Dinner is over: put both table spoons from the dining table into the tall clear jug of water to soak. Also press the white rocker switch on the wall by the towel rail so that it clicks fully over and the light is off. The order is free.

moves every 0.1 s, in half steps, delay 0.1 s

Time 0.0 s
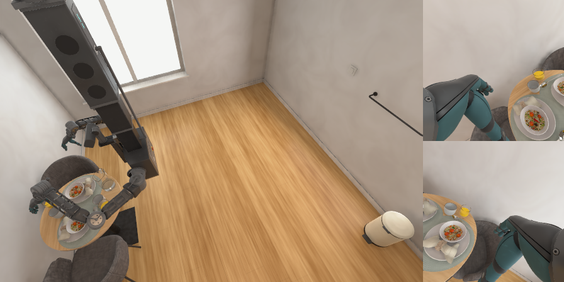C551 R180821514499600500406499465096t515488623i521606624m504606625r487607622e245815592 L210796378499600500594501533096t515512623i521394624m504394625r487393622e304796352

hold
Rm500498500
Ri498500500m500481499r500489501
Ri496500500m500456485r500458494
Ri495500500m502445462r502436467
Rm502458456r503449447
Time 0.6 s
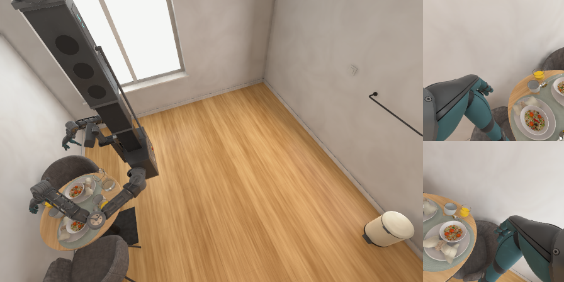C551 R180821514499600500406499466086t515488623i518605624m504573618r487578620e245815592 L210796378499600500594501533096t515512623i521394624m504394625r487393622e304796352

Ri498500500m502482468r502477457
Rr501496478
Rm500499494r500499493
Rm500500496r500500495
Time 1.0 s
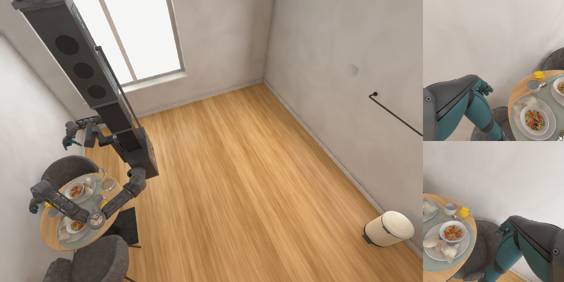C551 R180821514499600500406499466072t515488623i516605624m506544578r490540571e245815592 L210796378499600500594501533096t515512623i521394624m504394625r487393622e304796352

Lm500502500
Rm500500498 Li498500500m500519499r500511501
Li496500500m500544485r500542494
Li495500500m502555462r502564467
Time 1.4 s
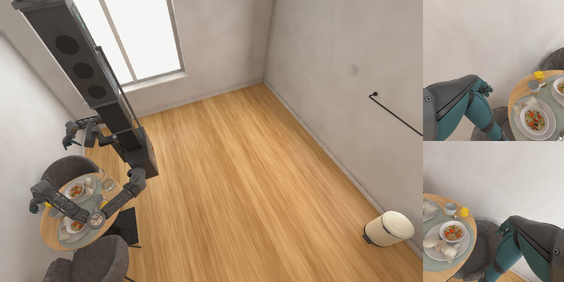C551 R180821514499600500406499466072t515488623i516605624m506544574r490540567e245815592 L210796378499600500594501533096t515512623i520394624m504406625r487400622e304796352

Lm502542456r503552448
Li498500500m502518468r503524455
Lr501503475
Lm500501494r500500492
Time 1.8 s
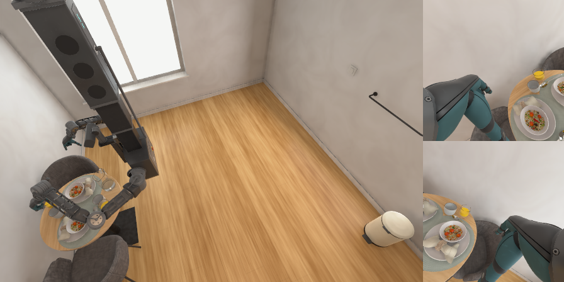C551 R180821514499600500406499466072t515488623i516605624m506544574r490540567e245815592 L210796378499600500594501533071t515512623i516396624m506456580r490460572e304796352

Rt500501500i500499500 Lt500499500i500501500m500500496r500500496
Rt500512501i500489501 L506514500t500488501i500511501
Ri500488501 L511538500503498500500t500486501i500512501
Rt500513499i499485495 L518560499504496501500t500486499i499515495
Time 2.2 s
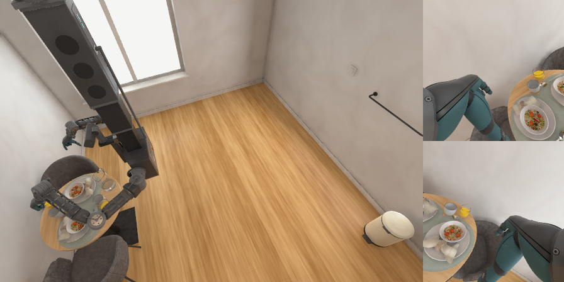C551 R180821514499600500406499465062t515494624i516598625m506544574r490540567e245815592 L211798378499600500594501533062t515506624i516402625m506456575r490460566e305797352

Rt500511494i500486488 L521574499506496503500t500489493i500514488
Rt500513486i500486483 L524584499506496503500t500487485i500514483
Rt500512485i501489488 L524592499506496503500t500490485i501511488
Rt501511488i501491494 L524594499507494501500t501489489i501509494e548536478
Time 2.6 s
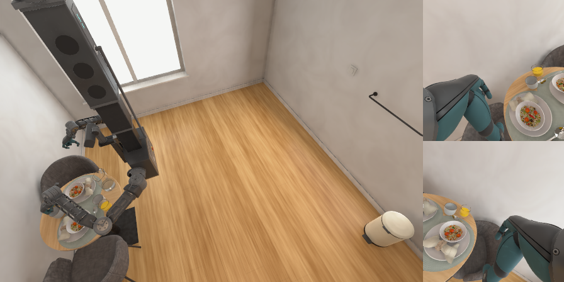C551 R180821514499600500406499465035t515511615i516579611m506544574r490540567e245815592 L216814378497600504593501536034t516488614i516422611m506456575r490460566e312805347

Rt501505494i501497498 L523596500507494501500t501496495i501503499
Rt501505497 L523594500506496503500i500503500
Rt501507498i501496498m500500499r500500498 L521596499506496503500t500499499i500501499
Rt500504500i500498501m501500500r500500499 L518596499507494501500t500494499i501506498m500500498r500499499
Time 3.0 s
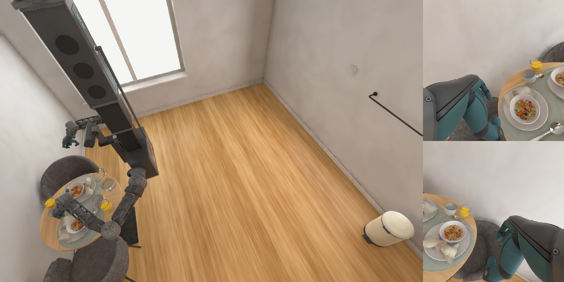C551 R180821514499600500406500465024t517519606i517574607m506544574r490540566e245815592 L220835378495600508592501540025t517482607i516427608m506456575r490460566e322813343

Rt500506499i501493498m500500499r500500499 L517596500507494501500t500496500i500501500m500500499r500499500
Rt500499501i500500501m500500501r500500501 L516596499506496503500t500495499i501505499m500500499r500500499
Rt501504499i501494498m500500499r500500499 L516596499506496503500t500501500i499498501m500500501r500500501e533520496
Rt500498501i499503502m500500501r500500501 L516596499506494503500t501501500
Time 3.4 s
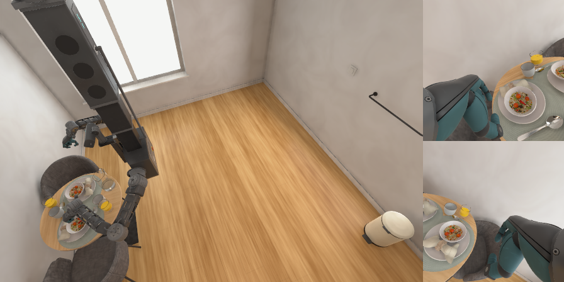C551 R180821514499600500406500465017t517524606i517569606m506544574r490540566e245815592 L223856377493599513590501544018t516476606i517431607m506456573r490460565e330820341

L513594499506494503500t500501501
L511596500507494501500i500499500
Rt500498500 L510596499508494503500
L509596497507494504500
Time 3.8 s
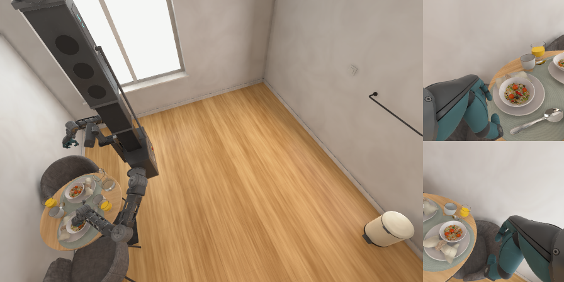C551 R180821514499600500406500466020t517523606i517571608m506544574r490540566e245815592 L226876378491598517588500548020t517477607i517429608m506456574r490460566e335825341

L507596499506496503500
L506594503504496501500e500526506
L503586500503496503500
L501572499
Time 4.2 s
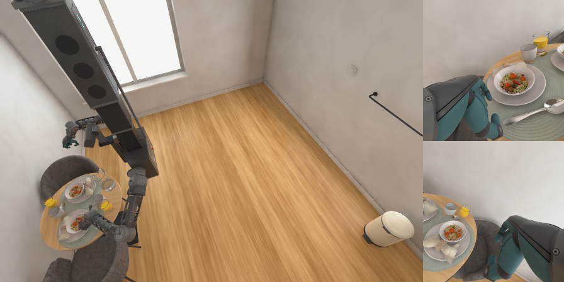C551 R180821514499600500406500466020t517522606i517571608m506544574r490540566e245815592 L227897378488597521586500550020t516477607i517429607m506456574r490460566e336831342

L503562500
L501540501
L500516500
hold
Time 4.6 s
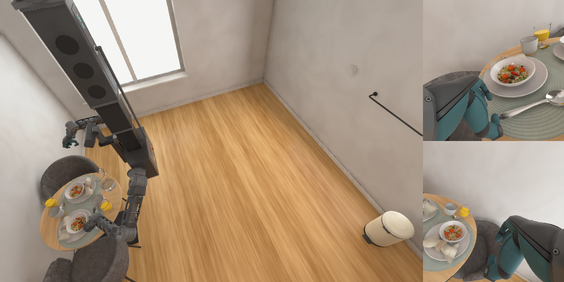C551 R180821514499600500406499466020t517522606i517571608m506544574r490540566e245815592 L227908378488597521586500551020t516477607i517429607m506456574r490460566e336836344

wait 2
L500500500
L499504501
L497520511500498500500
L493538521500494500500
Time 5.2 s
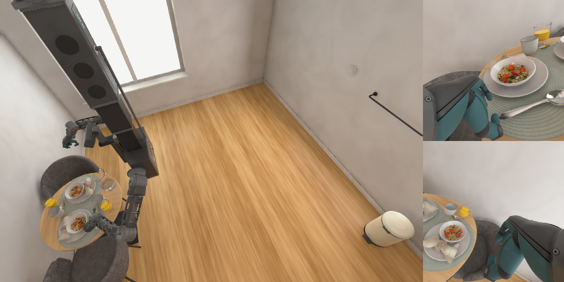C551 R180821514499600500406499466020t517522606i517571608m506544574r490540566e245815592 L227908377487597521586500551020t516477607i517429607m506456574r490460566e336836344

L493552524500494500500
L494556517500494500500
L497548508
L499534504500498500500e489512508
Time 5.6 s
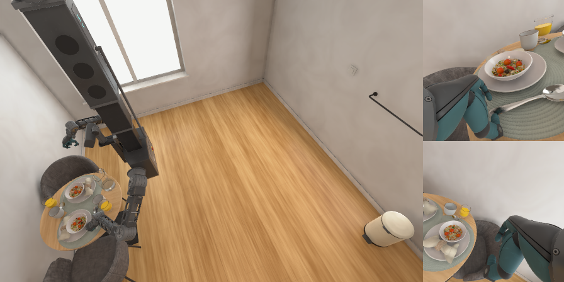C551 R180821514499600500406500466020t517522606i517571608m506544574r490540566e245815592 L226918382487597521584500554020t516477607i517429607m506456574r490460566e332843347

L500518500
hold
hold
hold
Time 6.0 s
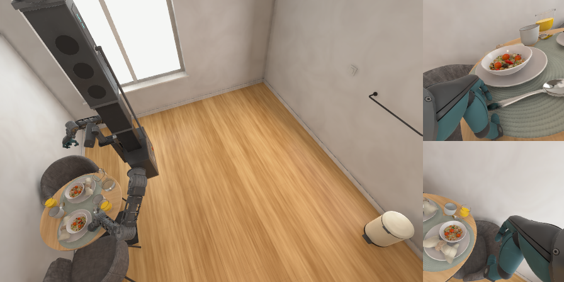C551 R180821514499600500406499465020t517522606i517571608m506544574r490540566e245815592 L226922382487597521583500555020t516477607i517429607m506456574r490460566e331844348

L500500500
L499504499
L497508497499500499500
L496510496
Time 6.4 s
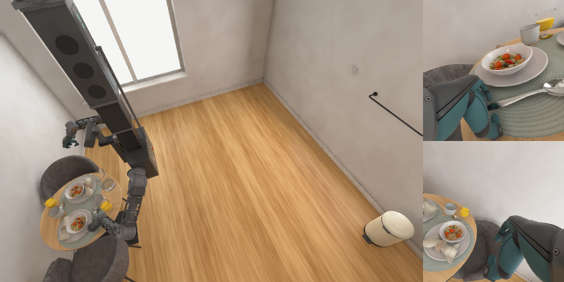C551 R180821514499600500406499466020t517522606i517571608m506544574r490540566e245815592 L225923382487597520583500555020t516477607i517429607m506456574r490460566e331844348

L496510496
L496510496
L496510496
L496510496
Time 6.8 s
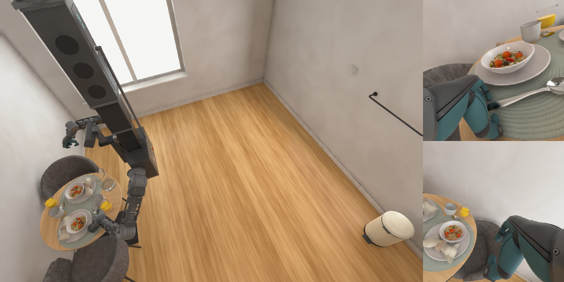C551 R180821514499600500406500466020t517522606i517571608m506544574r490540566e245815592 L225925381487597520583500555020t516477607i517429607m506456574r490460566e330845349

L500500500
hold
Li500499501
hold
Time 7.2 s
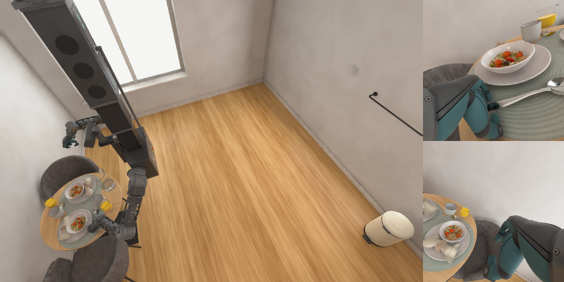C551 R180821514499600500406500466020t517522606i517571608m506544574r490540566e245815592 L224925381487597520583500555020t516477607i517429608m506456574r490460566e329845349

hold
Lt500501500
Lt501495500i500504500
L500502503i500505500
L501502504
L501502504i500505500
Li501505500
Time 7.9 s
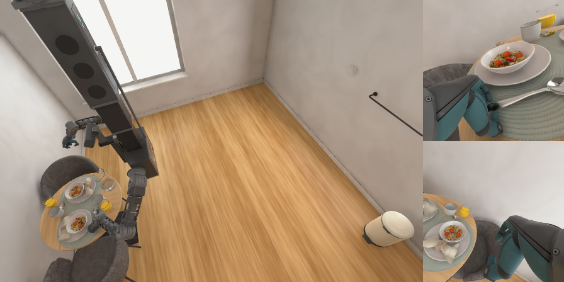C551 R180821514499600500406499466020t517522606i517571608m506544574r490540566e245815592 L224925381487597520583500555014t517473607i517432608m506456574r490460566e329846349

L500504503t500498500i501505500
Lt500497500i500505500
L501502501t500497500i500505500
Lt500496500i500505500
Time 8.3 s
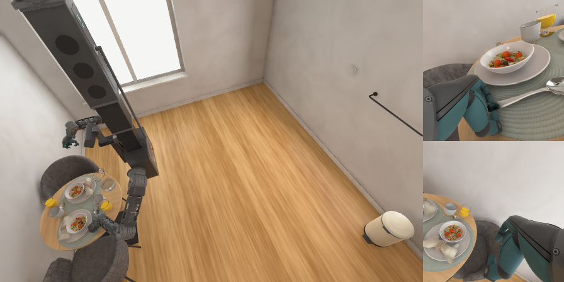C551 R180821514499600500406499465020t517522606i517571608m506544574r490540566e245815592 L224925381487597520583500555010t517471606i518437608m506456574r490460566e329846349

Li501505500
Lt500499500i500501500
Lt501498499i501503499m500500499r500500499
Lt501496498i501505498m500500497r500500497
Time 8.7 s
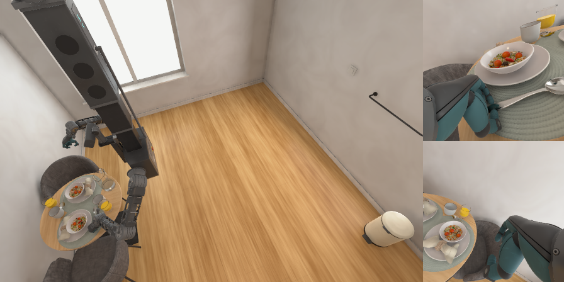C551 R180821514499600500406499466020t517522606i517571608m506544574r490540566e245815592 L224925381487597520583500555006t517469607i518440608m506456574r490460566e329846349

hold
Lm500500497r500500497
Lm500500497r500500497
Lm500500497r500500497
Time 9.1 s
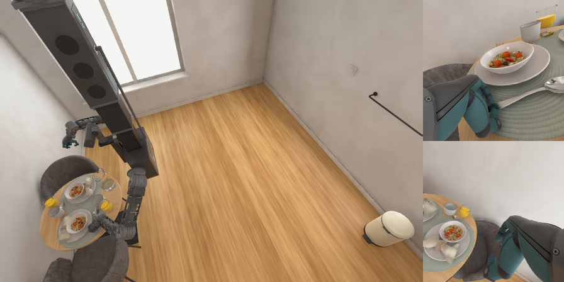C551 R180821514499600500406499466020t517522606i517571608m506544574r490540566e245815592 L224925381487597520583500555005t518468606i519440608m506456571r490459563e330846349

L500498500t500496498m500500497r500500497
L503488497
L506472492i501506497m500500497r500499498
L506450486
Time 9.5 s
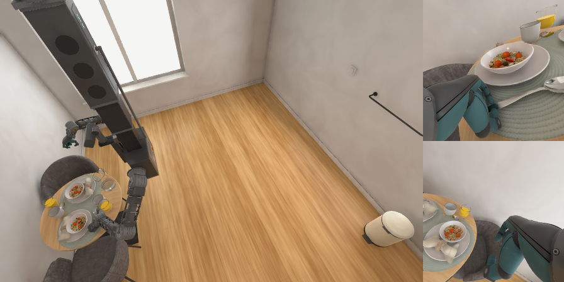C551 R180821514499600500406499466020t517522606i517571608m506544574r490540566e245815592 L225925381487597520583500555005t518468606i519440609m506456568r490459560e330845349

L503430486497502500500
L490412490489510503500m500499499r499499499
L477402494480518506500
L472396503475522505500e486462489
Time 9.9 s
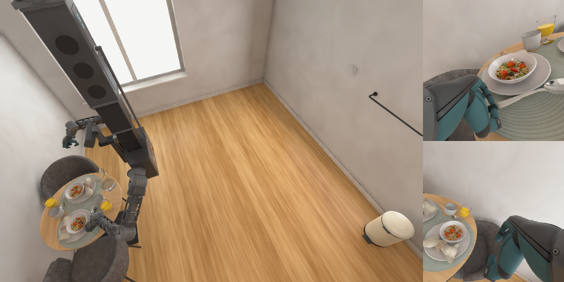C551 R180821514499600500406499465020t517522606i517571608m506544574r490540566e245815592 L225910378487598517585502553005t518467606i519440609m506456565r490458558e333839346

L470396510472524505500e480464491
L472396517472524505500e480468494
L473398524472524505500e477472497
L476402532472524505500e472474500
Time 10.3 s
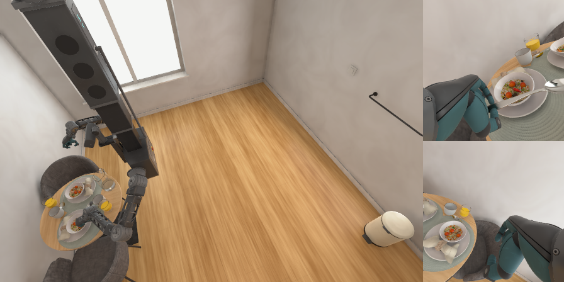C551 R180821514499600500406499466020t517522606i517571608m506544574r490540566e245815592 L220891379484599501591514538005t518467606i519440609m506455565r489458558e329832344

L479406538472524505500e470476501
L480408545473524507500e467478504
L481410552473524507500e462476507
L484414558472524505500e458474508
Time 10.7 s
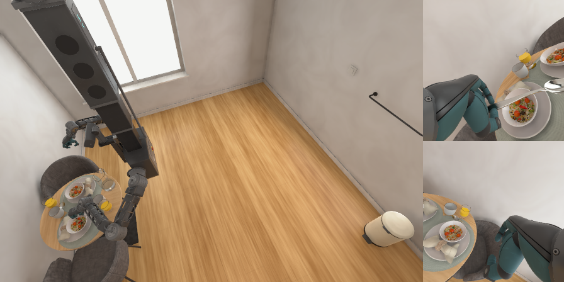C551 R180821514499600500406499466020t517522606i517571608m506544574r490540566e245815592 L214867387478596482596525515005t518467606i519440609m506455565r489458558e323827344

L487418561472526505500
L490424566472526505500
L491426573472524505500
L492432578473524507500
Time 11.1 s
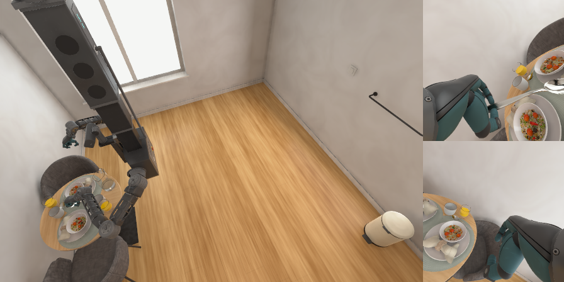C551 R180821514499600500406500466020t517522606i517571608m506544574r490540566e245815592 L211851398470590469595530494005t518467606i519440609m506455565r489458558e313821347

L495436581473524507500e445468529
L499442582472524505500e446464528
Re501502501 L501446586470524507500e445464532
L504454589472524505500
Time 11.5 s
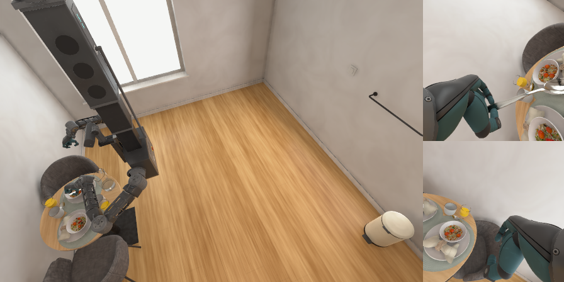C551 R180821514499600500406499466020t517522606i517571608m506544574r490540566e245815592 L210835416457579456590530468005t518467606i519440609m506455565r489458558e301815353

L505452591473524507500
L508466591472524505500
L509470592472526505500e450464552
L511476593472526505500
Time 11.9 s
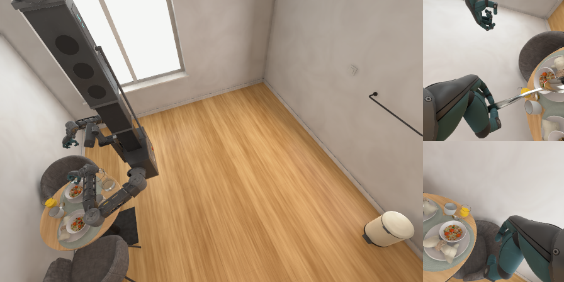C551 R180821514499600500406500466020t517522606i517571608m506544574r490540566e245815592 L211826433447568449582526449005t518467606i519440609m506455565r489458558e290809362

L512482592472524505500
L515488589473524507500
L516494588473524507500e464472558
L516500579475522505500e470472555
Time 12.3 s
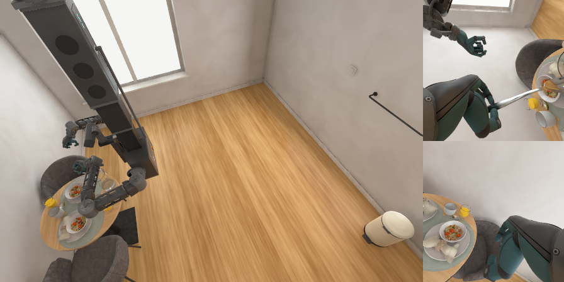C551 R180821514499600500406500466020t517522606i517571608m506544574r490540566e245815592 L213820455433552447568515429005t518467606i519440609m506455565r489458558e280802374

L515504569479520504500
L510504541487512501500
L503502514
L500500500500502500500
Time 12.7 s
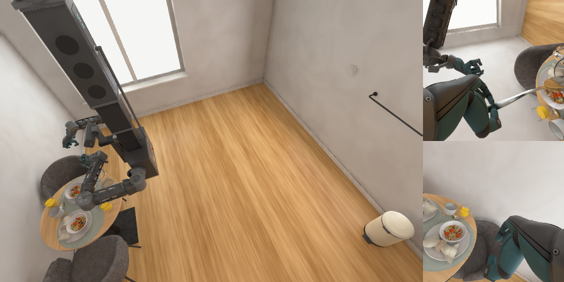C551 R180821514499600500406500466020t517522606i517571608m506544574r490540566e245815592 L216820470425541449558505419005t518467606i519440609m506455565r489458558e275798384

hold
L500500500500500500500
hold
L500502500
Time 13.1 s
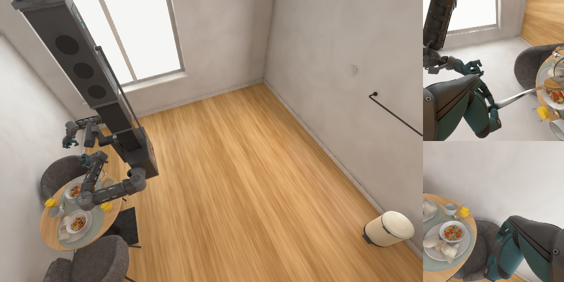C551 R180821514499600500406499465020t517522606i517571608m506544574r490540566e245815592 L216820470424541449557505418005t518467606i519440609m506455565r489458558e275798384

L496522501500498503500
L494548503500498506500
L497574506500498506500
L503588503e493540504
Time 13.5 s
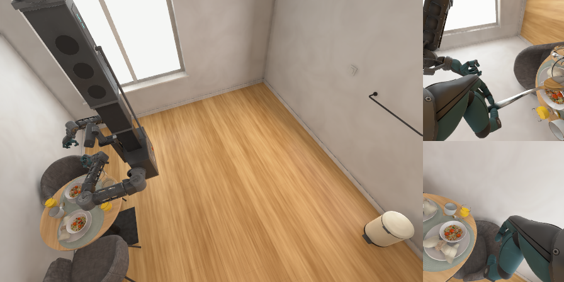C551 R180821514499600500406499466020t517522606i517571608m506544574r490540566e245815592 L216825470424539448558506419005t518467606i519440609m506455565r489458558e274800385

L507598501e494544506
Re500506500 L511602500e496546507
L511602500e497552508
L511598500e499550507
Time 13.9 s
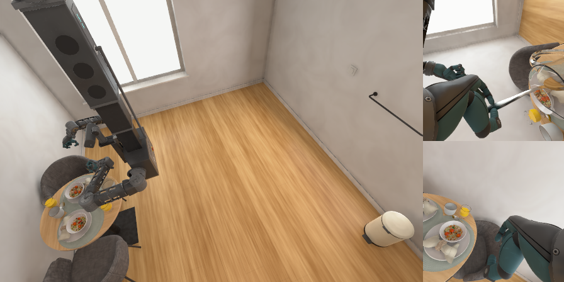C551 R180821514499600500406500466020t517522606i517571608m506544574r490540566e245816592 L217846470424538448558507419005t518467606i519440609m506455565r489458558e273810386

L511590500e499544510
L510576499e500538508
L507558499e501530504
L506544500e501522504
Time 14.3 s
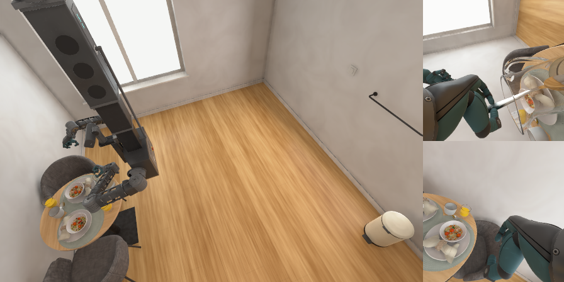C551 R180821514499600500406500466020t517522606i517571608m506544574r490540566e245816591 L219863470424538448558507419005t518467606i519440609m506455565r489458558e272820389

L503524500
hold
hold
hold
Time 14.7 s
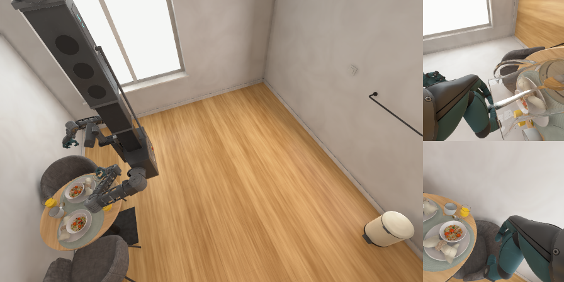C551 R180821514499600500406500465020t517522606i517571608m506544574r490540566e245816592 L219871470424538448559507419005t518467606i519440609m506455565r489458558e273823389

hold
hold
Lt499499499i500503497m500501501r501500501
Lt499503500i499497498m500501505r501501505
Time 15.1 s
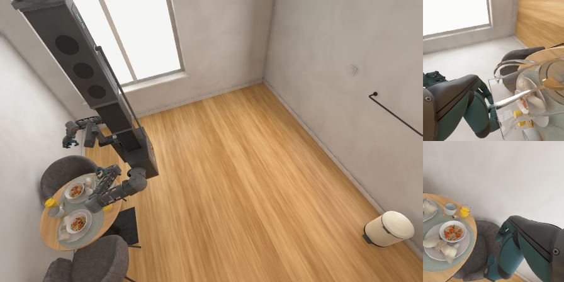C551 R180821514499600500406500465020t517522606i517571608m506544574r490540566e245816592 L219871470424538448559507419005t518467606i519440609m506455565r489458558e273823389

Lt499506501i499493499m500502508
Lt499507501i499492500m500502505r500501506
Lt500504500m500501504r500501505
Li500498500m500499503
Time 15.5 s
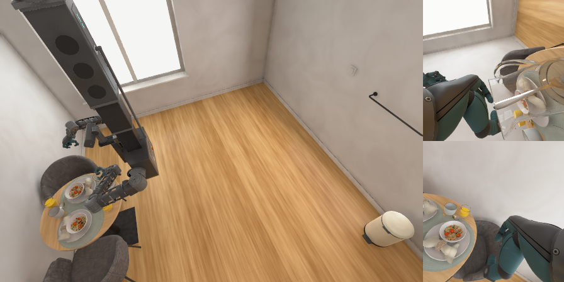C551 R180821514499600500406499466020t517522606i517571608m506544574r490540566e245816592 L219871470424538448559507419012t517473607i517434608m506457572r490459563e273823389

hold
hold
hold
L500498500
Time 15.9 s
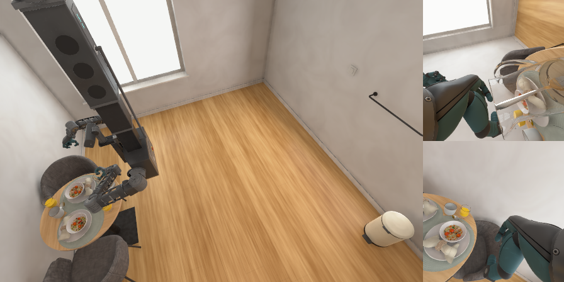C551 R180821514499600500406499466020t517522606i517571608m506544574r490540566e245816592 L219871470424538448559507419015t517474606i517432608m506456574r490460566e273823389

L500482497
L499462496
L492444486499502501500
L483432474e510456468
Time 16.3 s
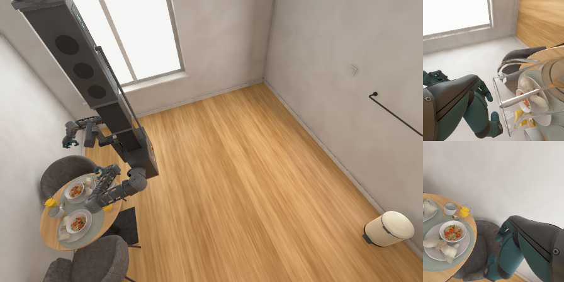C551 R180821514499600500406500466020t517522606i517571608m506544574r490540566e245816592 L219868470424538448558507419015t517474606i517432608m506456574r490460566e273821388

L475424457497504506500e519444456
L468420445493508510500e530442439
L464424432491508511500e541446434
L461430426493508510500e550452431
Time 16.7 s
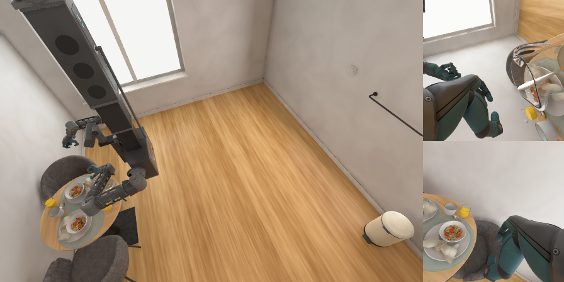C551 R180821514499600500406499465020t517522606i517571608m506544574r490540566e245815592 L214851462420533450555507417015t517474606i517432608m506456574r490460566e277810378

L462436422494508508500e557454433
L462440419494508508500
L464446415493506510500
L465448411493506510500
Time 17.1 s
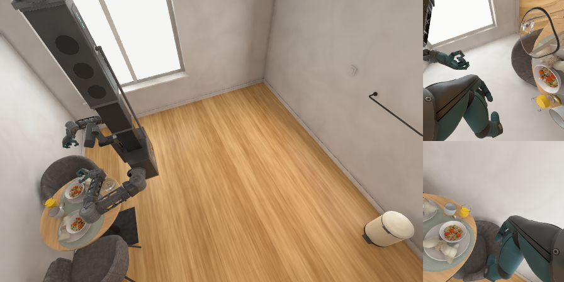C551 R180821514499600500406499466020t517522606i517571608m506544574r490540566e245816592 L206836445415525453550506413015t517474606i517432608m506456574r490460566e288801364

L467454406493506507500
L470456404493506507500e570482454
L474460402494508508500e571488458
L478462401494508508500
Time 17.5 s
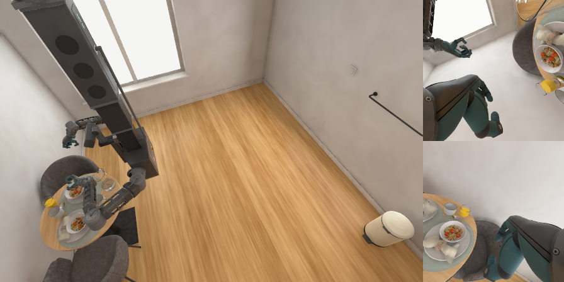C551 R180821514499600500406499465020t517522606i517571608m506544574r490540566e245816592 L199827428412519455546504411015t517474606i517432608m506456574r490460566e303797353

L484466398494506508500
L488470397494506508500
L494474394494506508500
L501478393494506508500
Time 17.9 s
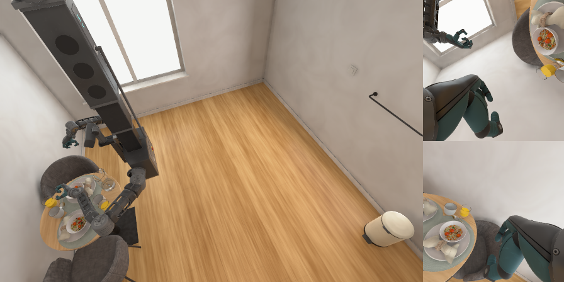C551 R180821514499600500406499465020t517522606i517571608m506544574r490540566e245816592 L194817404409510460541503409015t517474606i517432608m506456575r490460566e318798345

L509484395494506508500
L515490398496506507500
L519492408496506507500
L520496424494504506500
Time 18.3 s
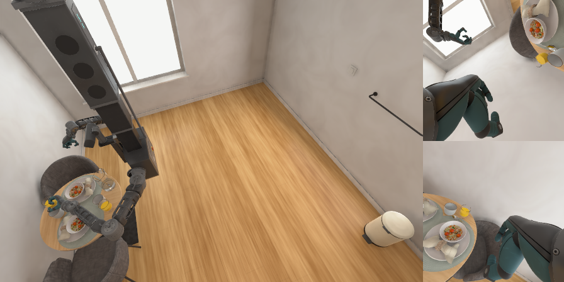C551 R180821514499600500406499465020t517522606i517571608m506544574r490540566e245816592 L196814381407503464536501407015t517474606i517432608m506456575r490460566e332803340

L513498456497502503500
L504498484
hold
hold
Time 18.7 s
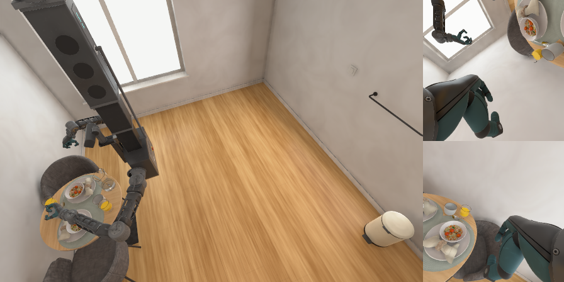C551 R180821514499600500406499466020t517522606i517571608m506544574r490540566e245816592 L199813371406500466534500406015t517474606i517432608m506456575r490460566e339808339

hold
R501500499
R501502496497500497500
R504504490493500496500
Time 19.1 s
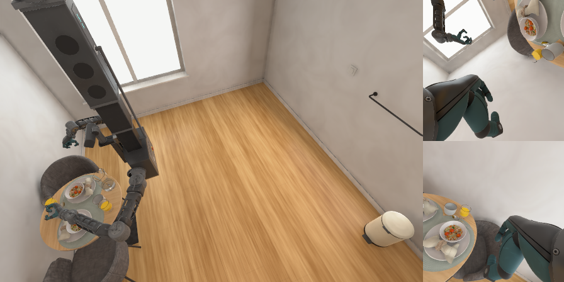C551 R180821514499600500406500466020t517522606i517571608m506544574r490540566e245816592 L199813371406500466534500406015t517474606i517432608m506456575r490460566e338808339

R507504484487500493500e503496503
R510506479485500490500e503496503
R513506473480500486500e504496507
R516508468475500483500e503500503
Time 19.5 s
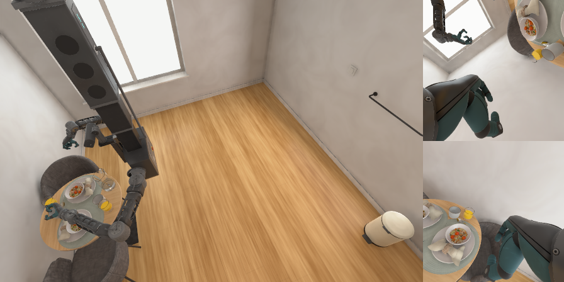C551 R182822511504600492406502465020t517522606i517571608m506544574r490540566e245815592 L199813371406500466534500406015t517474606i517432608m506456575r490460566e338808339

R520504463472502480500e503502503
R522500459468504476500e504500504
R524498456463504471500e504502504
R527492456461506469500e506502506
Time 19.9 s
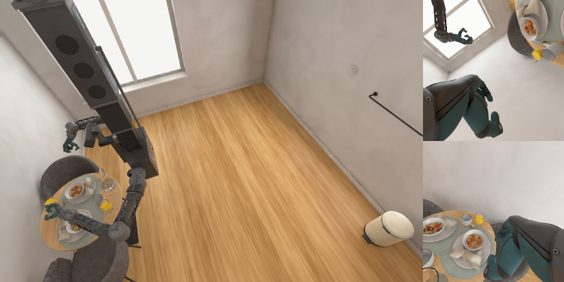C551 R187823502519594472406508466020t517522606i517571608m506544574r490540566e246815593 L198813371406500466534500406015t517474606i517432608m506456575r490460566e338808339

R527486456456510464500e507500507
R524478456454512459500e507500507
R522470456452514454500e506500506
R517462458449516449500e506500506
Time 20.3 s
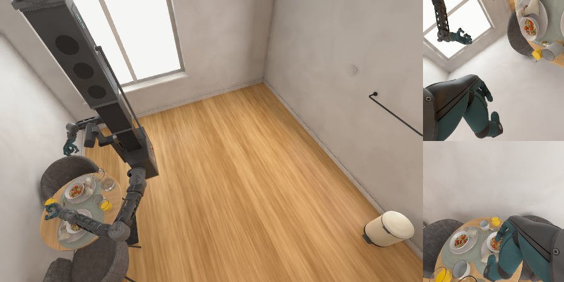C551 R192820492536577447408520467020t517522606i517571608m506544574r490540566e247816594 L199813371406500466534500406015t517474606i517432608m506456575r490460566e338808339

R510452465448518444500e507500507
R500444475448522439500e508500509
R489440483445524433500e510498510
R476438490444526429500e510498510
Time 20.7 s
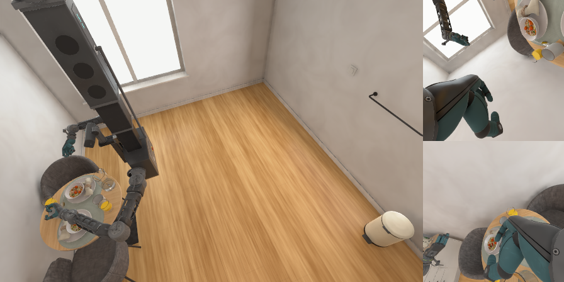C551 R196809483550535420416542466020t517522606i517571608m506544574r490540566e249816595 L199813371406500466534500406015t517474606i517432608m506456575r490460566e338808339

R460436503445526425500e508500509
R446438514444528420500e507502507
R431446526443530416500e510506507
R419458540443530413500e510500510
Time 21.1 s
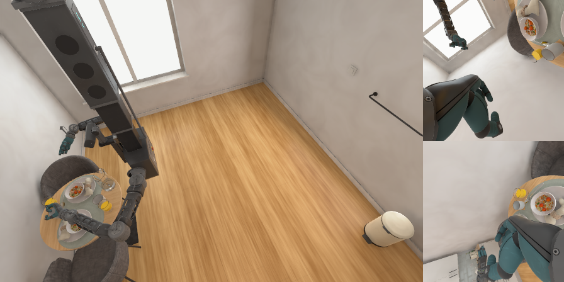C551 R187791482530467410443569455020t517522606i517571608m506544574r490540566e250816597 L199813371406500466534500406015t517474606i517432608m506456575r490460566e338808339

R408476552444530412500e508496509
R401492564444532409500e513504510
R398508573443532408500e513504510
R399532580441532406500e513502510
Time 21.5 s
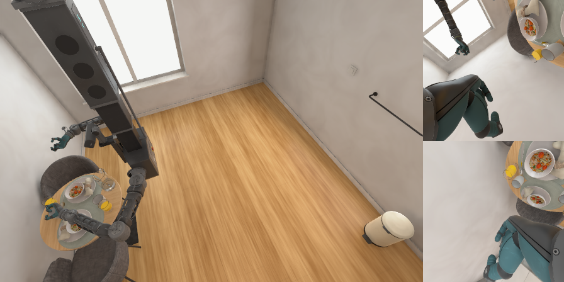C551 R166783494476430433478572434021t517522606i517571608m506544574r490540566e252816599 L199813371406500466534500406015t517474606i517432608m506456575r490460566e338808339

R405548586443532408500e508498509
R419550586444530415500e507494507
R437540576447528426500e507494507
R453530566450526435500
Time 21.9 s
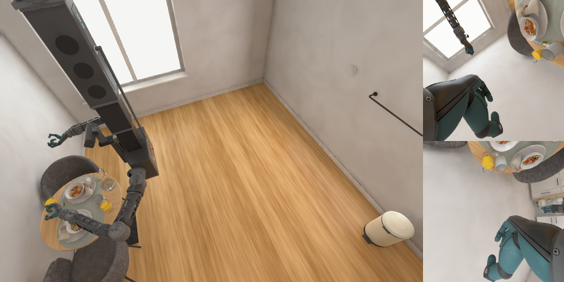C551 R143793513421446473501544410021t517522606i517571608m506544574r490540566e254816601 L199813371406500466534500406015t517474606i517432608m506456575r490460566e338808339

R464528558452524437500
R474536554452522437500
R480544559454522436500e508496506
R480562582451528430500e513496510
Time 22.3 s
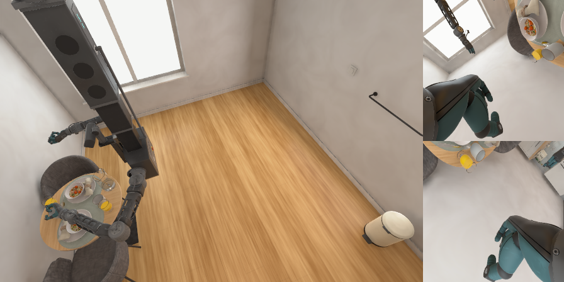C551 R135800526402480500497513401021t517522606i517571608m506544574r490540566e256814602 L199813371406500466534500406015t517474606i517432608m506456575r490460566e338808339

R482578619447540423500e517490514
R493586647443550422500
R512584651441552423500
R527578639440552427500
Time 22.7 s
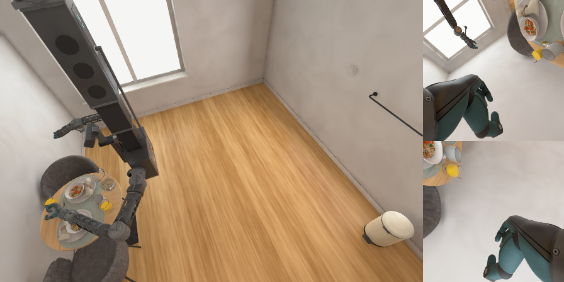C551 R131816548409536521471482406021t517522606i517571608m506544574r490540566e260813605 L198813371406500466534500406015t517474606i517432608m506456575r490460566e338808339

R539566619441550435500
R549554601445548442500
R555544584451544447500
R553532568454540453500
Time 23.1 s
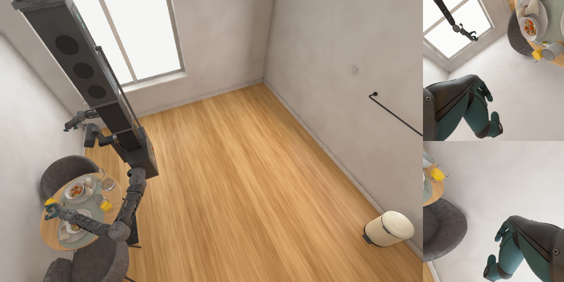C551 R141836578455587518424473441021t517522606i517571608m506544574r490540566e266810608 L198813371406500466534500406015t517474606i517432608m506456575r490460566e338808339

R549522555458536457500
R546516544462530464500
R544510536468526470500
R538506530472522474500
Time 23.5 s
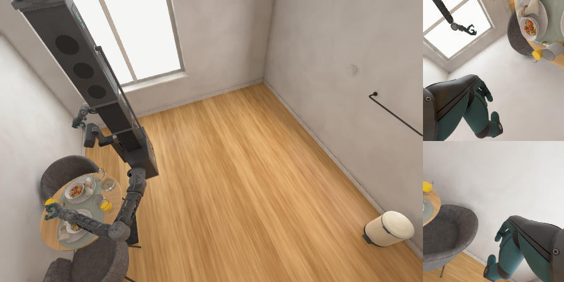C551 R153842590487599495405486471021t517522606i517571608m506544574r490540566e270809611 L198813371406500466534500406015t517474606i517432608m506456575r490460566e338808339

R530504521479518479500
R523502517485514484500
R515500510489508489500
R508500506493504493500
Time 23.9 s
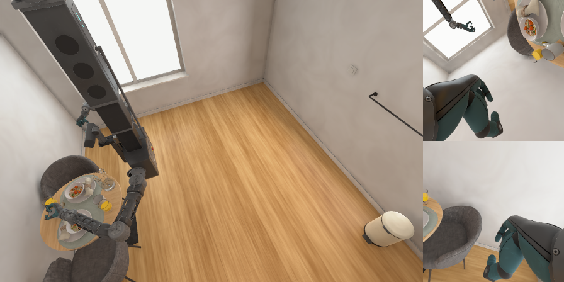C551 R161843594501598479401498486021t517522606i517571608m506544574r490540566e273808612 L199813371406500466534500406015t517474606i517432608m506456575r490460566e338808339

hold
R500500500
hold
hold
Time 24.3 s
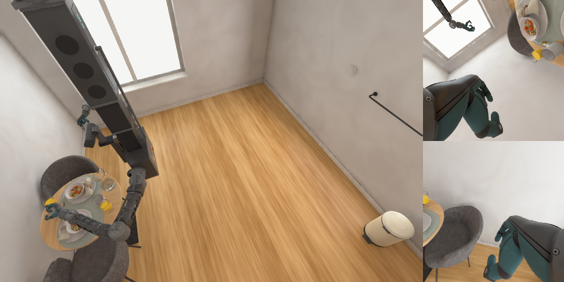C551 R162843595503597476401500488021t517522606i517571608m506544574r490540566e273808612 L199813371406500466534500406015t517474606i517432608m506456575r490460566e338808339

B501500503
B502500512
L499500499 B505500526
B507500540
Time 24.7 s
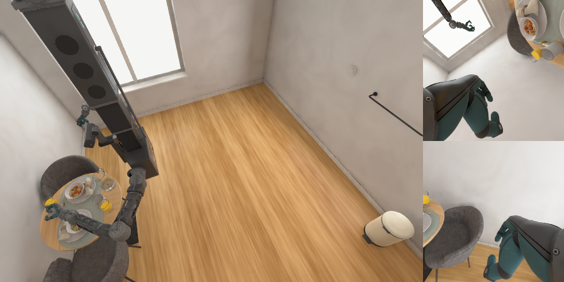C551 R160843592504597476401500486021t517522606i517571608m506544574r490540566e271808611 L200813369407500464536500407015t517474606i517432608m506456575r490460566e340808339

B510500552
B511499562
B513498569
B514498574
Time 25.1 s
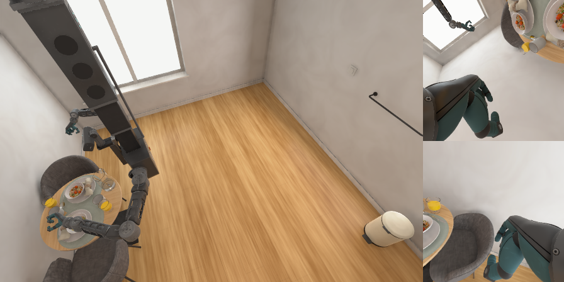C551 R142843564507597477404500472021t517522606i517571608m506544574r490540566e249808599 L214813349413500451549500413015t517474606i517432608m506456575r490460566e357808340

B514497576
B513496575
B513496571
B512496565
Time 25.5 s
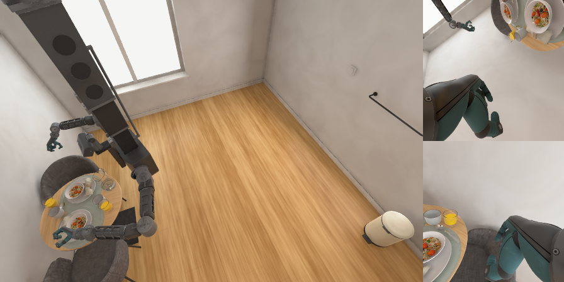C551 R123843518512597479413501451021t517522606i517571608m506544574r490540566e219808576 L240813324426500433567500426015t517474606i517432608m506456575r490460566e382808347

B509495557
B507496547
B505497534
B503498520
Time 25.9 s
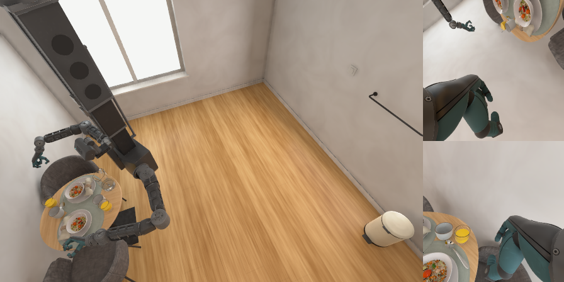C551 R115843484515597481421501438021t517522606i517571608m506544574r490540566e200808554 L262813311437500422578500437015t517474606i517432608m506456575r490460566e399808357

hold
hold
hold
hold
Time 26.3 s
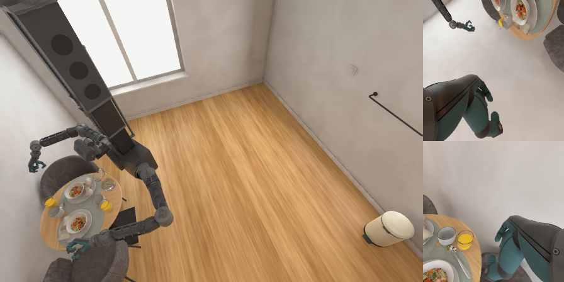C551 R114843473516597482425500434021t517522606i517571608m506544574r490540566e196808550 L269813308441500419581500441015t517474606i517432608m506456575r490460566e403808360

hold
R500524500
R500550500
R500572500
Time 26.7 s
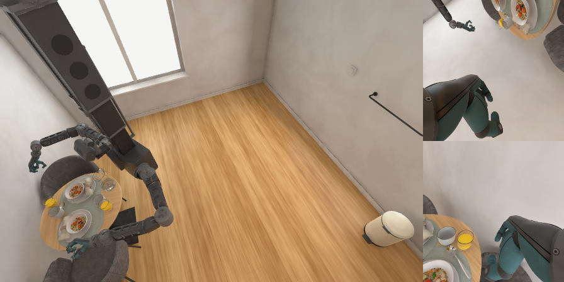C551 R114843473516597482425500434021t517522606i517571608m506544574r490540566e196808550 L269813308441500419581500441015t517474606i517432608m506456575r490460566e403808360

R499584499
R499592499
R499598499
R500600500
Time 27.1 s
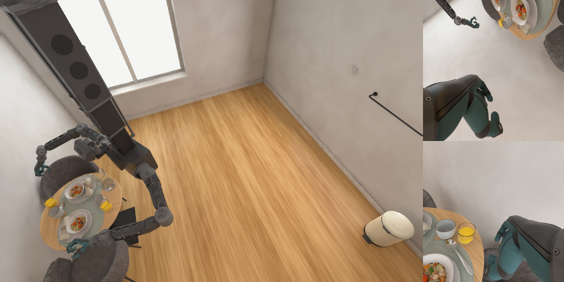C551 R113862473516597482425501434021t517522606i517571608m506544574r490540566e196809550 L269813308441500419581500441015t517474606i517432608m506456575r490460566e403808360

R501600499
R500598500
R500598500
R500594500
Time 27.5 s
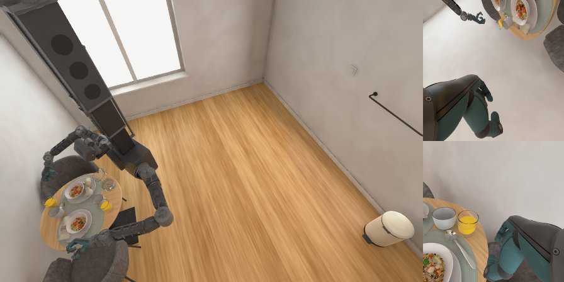C551 R113883473516597482425500434021t517522606i517571608m506544574r490540566e194813547 L269813308441500419581500441015t517474606i517432608m506456575r490460566e403808360

R500584500
R500570500
R500554500
R500530500
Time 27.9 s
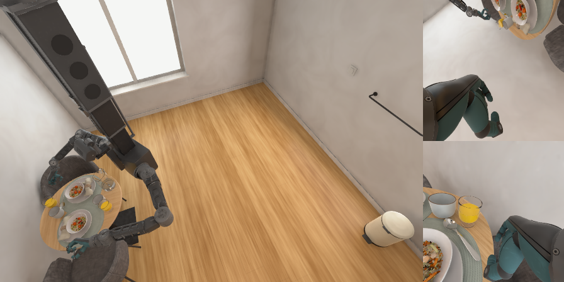C551 R113901473517597482425501434021t517522606i517571608m506544574r490540566e192819542 L269813308441500419581500441015t517474606i517432608m506456575r490460566e403808360

R500510500
hold
hold
R506520486
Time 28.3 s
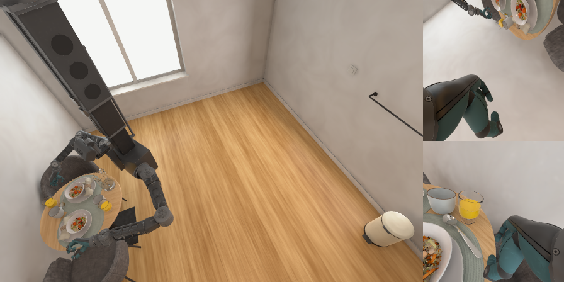C551 R113905473516597482424500434021t517522606i517571608m506544574r490540566e192820540 L269813308441500419581500441015t517474606i517432608m506456575r490460566e403808360

R513542473500502503500
R517560469
R514566475500502500500
R507558487500502500500e493528473
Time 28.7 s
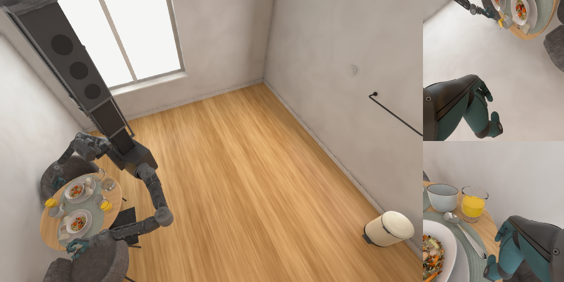C551 R115913468515597482424499435021t517522606i517571608m506544574r490540566e191824538 L269813308441500419581500441015t517474606i517432608m506456575r490460566e403808360

R501544496e496518479
R500522500e499510490
hold
hold
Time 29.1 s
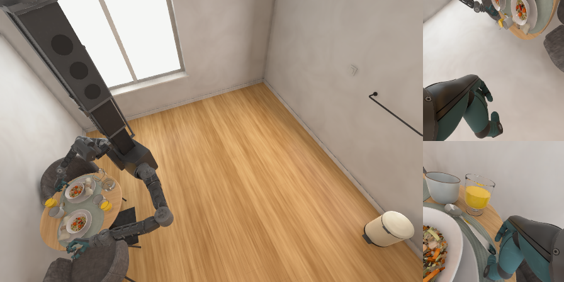C551 R116922466515597481423500436021t517522606i517571608m506544574r490540566e190829533 L269813308441500419581500441015t517474606i517432608m506456575r490460566e403808360

hold
hold
R500500500
R499504499
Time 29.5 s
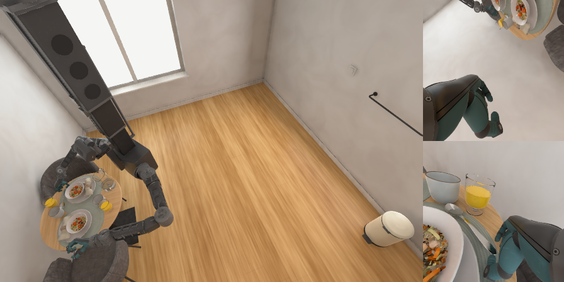C551 R116922466515597481423500436021t517522606i517571608m506544574r490540566e190829533 L269813308441500419581500441015t517474606i517432608m506456575r490460566e403808360

R496508499
R496510499501500499500
R496510499
R496510499
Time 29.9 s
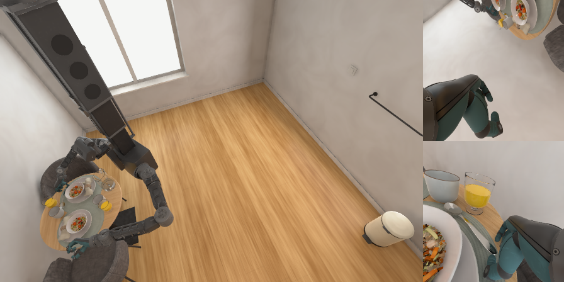C551 R116924466515597482423500436021t517522606i517571608m506544574r490540566e190830532 L269813308441500419581500441015t517474606i517432608m506456575r490460566e403808360

R496512499
R496512499
R497512497
R500500500
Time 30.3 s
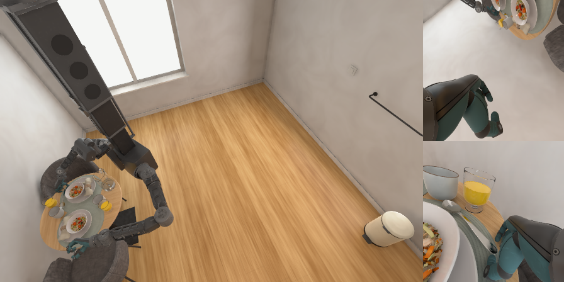C551 R115926466516597482423500436021t517522606i517571608m506544574r490540566e190832530 L269813308441500419581500441015t517474606i517432608m506456575r490460566e403808360

hold
R503500500t499501501
hold
hold
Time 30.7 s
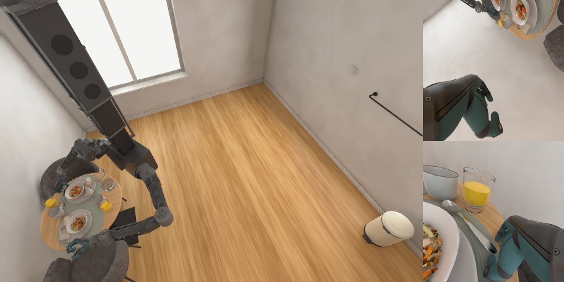C551 R115926466516597482423500436021t517522606i517571608m506544574r490540566e190832530 L269813308441500419581500441015t517474606i517432608m506456575r490460566e403808360

hold
R500502497t501505500i501495500
R500502492
R500502486i501495500
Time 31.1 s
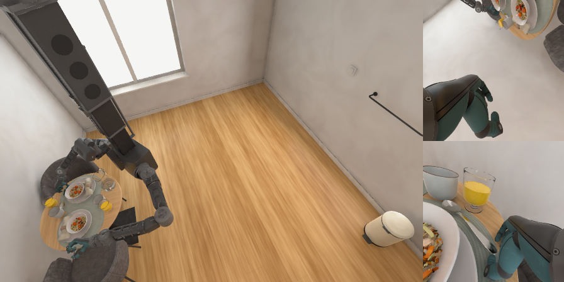C551 R115925466516597482423500436020t517523607i517571608m506544574r490540566e190832530 L269813308441500419581500441015t517474606i517432608m506456575r490460566e403808360

R499502484t499498500i500495500
R497502486i500495500
R499500490i501495500
Ri501495500
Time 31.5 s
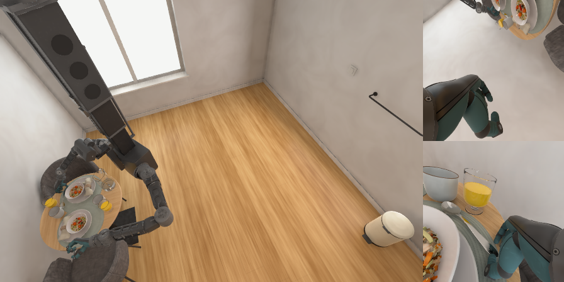C551 R114926464516597482423501436016t516523606i518564608m506544574r490540566e190833528 L269813308441500419581500441015t517474606i517432608m506456575r490460566e403808360

R501502496i501495500
Ri500495500
Ri500495500
Ri500495500
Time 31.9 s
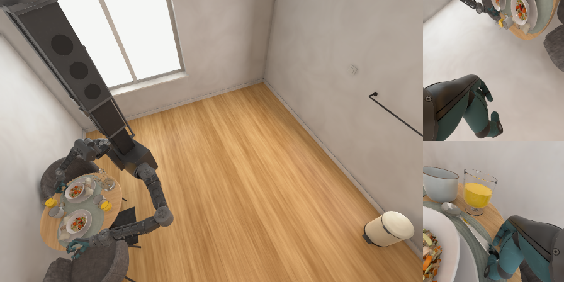C551 R114925463516597482423500436013t516523606i519558608m506544574r490540566e190833528 L269813308441500419581500441015t517474606i517432608m506456575r490460566e403808360

Ri501495500
R501504501i501495499
Ri501494499
Rt500503499i500497498m500500499r500500499
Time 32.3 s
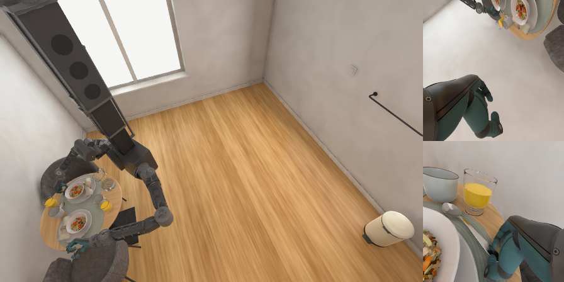C551 R114925463515597482423500436011t516522607i519554609m506544574r490540566e190833528 L269813308441500419581500441015t517474606i517432608m506456575r490460566e403808360

Rt500505499i500496498m500500497r500500497
Rt501506499i501496497
R501498501m500500497r500500497
R499486504t500504498m500500497r500500497
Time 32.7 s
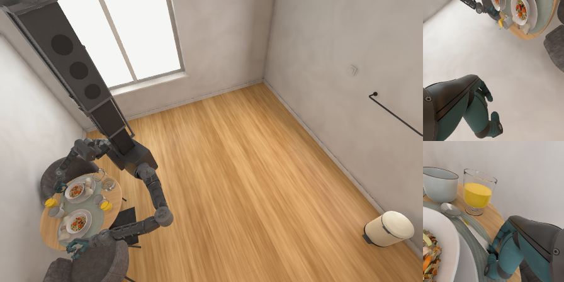C551 R114925463516597482423500436009t517525607i519553609m506544572r490540564e190833528 L269813308441500419581500441015t517474606i517432608m506456575r490460566e403808360

R496470507t500504498i501493497m500500497
R490444513i501493496m500500497r500500497
R487424510500498503500
R482406498501490513500m500500497r500501498
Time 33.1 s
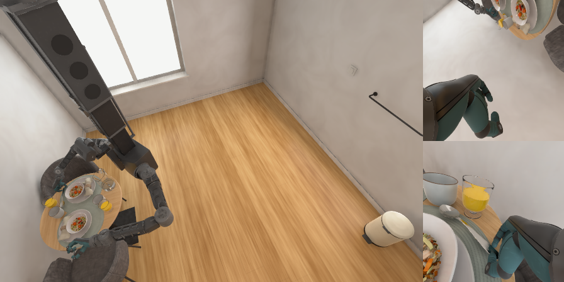C551 R114921464516597482423500436008t517526607i519555610m506544569r490540561e190829531 L269813308441500419581500441015t517474606i517432608m506456575r490460566e403808360

R479396487503480523500
R479392481505476528500
R482392481507476530500m500501498r500501498
R487396482507476530500
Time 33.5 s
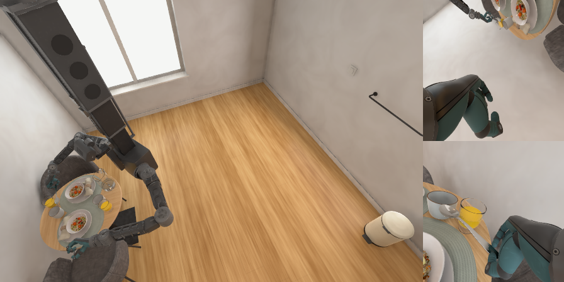C551 R109901463505599485430493429008t517527607i519555610m506544566r490541559e190820537 L269813308441500419581500441015t517474606i517432608m506456575r490460566e403808360

R493398482504476530500
R499402482504476530500
R502402484505476528500
R506406483505474528500
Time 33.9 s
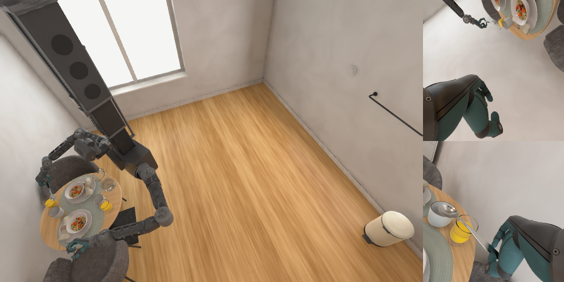C551 R106876459482598489449481416008t517527607i519555610m506545564r490542557e192815543 L269813308441500419581500441015t517474606i517432608m506456575r490460566e403808360

R511410483505474528500
R516416485507476530500
R520418486507476530500
R524422487505476528500
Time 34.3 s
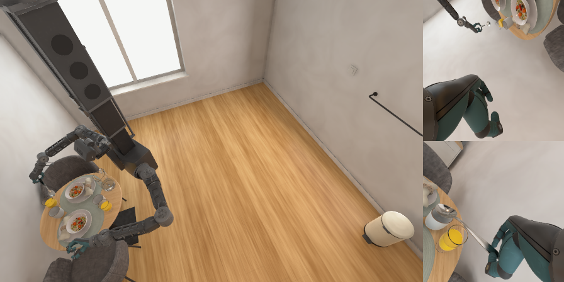C551 R107859456466593489468477408008t517527607i519555610m506545564r490542557e195811547 L269813308441500419581500441015t517474606i517432608m506456575r490460566e403808360

R527428487505476528500
R531432486504476530500
R535438488504476530500
R540444489505474528500e515492524
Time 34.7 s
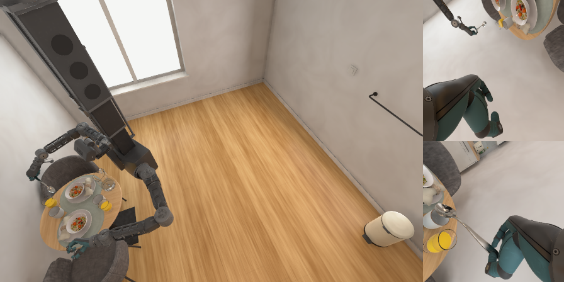C551 R112842454448584486490477403008t517527607i519555610m506545564r490542557e198807552 L269813308441500419581500441015t517474606i517432608m506456575r490460566e403808360

R542448492507474530500e517494523
R545454492507476530500e518496524
R548462492505476528500
R551468492505476528500
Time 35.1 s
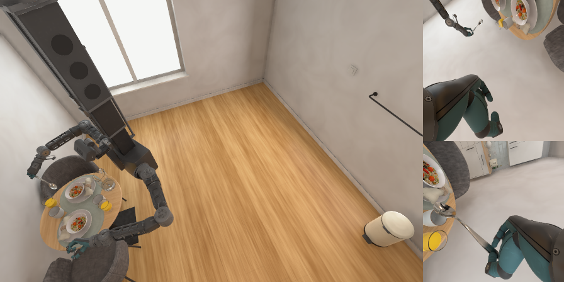C551 R122828451432569477515483403007t517527607i519554610m506545564r490542557e202806557 L269813308441500419581500441015t517474606i517432608m506456575r490460566e403808360

R552472493505476528500
R554480495507476530500
R555486496507474530500
R557494495505474528500
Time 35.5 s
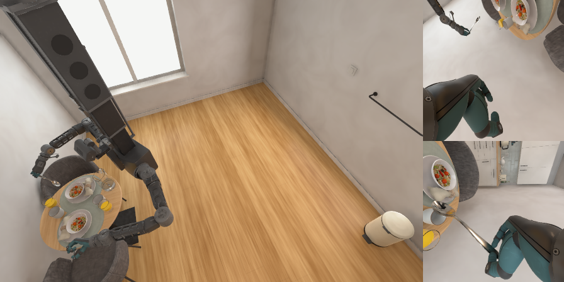C551 R132822449423554467535493406007t517527607i519554610m506545564r490542557e207804562 L269813308441500419581500441015t517474606i517432608m506456575r490460566e403808360

R552500496504478527500
R534502497503486517500
hold
hold
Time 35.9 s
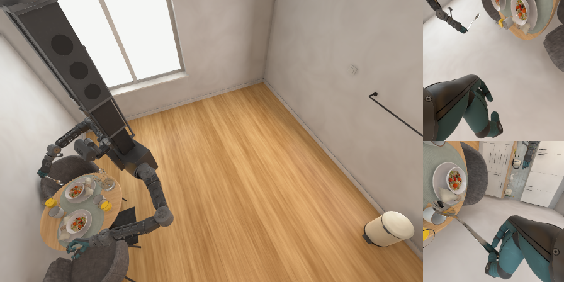C551 R143821448420541457549504413007t517527607i519554610m506545564r490542557e212803567 L269813308441500419581500441015t517474606i517432608m506456575r490460566e403808360

hold
hold
B495503500
B486509500
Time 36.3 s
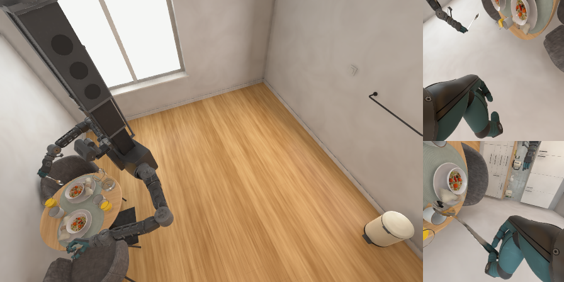C551 R143821448420541457549504413007t517527607i519554610m506545564r490542557e212803567 L269813308441500419581500441015t517474606i517432608m506456575r490460566e403808360

B476517500
B467523500
B459527500
B453532500
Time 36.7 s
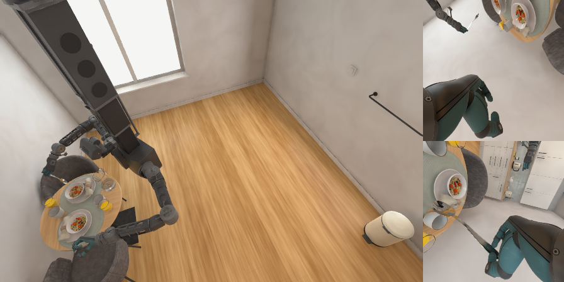C551 R153821451420541457549504413007t517527607i519554610m506545564r490542557e222803570 L279813311441500419581500441015t517474606i517432608m506456575r490460566e413808363

B448535500
B445537501
B445537501
B446536500
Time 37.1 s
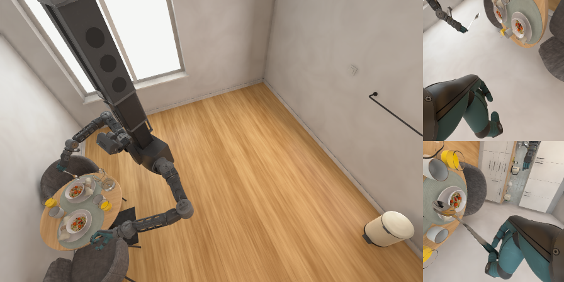C551 R178821460420541457549504413007t517527607i519554610m506545564r490542557e246803579 L304813320441500419581500441015t517474606i517432608m506456575r490460566e438808372

B449535500
B454532500
B460527500
B468521500
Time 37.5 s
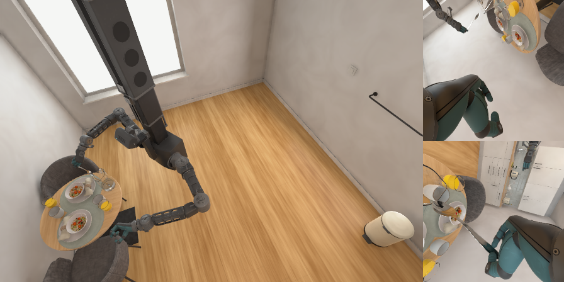C551 R203821469420541457549504413007t517527607i519554610m506545564r490542557e271803588 L330813329441500419581500441015t517474606i517432608m506456575r490460566e463808381

B477515500
B487509500
hold
hold
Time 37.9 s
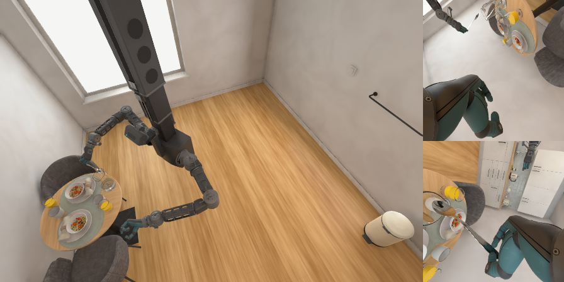C551 R215821473420541457549504413007t517527607i519554610m506545564r490542557e284803592 L341813334441500419581500441015t517474606i517432608m506456575r490460566e475808386

hold
hold
hold
hold
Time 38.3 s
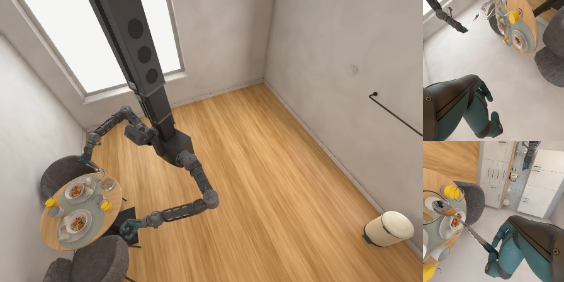C551 R214821473420541457549504413007t517527607i519554610m506545564r490542557e283803592 L341813334441500419581500441015t517474606i517432608m506456575r490460566e475808386

hold
R499526501499500504500
R499554501499500510500
R503578500497500508500
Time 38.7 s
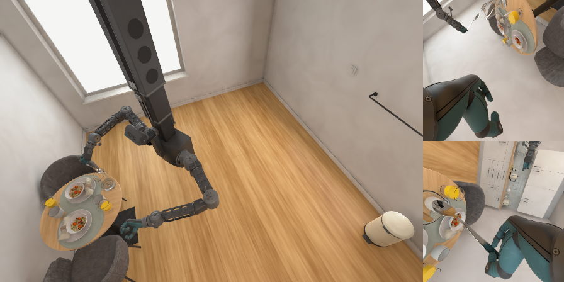C551 R214823473419540456549505413007t517527607i519554610m506545564r490542557e284803593 L341813334441500419581500441015t517474606i517432608m506456575r490460566e475808386

R506590497499500504500
R509598497
R510596496
R509574497e487492484
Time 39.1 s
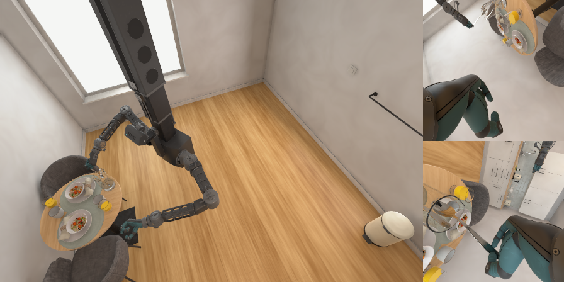C551 R215841473418536456549506413007t517527607i519554610m506545564r490542557e283803592 L341813334441500419581500441015t517474606i517432608m506456575r490460566e475808386

R509546497500498500500e490484484
R506532497
R503530497
R504532499
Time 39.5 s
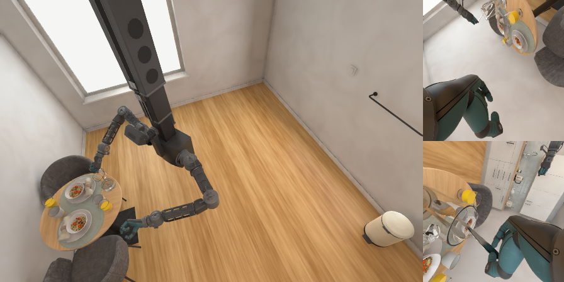C551 R217853472418536455550505413007t517527607i519554610m506545564r490542557e281800590 L341813334441500419581500441015t517474606i517432608m506456575r490460566e475808386

R504532499501502501500
R504542499e483488477
R509558497e480498477
R509558497e482512481
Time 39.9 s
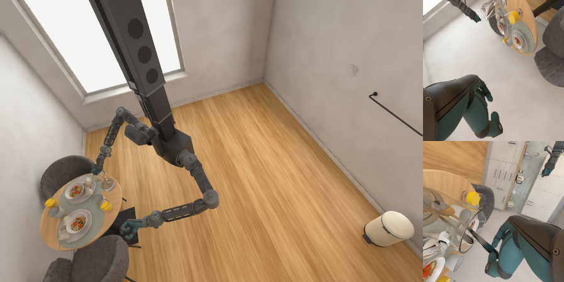C551 R218859472418536456549506413007t517527607i519554610m506545564r490542557e278799587 L341813334441500419581500441015t517474606i517432608m506456575r490460566e475808386

R507546499
R504528499
R503512500
R500502500
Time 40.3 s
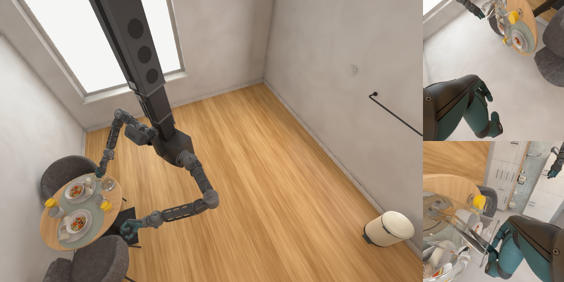C551 R219870471418536456549506413007t517527607i519554610m506545564r490542557e275802584 L341813334441500419581500441015t517474606i517432608m506456575r490460566e475808386

hold
Rt501503498i501493496
Ri501496496m500499502r500500501
Rt500501499i499504498m500499505r500499505
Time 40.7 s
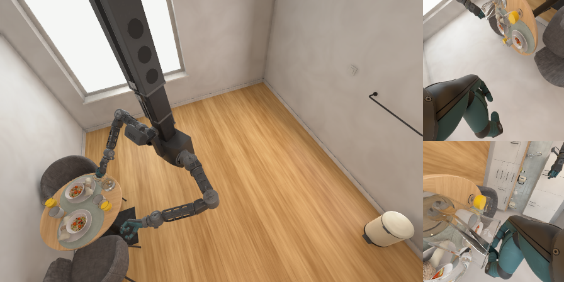C551 R219871471418536456549506413007t517527607i519554610m506545564r490542557e275802584 L341813334441500419581500441015t517474606i517432608m506456575r490460566e475808386

Rt500499499i498511498m500500506r500498508
Rt500498500i498512499m500500506
Ri499510499m500500502r500500505
Ri499504500m500500502r500500502
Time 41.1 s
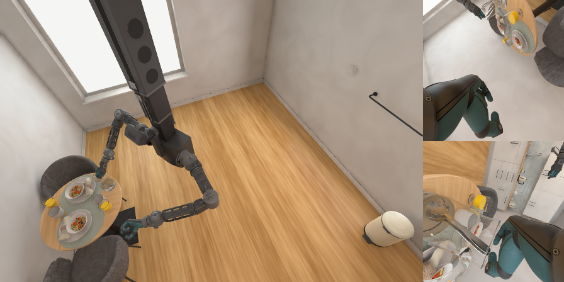C551 R219871471418536456549506413012t517527606i518564608m506544570r490540564e275802584 L341813334441500419581500441015t517474606i517432608m506456575r490460566e475808386

Ri500501500m500500503
hold
hold
hold
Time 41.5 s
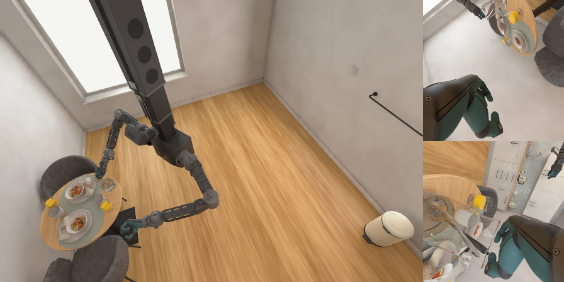C551 R219871471418536456549506413015t517526607i517568608m506544574r490540566e275802584 L341813334441500419581500441015t517474606i517432608m506456575r490460566e475808386

R500488500
R501472501
R504456501
R507442504
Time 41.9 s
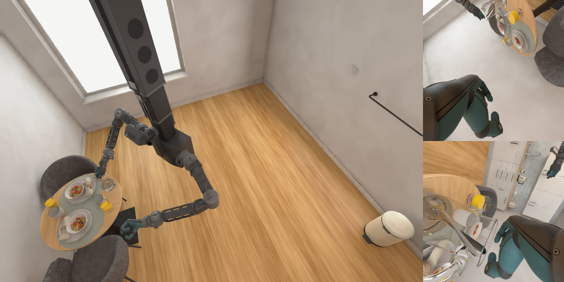C551 R219868471418536456549506413015t517526607i517568608m506544574r490540566e276801584 L341813334441500419581500441015t517474606i517432608m506456575r490460566e475808386

R517430509
R525422514
R532422519
R539424520
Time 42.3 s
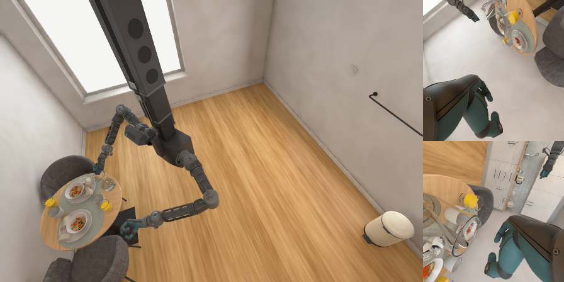C551 R223854473418536456549506413015t517526607i517568608m506544574r490540566e282792589 L341813334441500419581500441015t517474606i517432608m506456575r490460566e475808386

R541434522
R537448520
R524468513
R510486504
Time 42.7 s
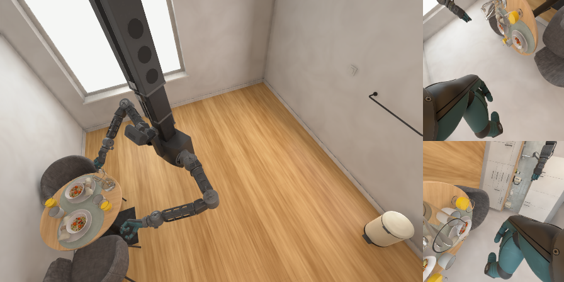C551 R231840478418536456549506413015t517526607i517568608m506544574r490540566e293782594 L341813334441500419581500441015t517474606i517432608m506456575r490460566e475808386

hold
hold
hold
hold
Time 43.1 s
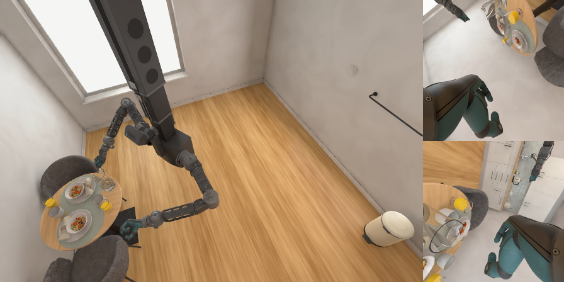C551 R232838479418536456549506413015t517526607i517568608m506544574r490540566e294782595 L341813334441500419581500441015t517474606i517432608m506456575r490460566e475808386

R500500500 Lt501499500i500499501
Lt518490503i499486507m500500509r500501502
Lt539472499i500459508m498483538r499500520
Lt546455487i503437495m497435549r496468550
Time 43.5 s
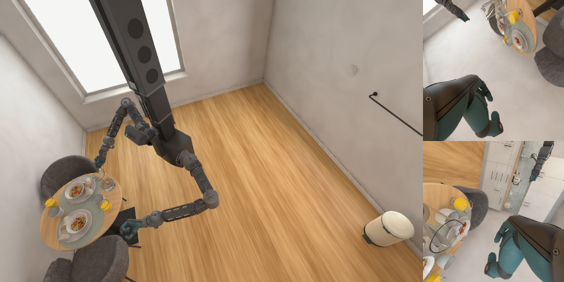C551 R232838479418536456549506413015t517526607i517568608m506544574r490540566e294782595 L341813334441500419581500441014t521472607i517429610m506457576r490460567e475808386

Lt531444472i507446487m498401524r493415542
Lt501445466i509466481m500408489r493399510
Li507488491r496427482
Lt492485488i503496496m501489492r500480489
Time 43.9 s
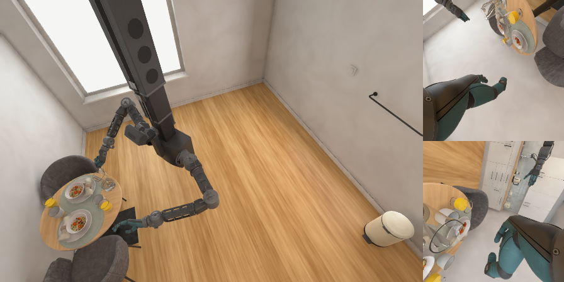C551 R232838479418536456549506413015t517526607i517568608m506544574r490540566e294782595 L341813334441500419581500441035t570413585i523363603m503364617r484386618e475808386

Lt498503502i497513513m500514510r501501500
Lt498519512i491544527m499557521r501530516
Lt487533515i491576526m501593494r504577505
Lt474542507i496575512m502586461r506591467
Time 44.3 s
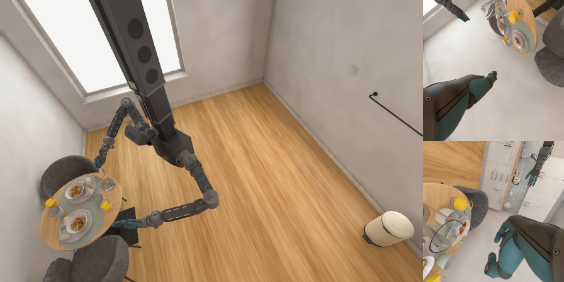C551 R232838479418536456549506413015t517526607i517568608m506544574r490540566e294782595 L341813334441500419581500441022t559400576i524365607m504360614r483365607e475808386

Lt469539495i499548500m502549454r506564448
Lt478527493i500518497
Lt488514496i500505499
Lt495504498i500503499m500501496r500500495
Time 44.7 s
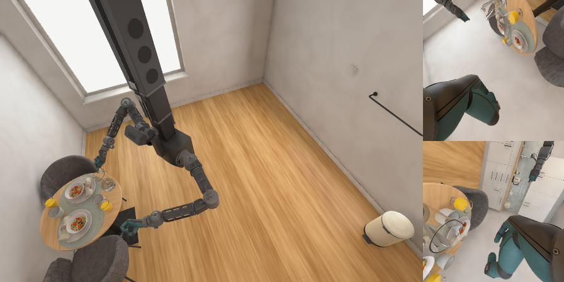C551 R232838479418536456549506413015t517526607i517568608m506544574r490540566e294782595 L341813334441500419581500441000t528449583i516446626m506456581r490460571e475808386

Lt496503499i501505499m500500495
B500500502
Li500503499 B499501505
B498501509
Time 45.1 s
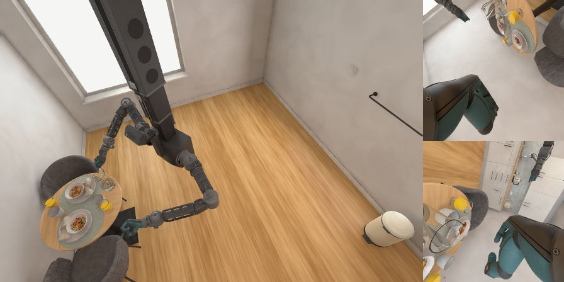C551 R232838478418536456549506413015t517526607i517568608m506544574r490540566e294782595 L341813334442500419581500442000t521455581i517451625m506457575r490460566e475808386

B496502513
B496503516
B495504519
B493505523
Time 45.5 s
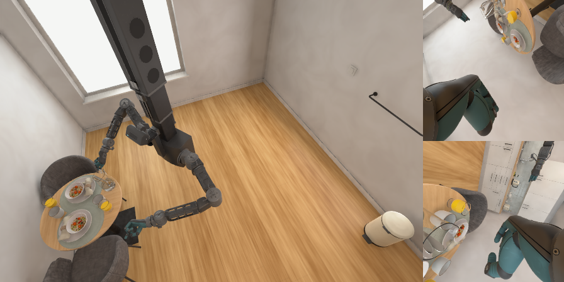C551 R234838474419536454552506415015t517526607i517568608m506544574r490540566e293782592 L347813333444500417583500444000t521456581i517453624m506457575r490460566e481808389

B492506526
B491507529
B490508532
B488510536
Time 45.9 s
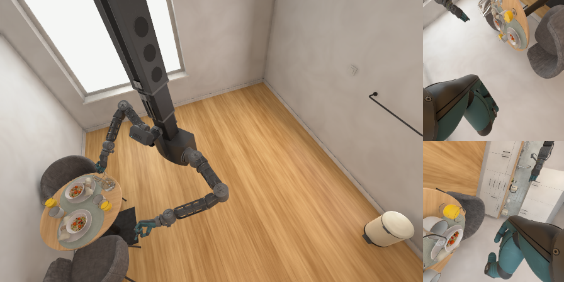C551 R240838464423536448558506418015t517526607i517568608m506544574r490540566e290782585 L363813331450500413587500450000t521456581i517453624m506457575r490460566e493808398

B487512539
B485514542
B484516544
B483519547
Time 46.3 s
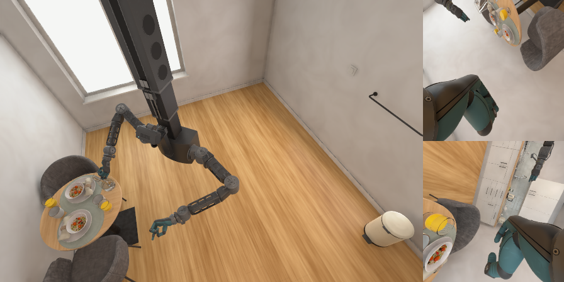C551 R254838448430536439567506426015t517526607i517568608m506544574r490540566e288782575 L393813331461500408592500461000t521456581i517453624m506457575r490460566e511808412

B481522550
B479525553
B479529555
B478532557
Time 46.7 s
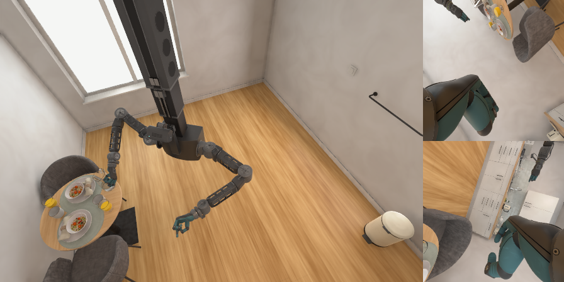C551 R272838432438536430576506436015t517526607i517568608m506544574r490540566e291782561 L425813334473500404596500473000t521456581i517453624m506457575r490460566e536808433

B477535560
B478540562
B478544564
B478548566
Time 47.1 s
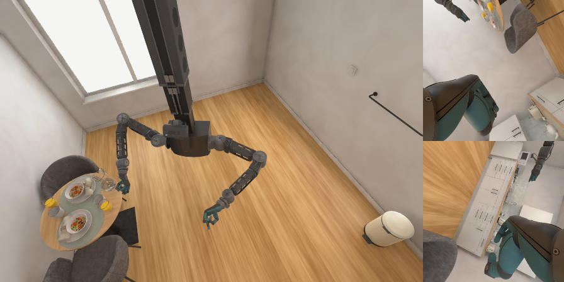C551 R309838413453536420587506452015t517526607i517568608m506544574r490540566e301782544 L478813347493500400600500493000t521456581i517453624m506457575r490460566e564808461

B480552568
B481556569
B483560570
B486564572
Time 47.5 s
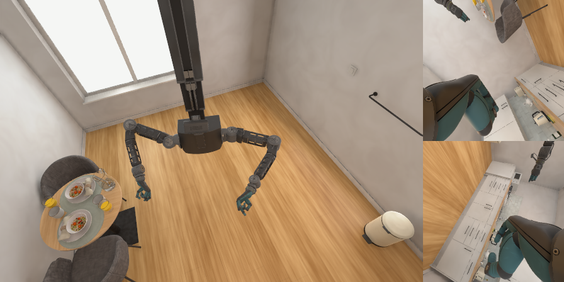C551 R348838399468536413594506468015t517526607i517568608m506544574r490540566e321782525 L526813364510500401599500510000t521456581i517453624m506457575r490460566e595808496

B489567573
B492570574
B495573575
B499575576
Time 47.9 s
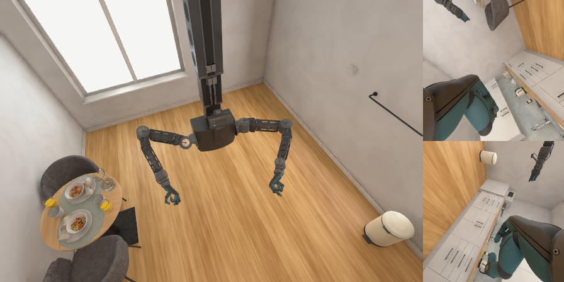C551 R412838389490536407599506492015t517526607i517568608m506544574r490540566e351782506 L593813397534500406594500534000t521456581i517453624m506457575r490460566e625808537

B504576576
B509577577
B513577577
B517576577
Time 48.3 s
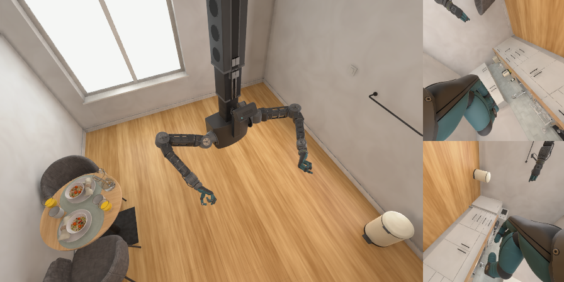C551 R478838388511536407599506514015t517526607i517568608m506544574r490540566e392782488 L652813437554500416584500554000t521456581i517453624m506457575r490460566e652808580

B522574577
B526572577
B529570576
B533567576
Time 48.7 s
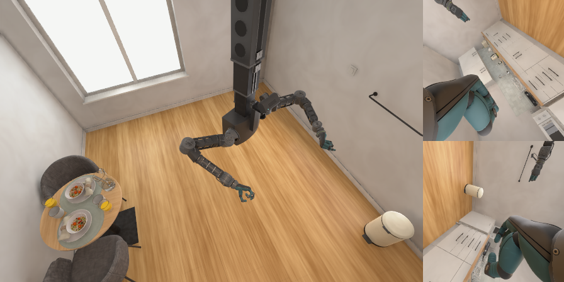C551 R546838395532536412593506537015t517526607i517568608m506544574r490540566e440782472 L705813483572500431569500572000t521456581i517453624m506457575r490460566e672808622

B536563575
B538560574
B540556573
B542551573
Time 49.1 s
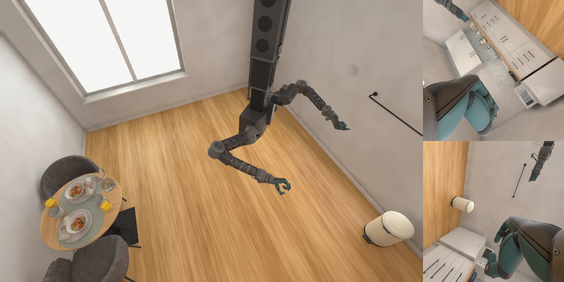C551 R604838408549536420584506554015t517526607i517568608m506544574r490540566e491782462 L742813525584500446554500584000t521456581i517453624m506457575r490460566e683808660

B542546571
B542542569
B542537568
B541533567
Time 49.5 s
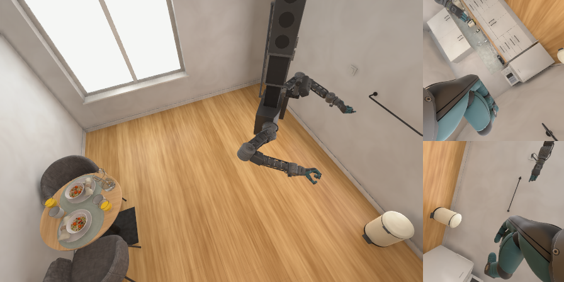C551 R664838428565536433570506571015t517526607i517568608m506544574r490540566e541781456 L774813572594500466534500594000t521456581i517453624m506457575r490460566e687808690

B540529564
B538525562
B536521560
B534518558
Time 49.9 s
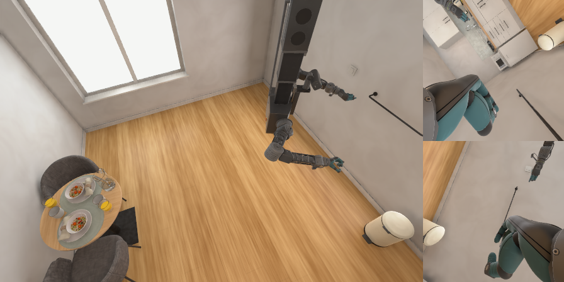C551 R717838454578536448553506584015t517526607i517568608m506544574r490540566e585782454 L793813619599500487513500599000t521456581i517453624m506457575r490460566e684808712

B532515556
B530512553
B527510551
B525508548
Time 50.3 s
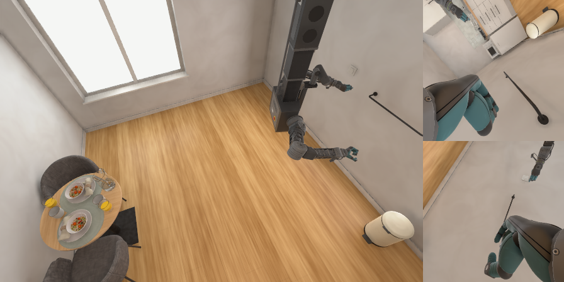C551 R748838475584536461540506591015t517526607i517568608m506544574r490540566e622782455 L799813649600500502498500600000t521456581i517453624m506457575r490460566e676808726

B522506545
B520505542
B517504539
B515503536
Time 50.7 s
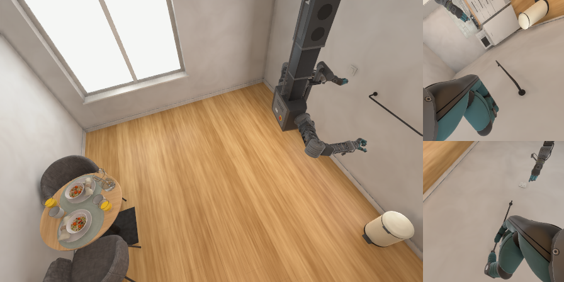C551 R776838498590536474525506597015t517526607i517568608m506544574r490540566e650782458 L799813678598500517483500598000t521456581i517453624m506457575r490460566e667808734

B513502533
B512501530
B510501527
B508501524
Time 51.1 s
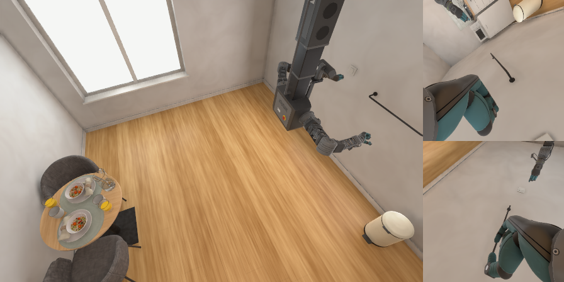C551 R789838512592536482517506598015t517526607i517568608m506544574r490540566e670782461 L795813693597500526474500597000t521456581i517453624m506457575r490460566e658808737

B506500520
B505500517
B504500513
B503500510
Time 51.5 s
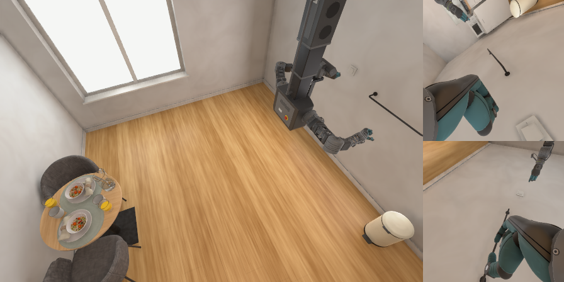C551 R798838524593536489509506599015t517526607i517568608m506544574r490540566e681782464 L791813705594500533467500594000t521456581i517453624m506457575r490460566e652808738

B502500506
hold
hold
hold
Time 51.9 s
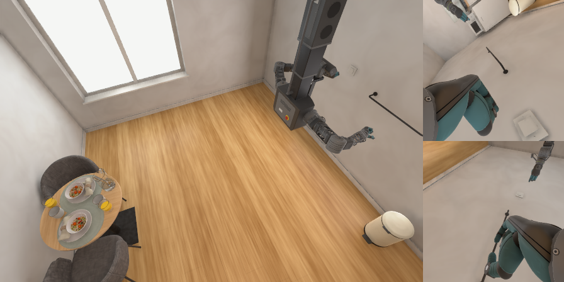C551 R800838527593536491507506600015t517526607i517568608m506544574r490540566e684782465 L790813708594500535465500594000t521456581i517453624m506457575r490460566e650808739

hold
hold
L523502514
L546504527
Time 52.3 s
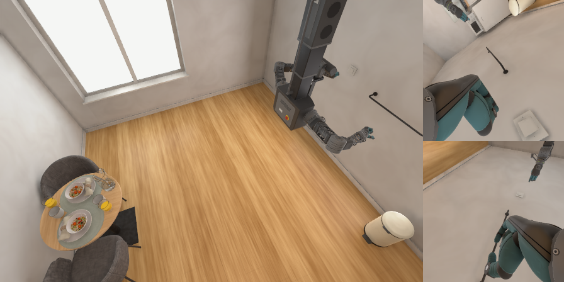C551 R800838527593536491507506600015t517526607i517568608m506544574r490540566e684782465 L790813708594500535465500594000t521456581i517453624m506457575r490460566e650808739

L568506537
L579506543500502500500
L586506547
L589504547
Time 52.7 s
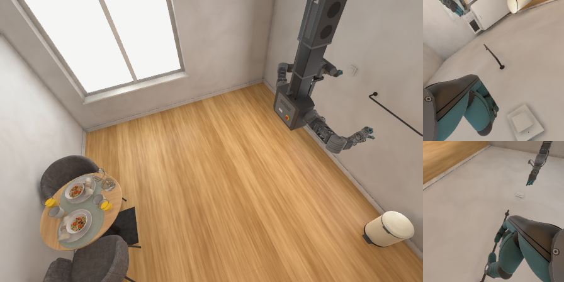C551 R800838527593536491507506600015t517526607i517568608m506544574r490540566e684782465 L801814714594500535465500594000t521456581i517453624m506457575r490460566e661812737

L582504540
L570504534501500499500
L555502527
L541500519
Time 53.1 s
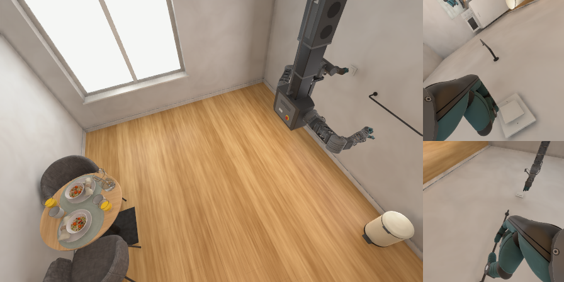C551 R800838527593536491507506600015t517526607i517568608m506544574r490540566e684782465 L820815724594500534466500594000t521456581i517453624m506457575r490460566e677815731

L523500509
hold
hold
L499500501
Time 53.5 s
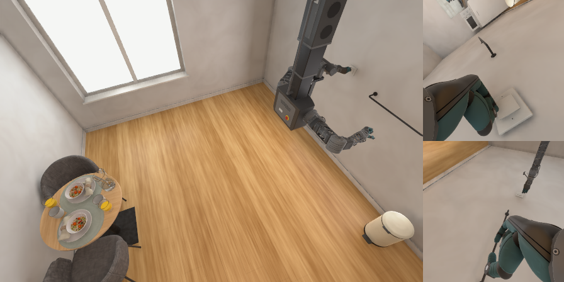C551 R800838527593536491507506600015t517526607i517568608m506544574r490540566e684782465 L826815726594500534466500594000t521456581i517453624m506457575r490460566e683816727

hold
L506500503
L510500504
L511500503
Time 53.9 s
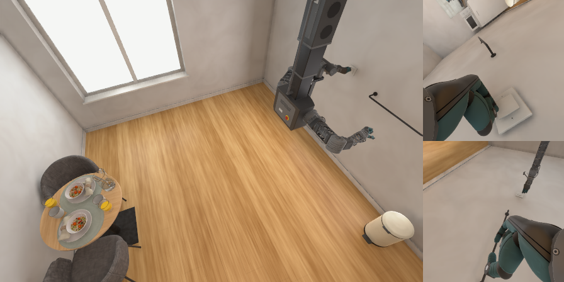C551 R800838527593536491507506600015t517526607i517568608m506544574r490540566e684782465 L826815726594500534466500594000t521456581i517453624m506457575r490460566e683816727

L511500503
L511500503
L510500504
L511500509
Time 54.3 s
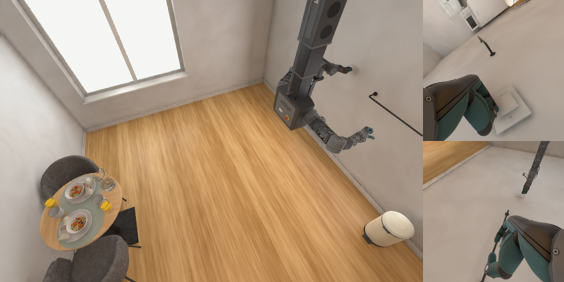C551 R800838527593536491507506600015t517526607i517568608m506544574r490540566e684782465 L828815727594500534466500594000t521456581i517453624m506457575r490460566e686816726

L515498510
L518500510
L517498509i500500501
L520500514
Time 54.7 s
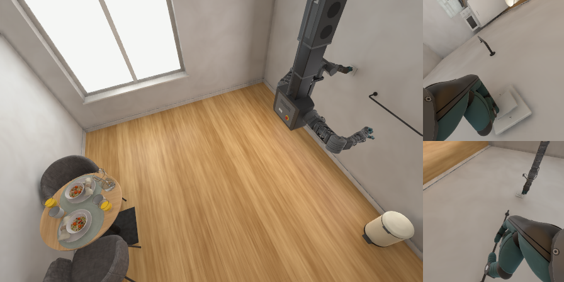C551 R800838527593536491507506600015t517526607i517568608m506544574r490540566e684782465 L830815727594500533467500594000t521456581i518457623m506457575r490460566e688816724

L503498503500500500500i499496502
Li499494502
Li499494502
L503500503i498491503
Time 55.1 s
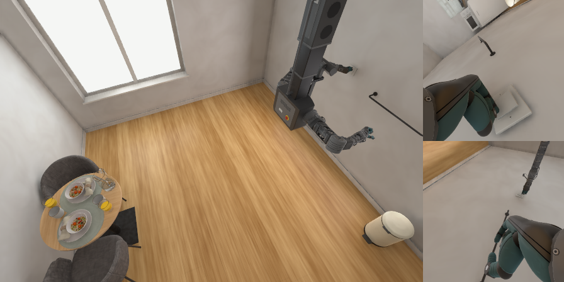C551 R800838527593536491507506600015t517526607i517568608m506544574r490540566e684782465 L830815727594500533467500594000t521456581i518457623m506457575r490460566e688816724

Li498491503
Li498491503
L494498497i498491503
L475498489
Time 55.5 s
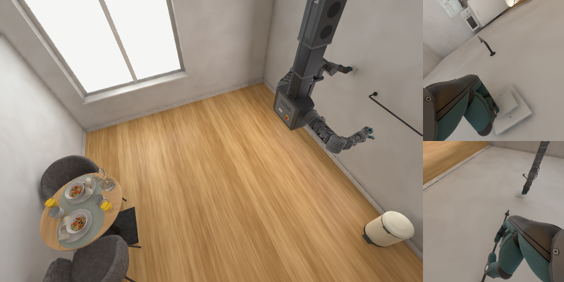C551 R800838527593536491507506600015t517526607i517568608m506544574r490540566e684782465 L830815727594500533467500594000t521456581i518455623m506457575r490460566e688816725

L445500478i500498500
L417504470i501504499
L405502467i501504499
L407502465i500504499
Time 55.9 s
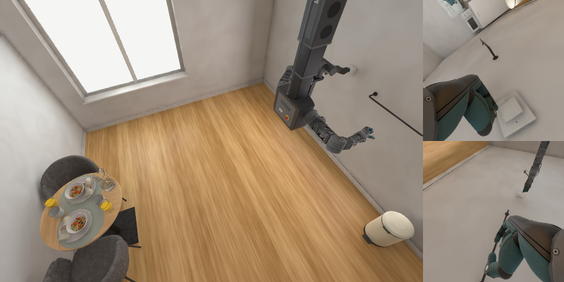C551 R800838527593536491507506600015t517526607i517568608m506544574r490540566e684782465 L819815723594500533467500594000t521456581i517449625m506457575r490460566e676815731

L428500473i500502499
L463500486
hold
hold
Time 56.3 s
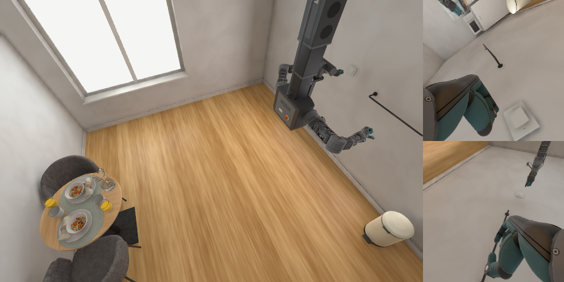C551 R800838527593536491507506600015t517526607i517568608m506544574r490540566e684782465 L804815718594500533467500594000t521456581i518454624m506457575r490460566e662814736

Li500498501
hold
hold
hold
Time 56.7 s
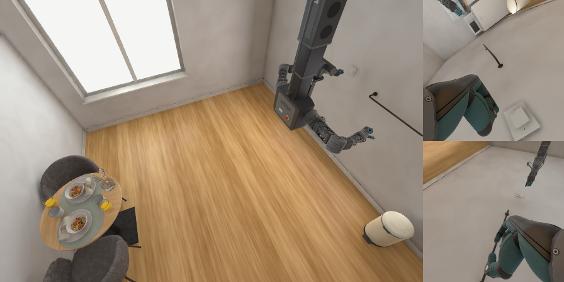C551 R800838527593536491507506600015t517526607i517568608m506544574r490540566e684782465 L804815718594500533467500594000t521456581i518453624m506457575r490460566e662814736

hold
hold
hold
hold
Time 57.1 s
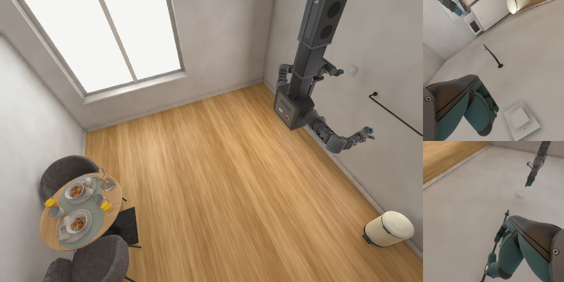C551 R800838527593536491507506600015t517526607i517568608m506544574r490540566e684782465 L804815718594500533467500594000t521456581i518452624m506457575r490460566e662814736

hold
hold
hold
hold
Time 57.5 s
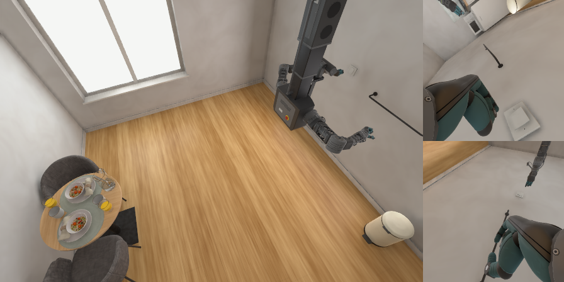C551 R800838527593536491507506600015t517526607i517568608m506544574r490540566e684782465 L804815718594500533467500594000t521456581i518452624m506457575r490460566e662814736

hold
hold
hold
hold
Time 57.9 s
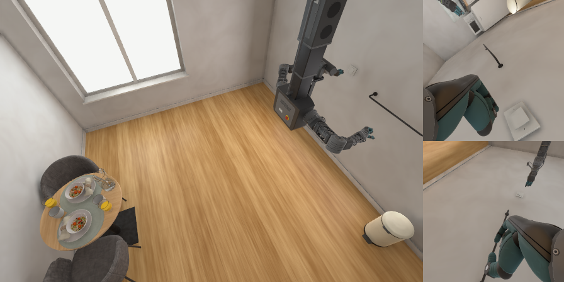C551 R800838527593536491507506600015t517526607i517568608m506544574r490540566e684782465 L804815718594500533467500594000t521456581i518452624m506457575r490460566e662814736

done
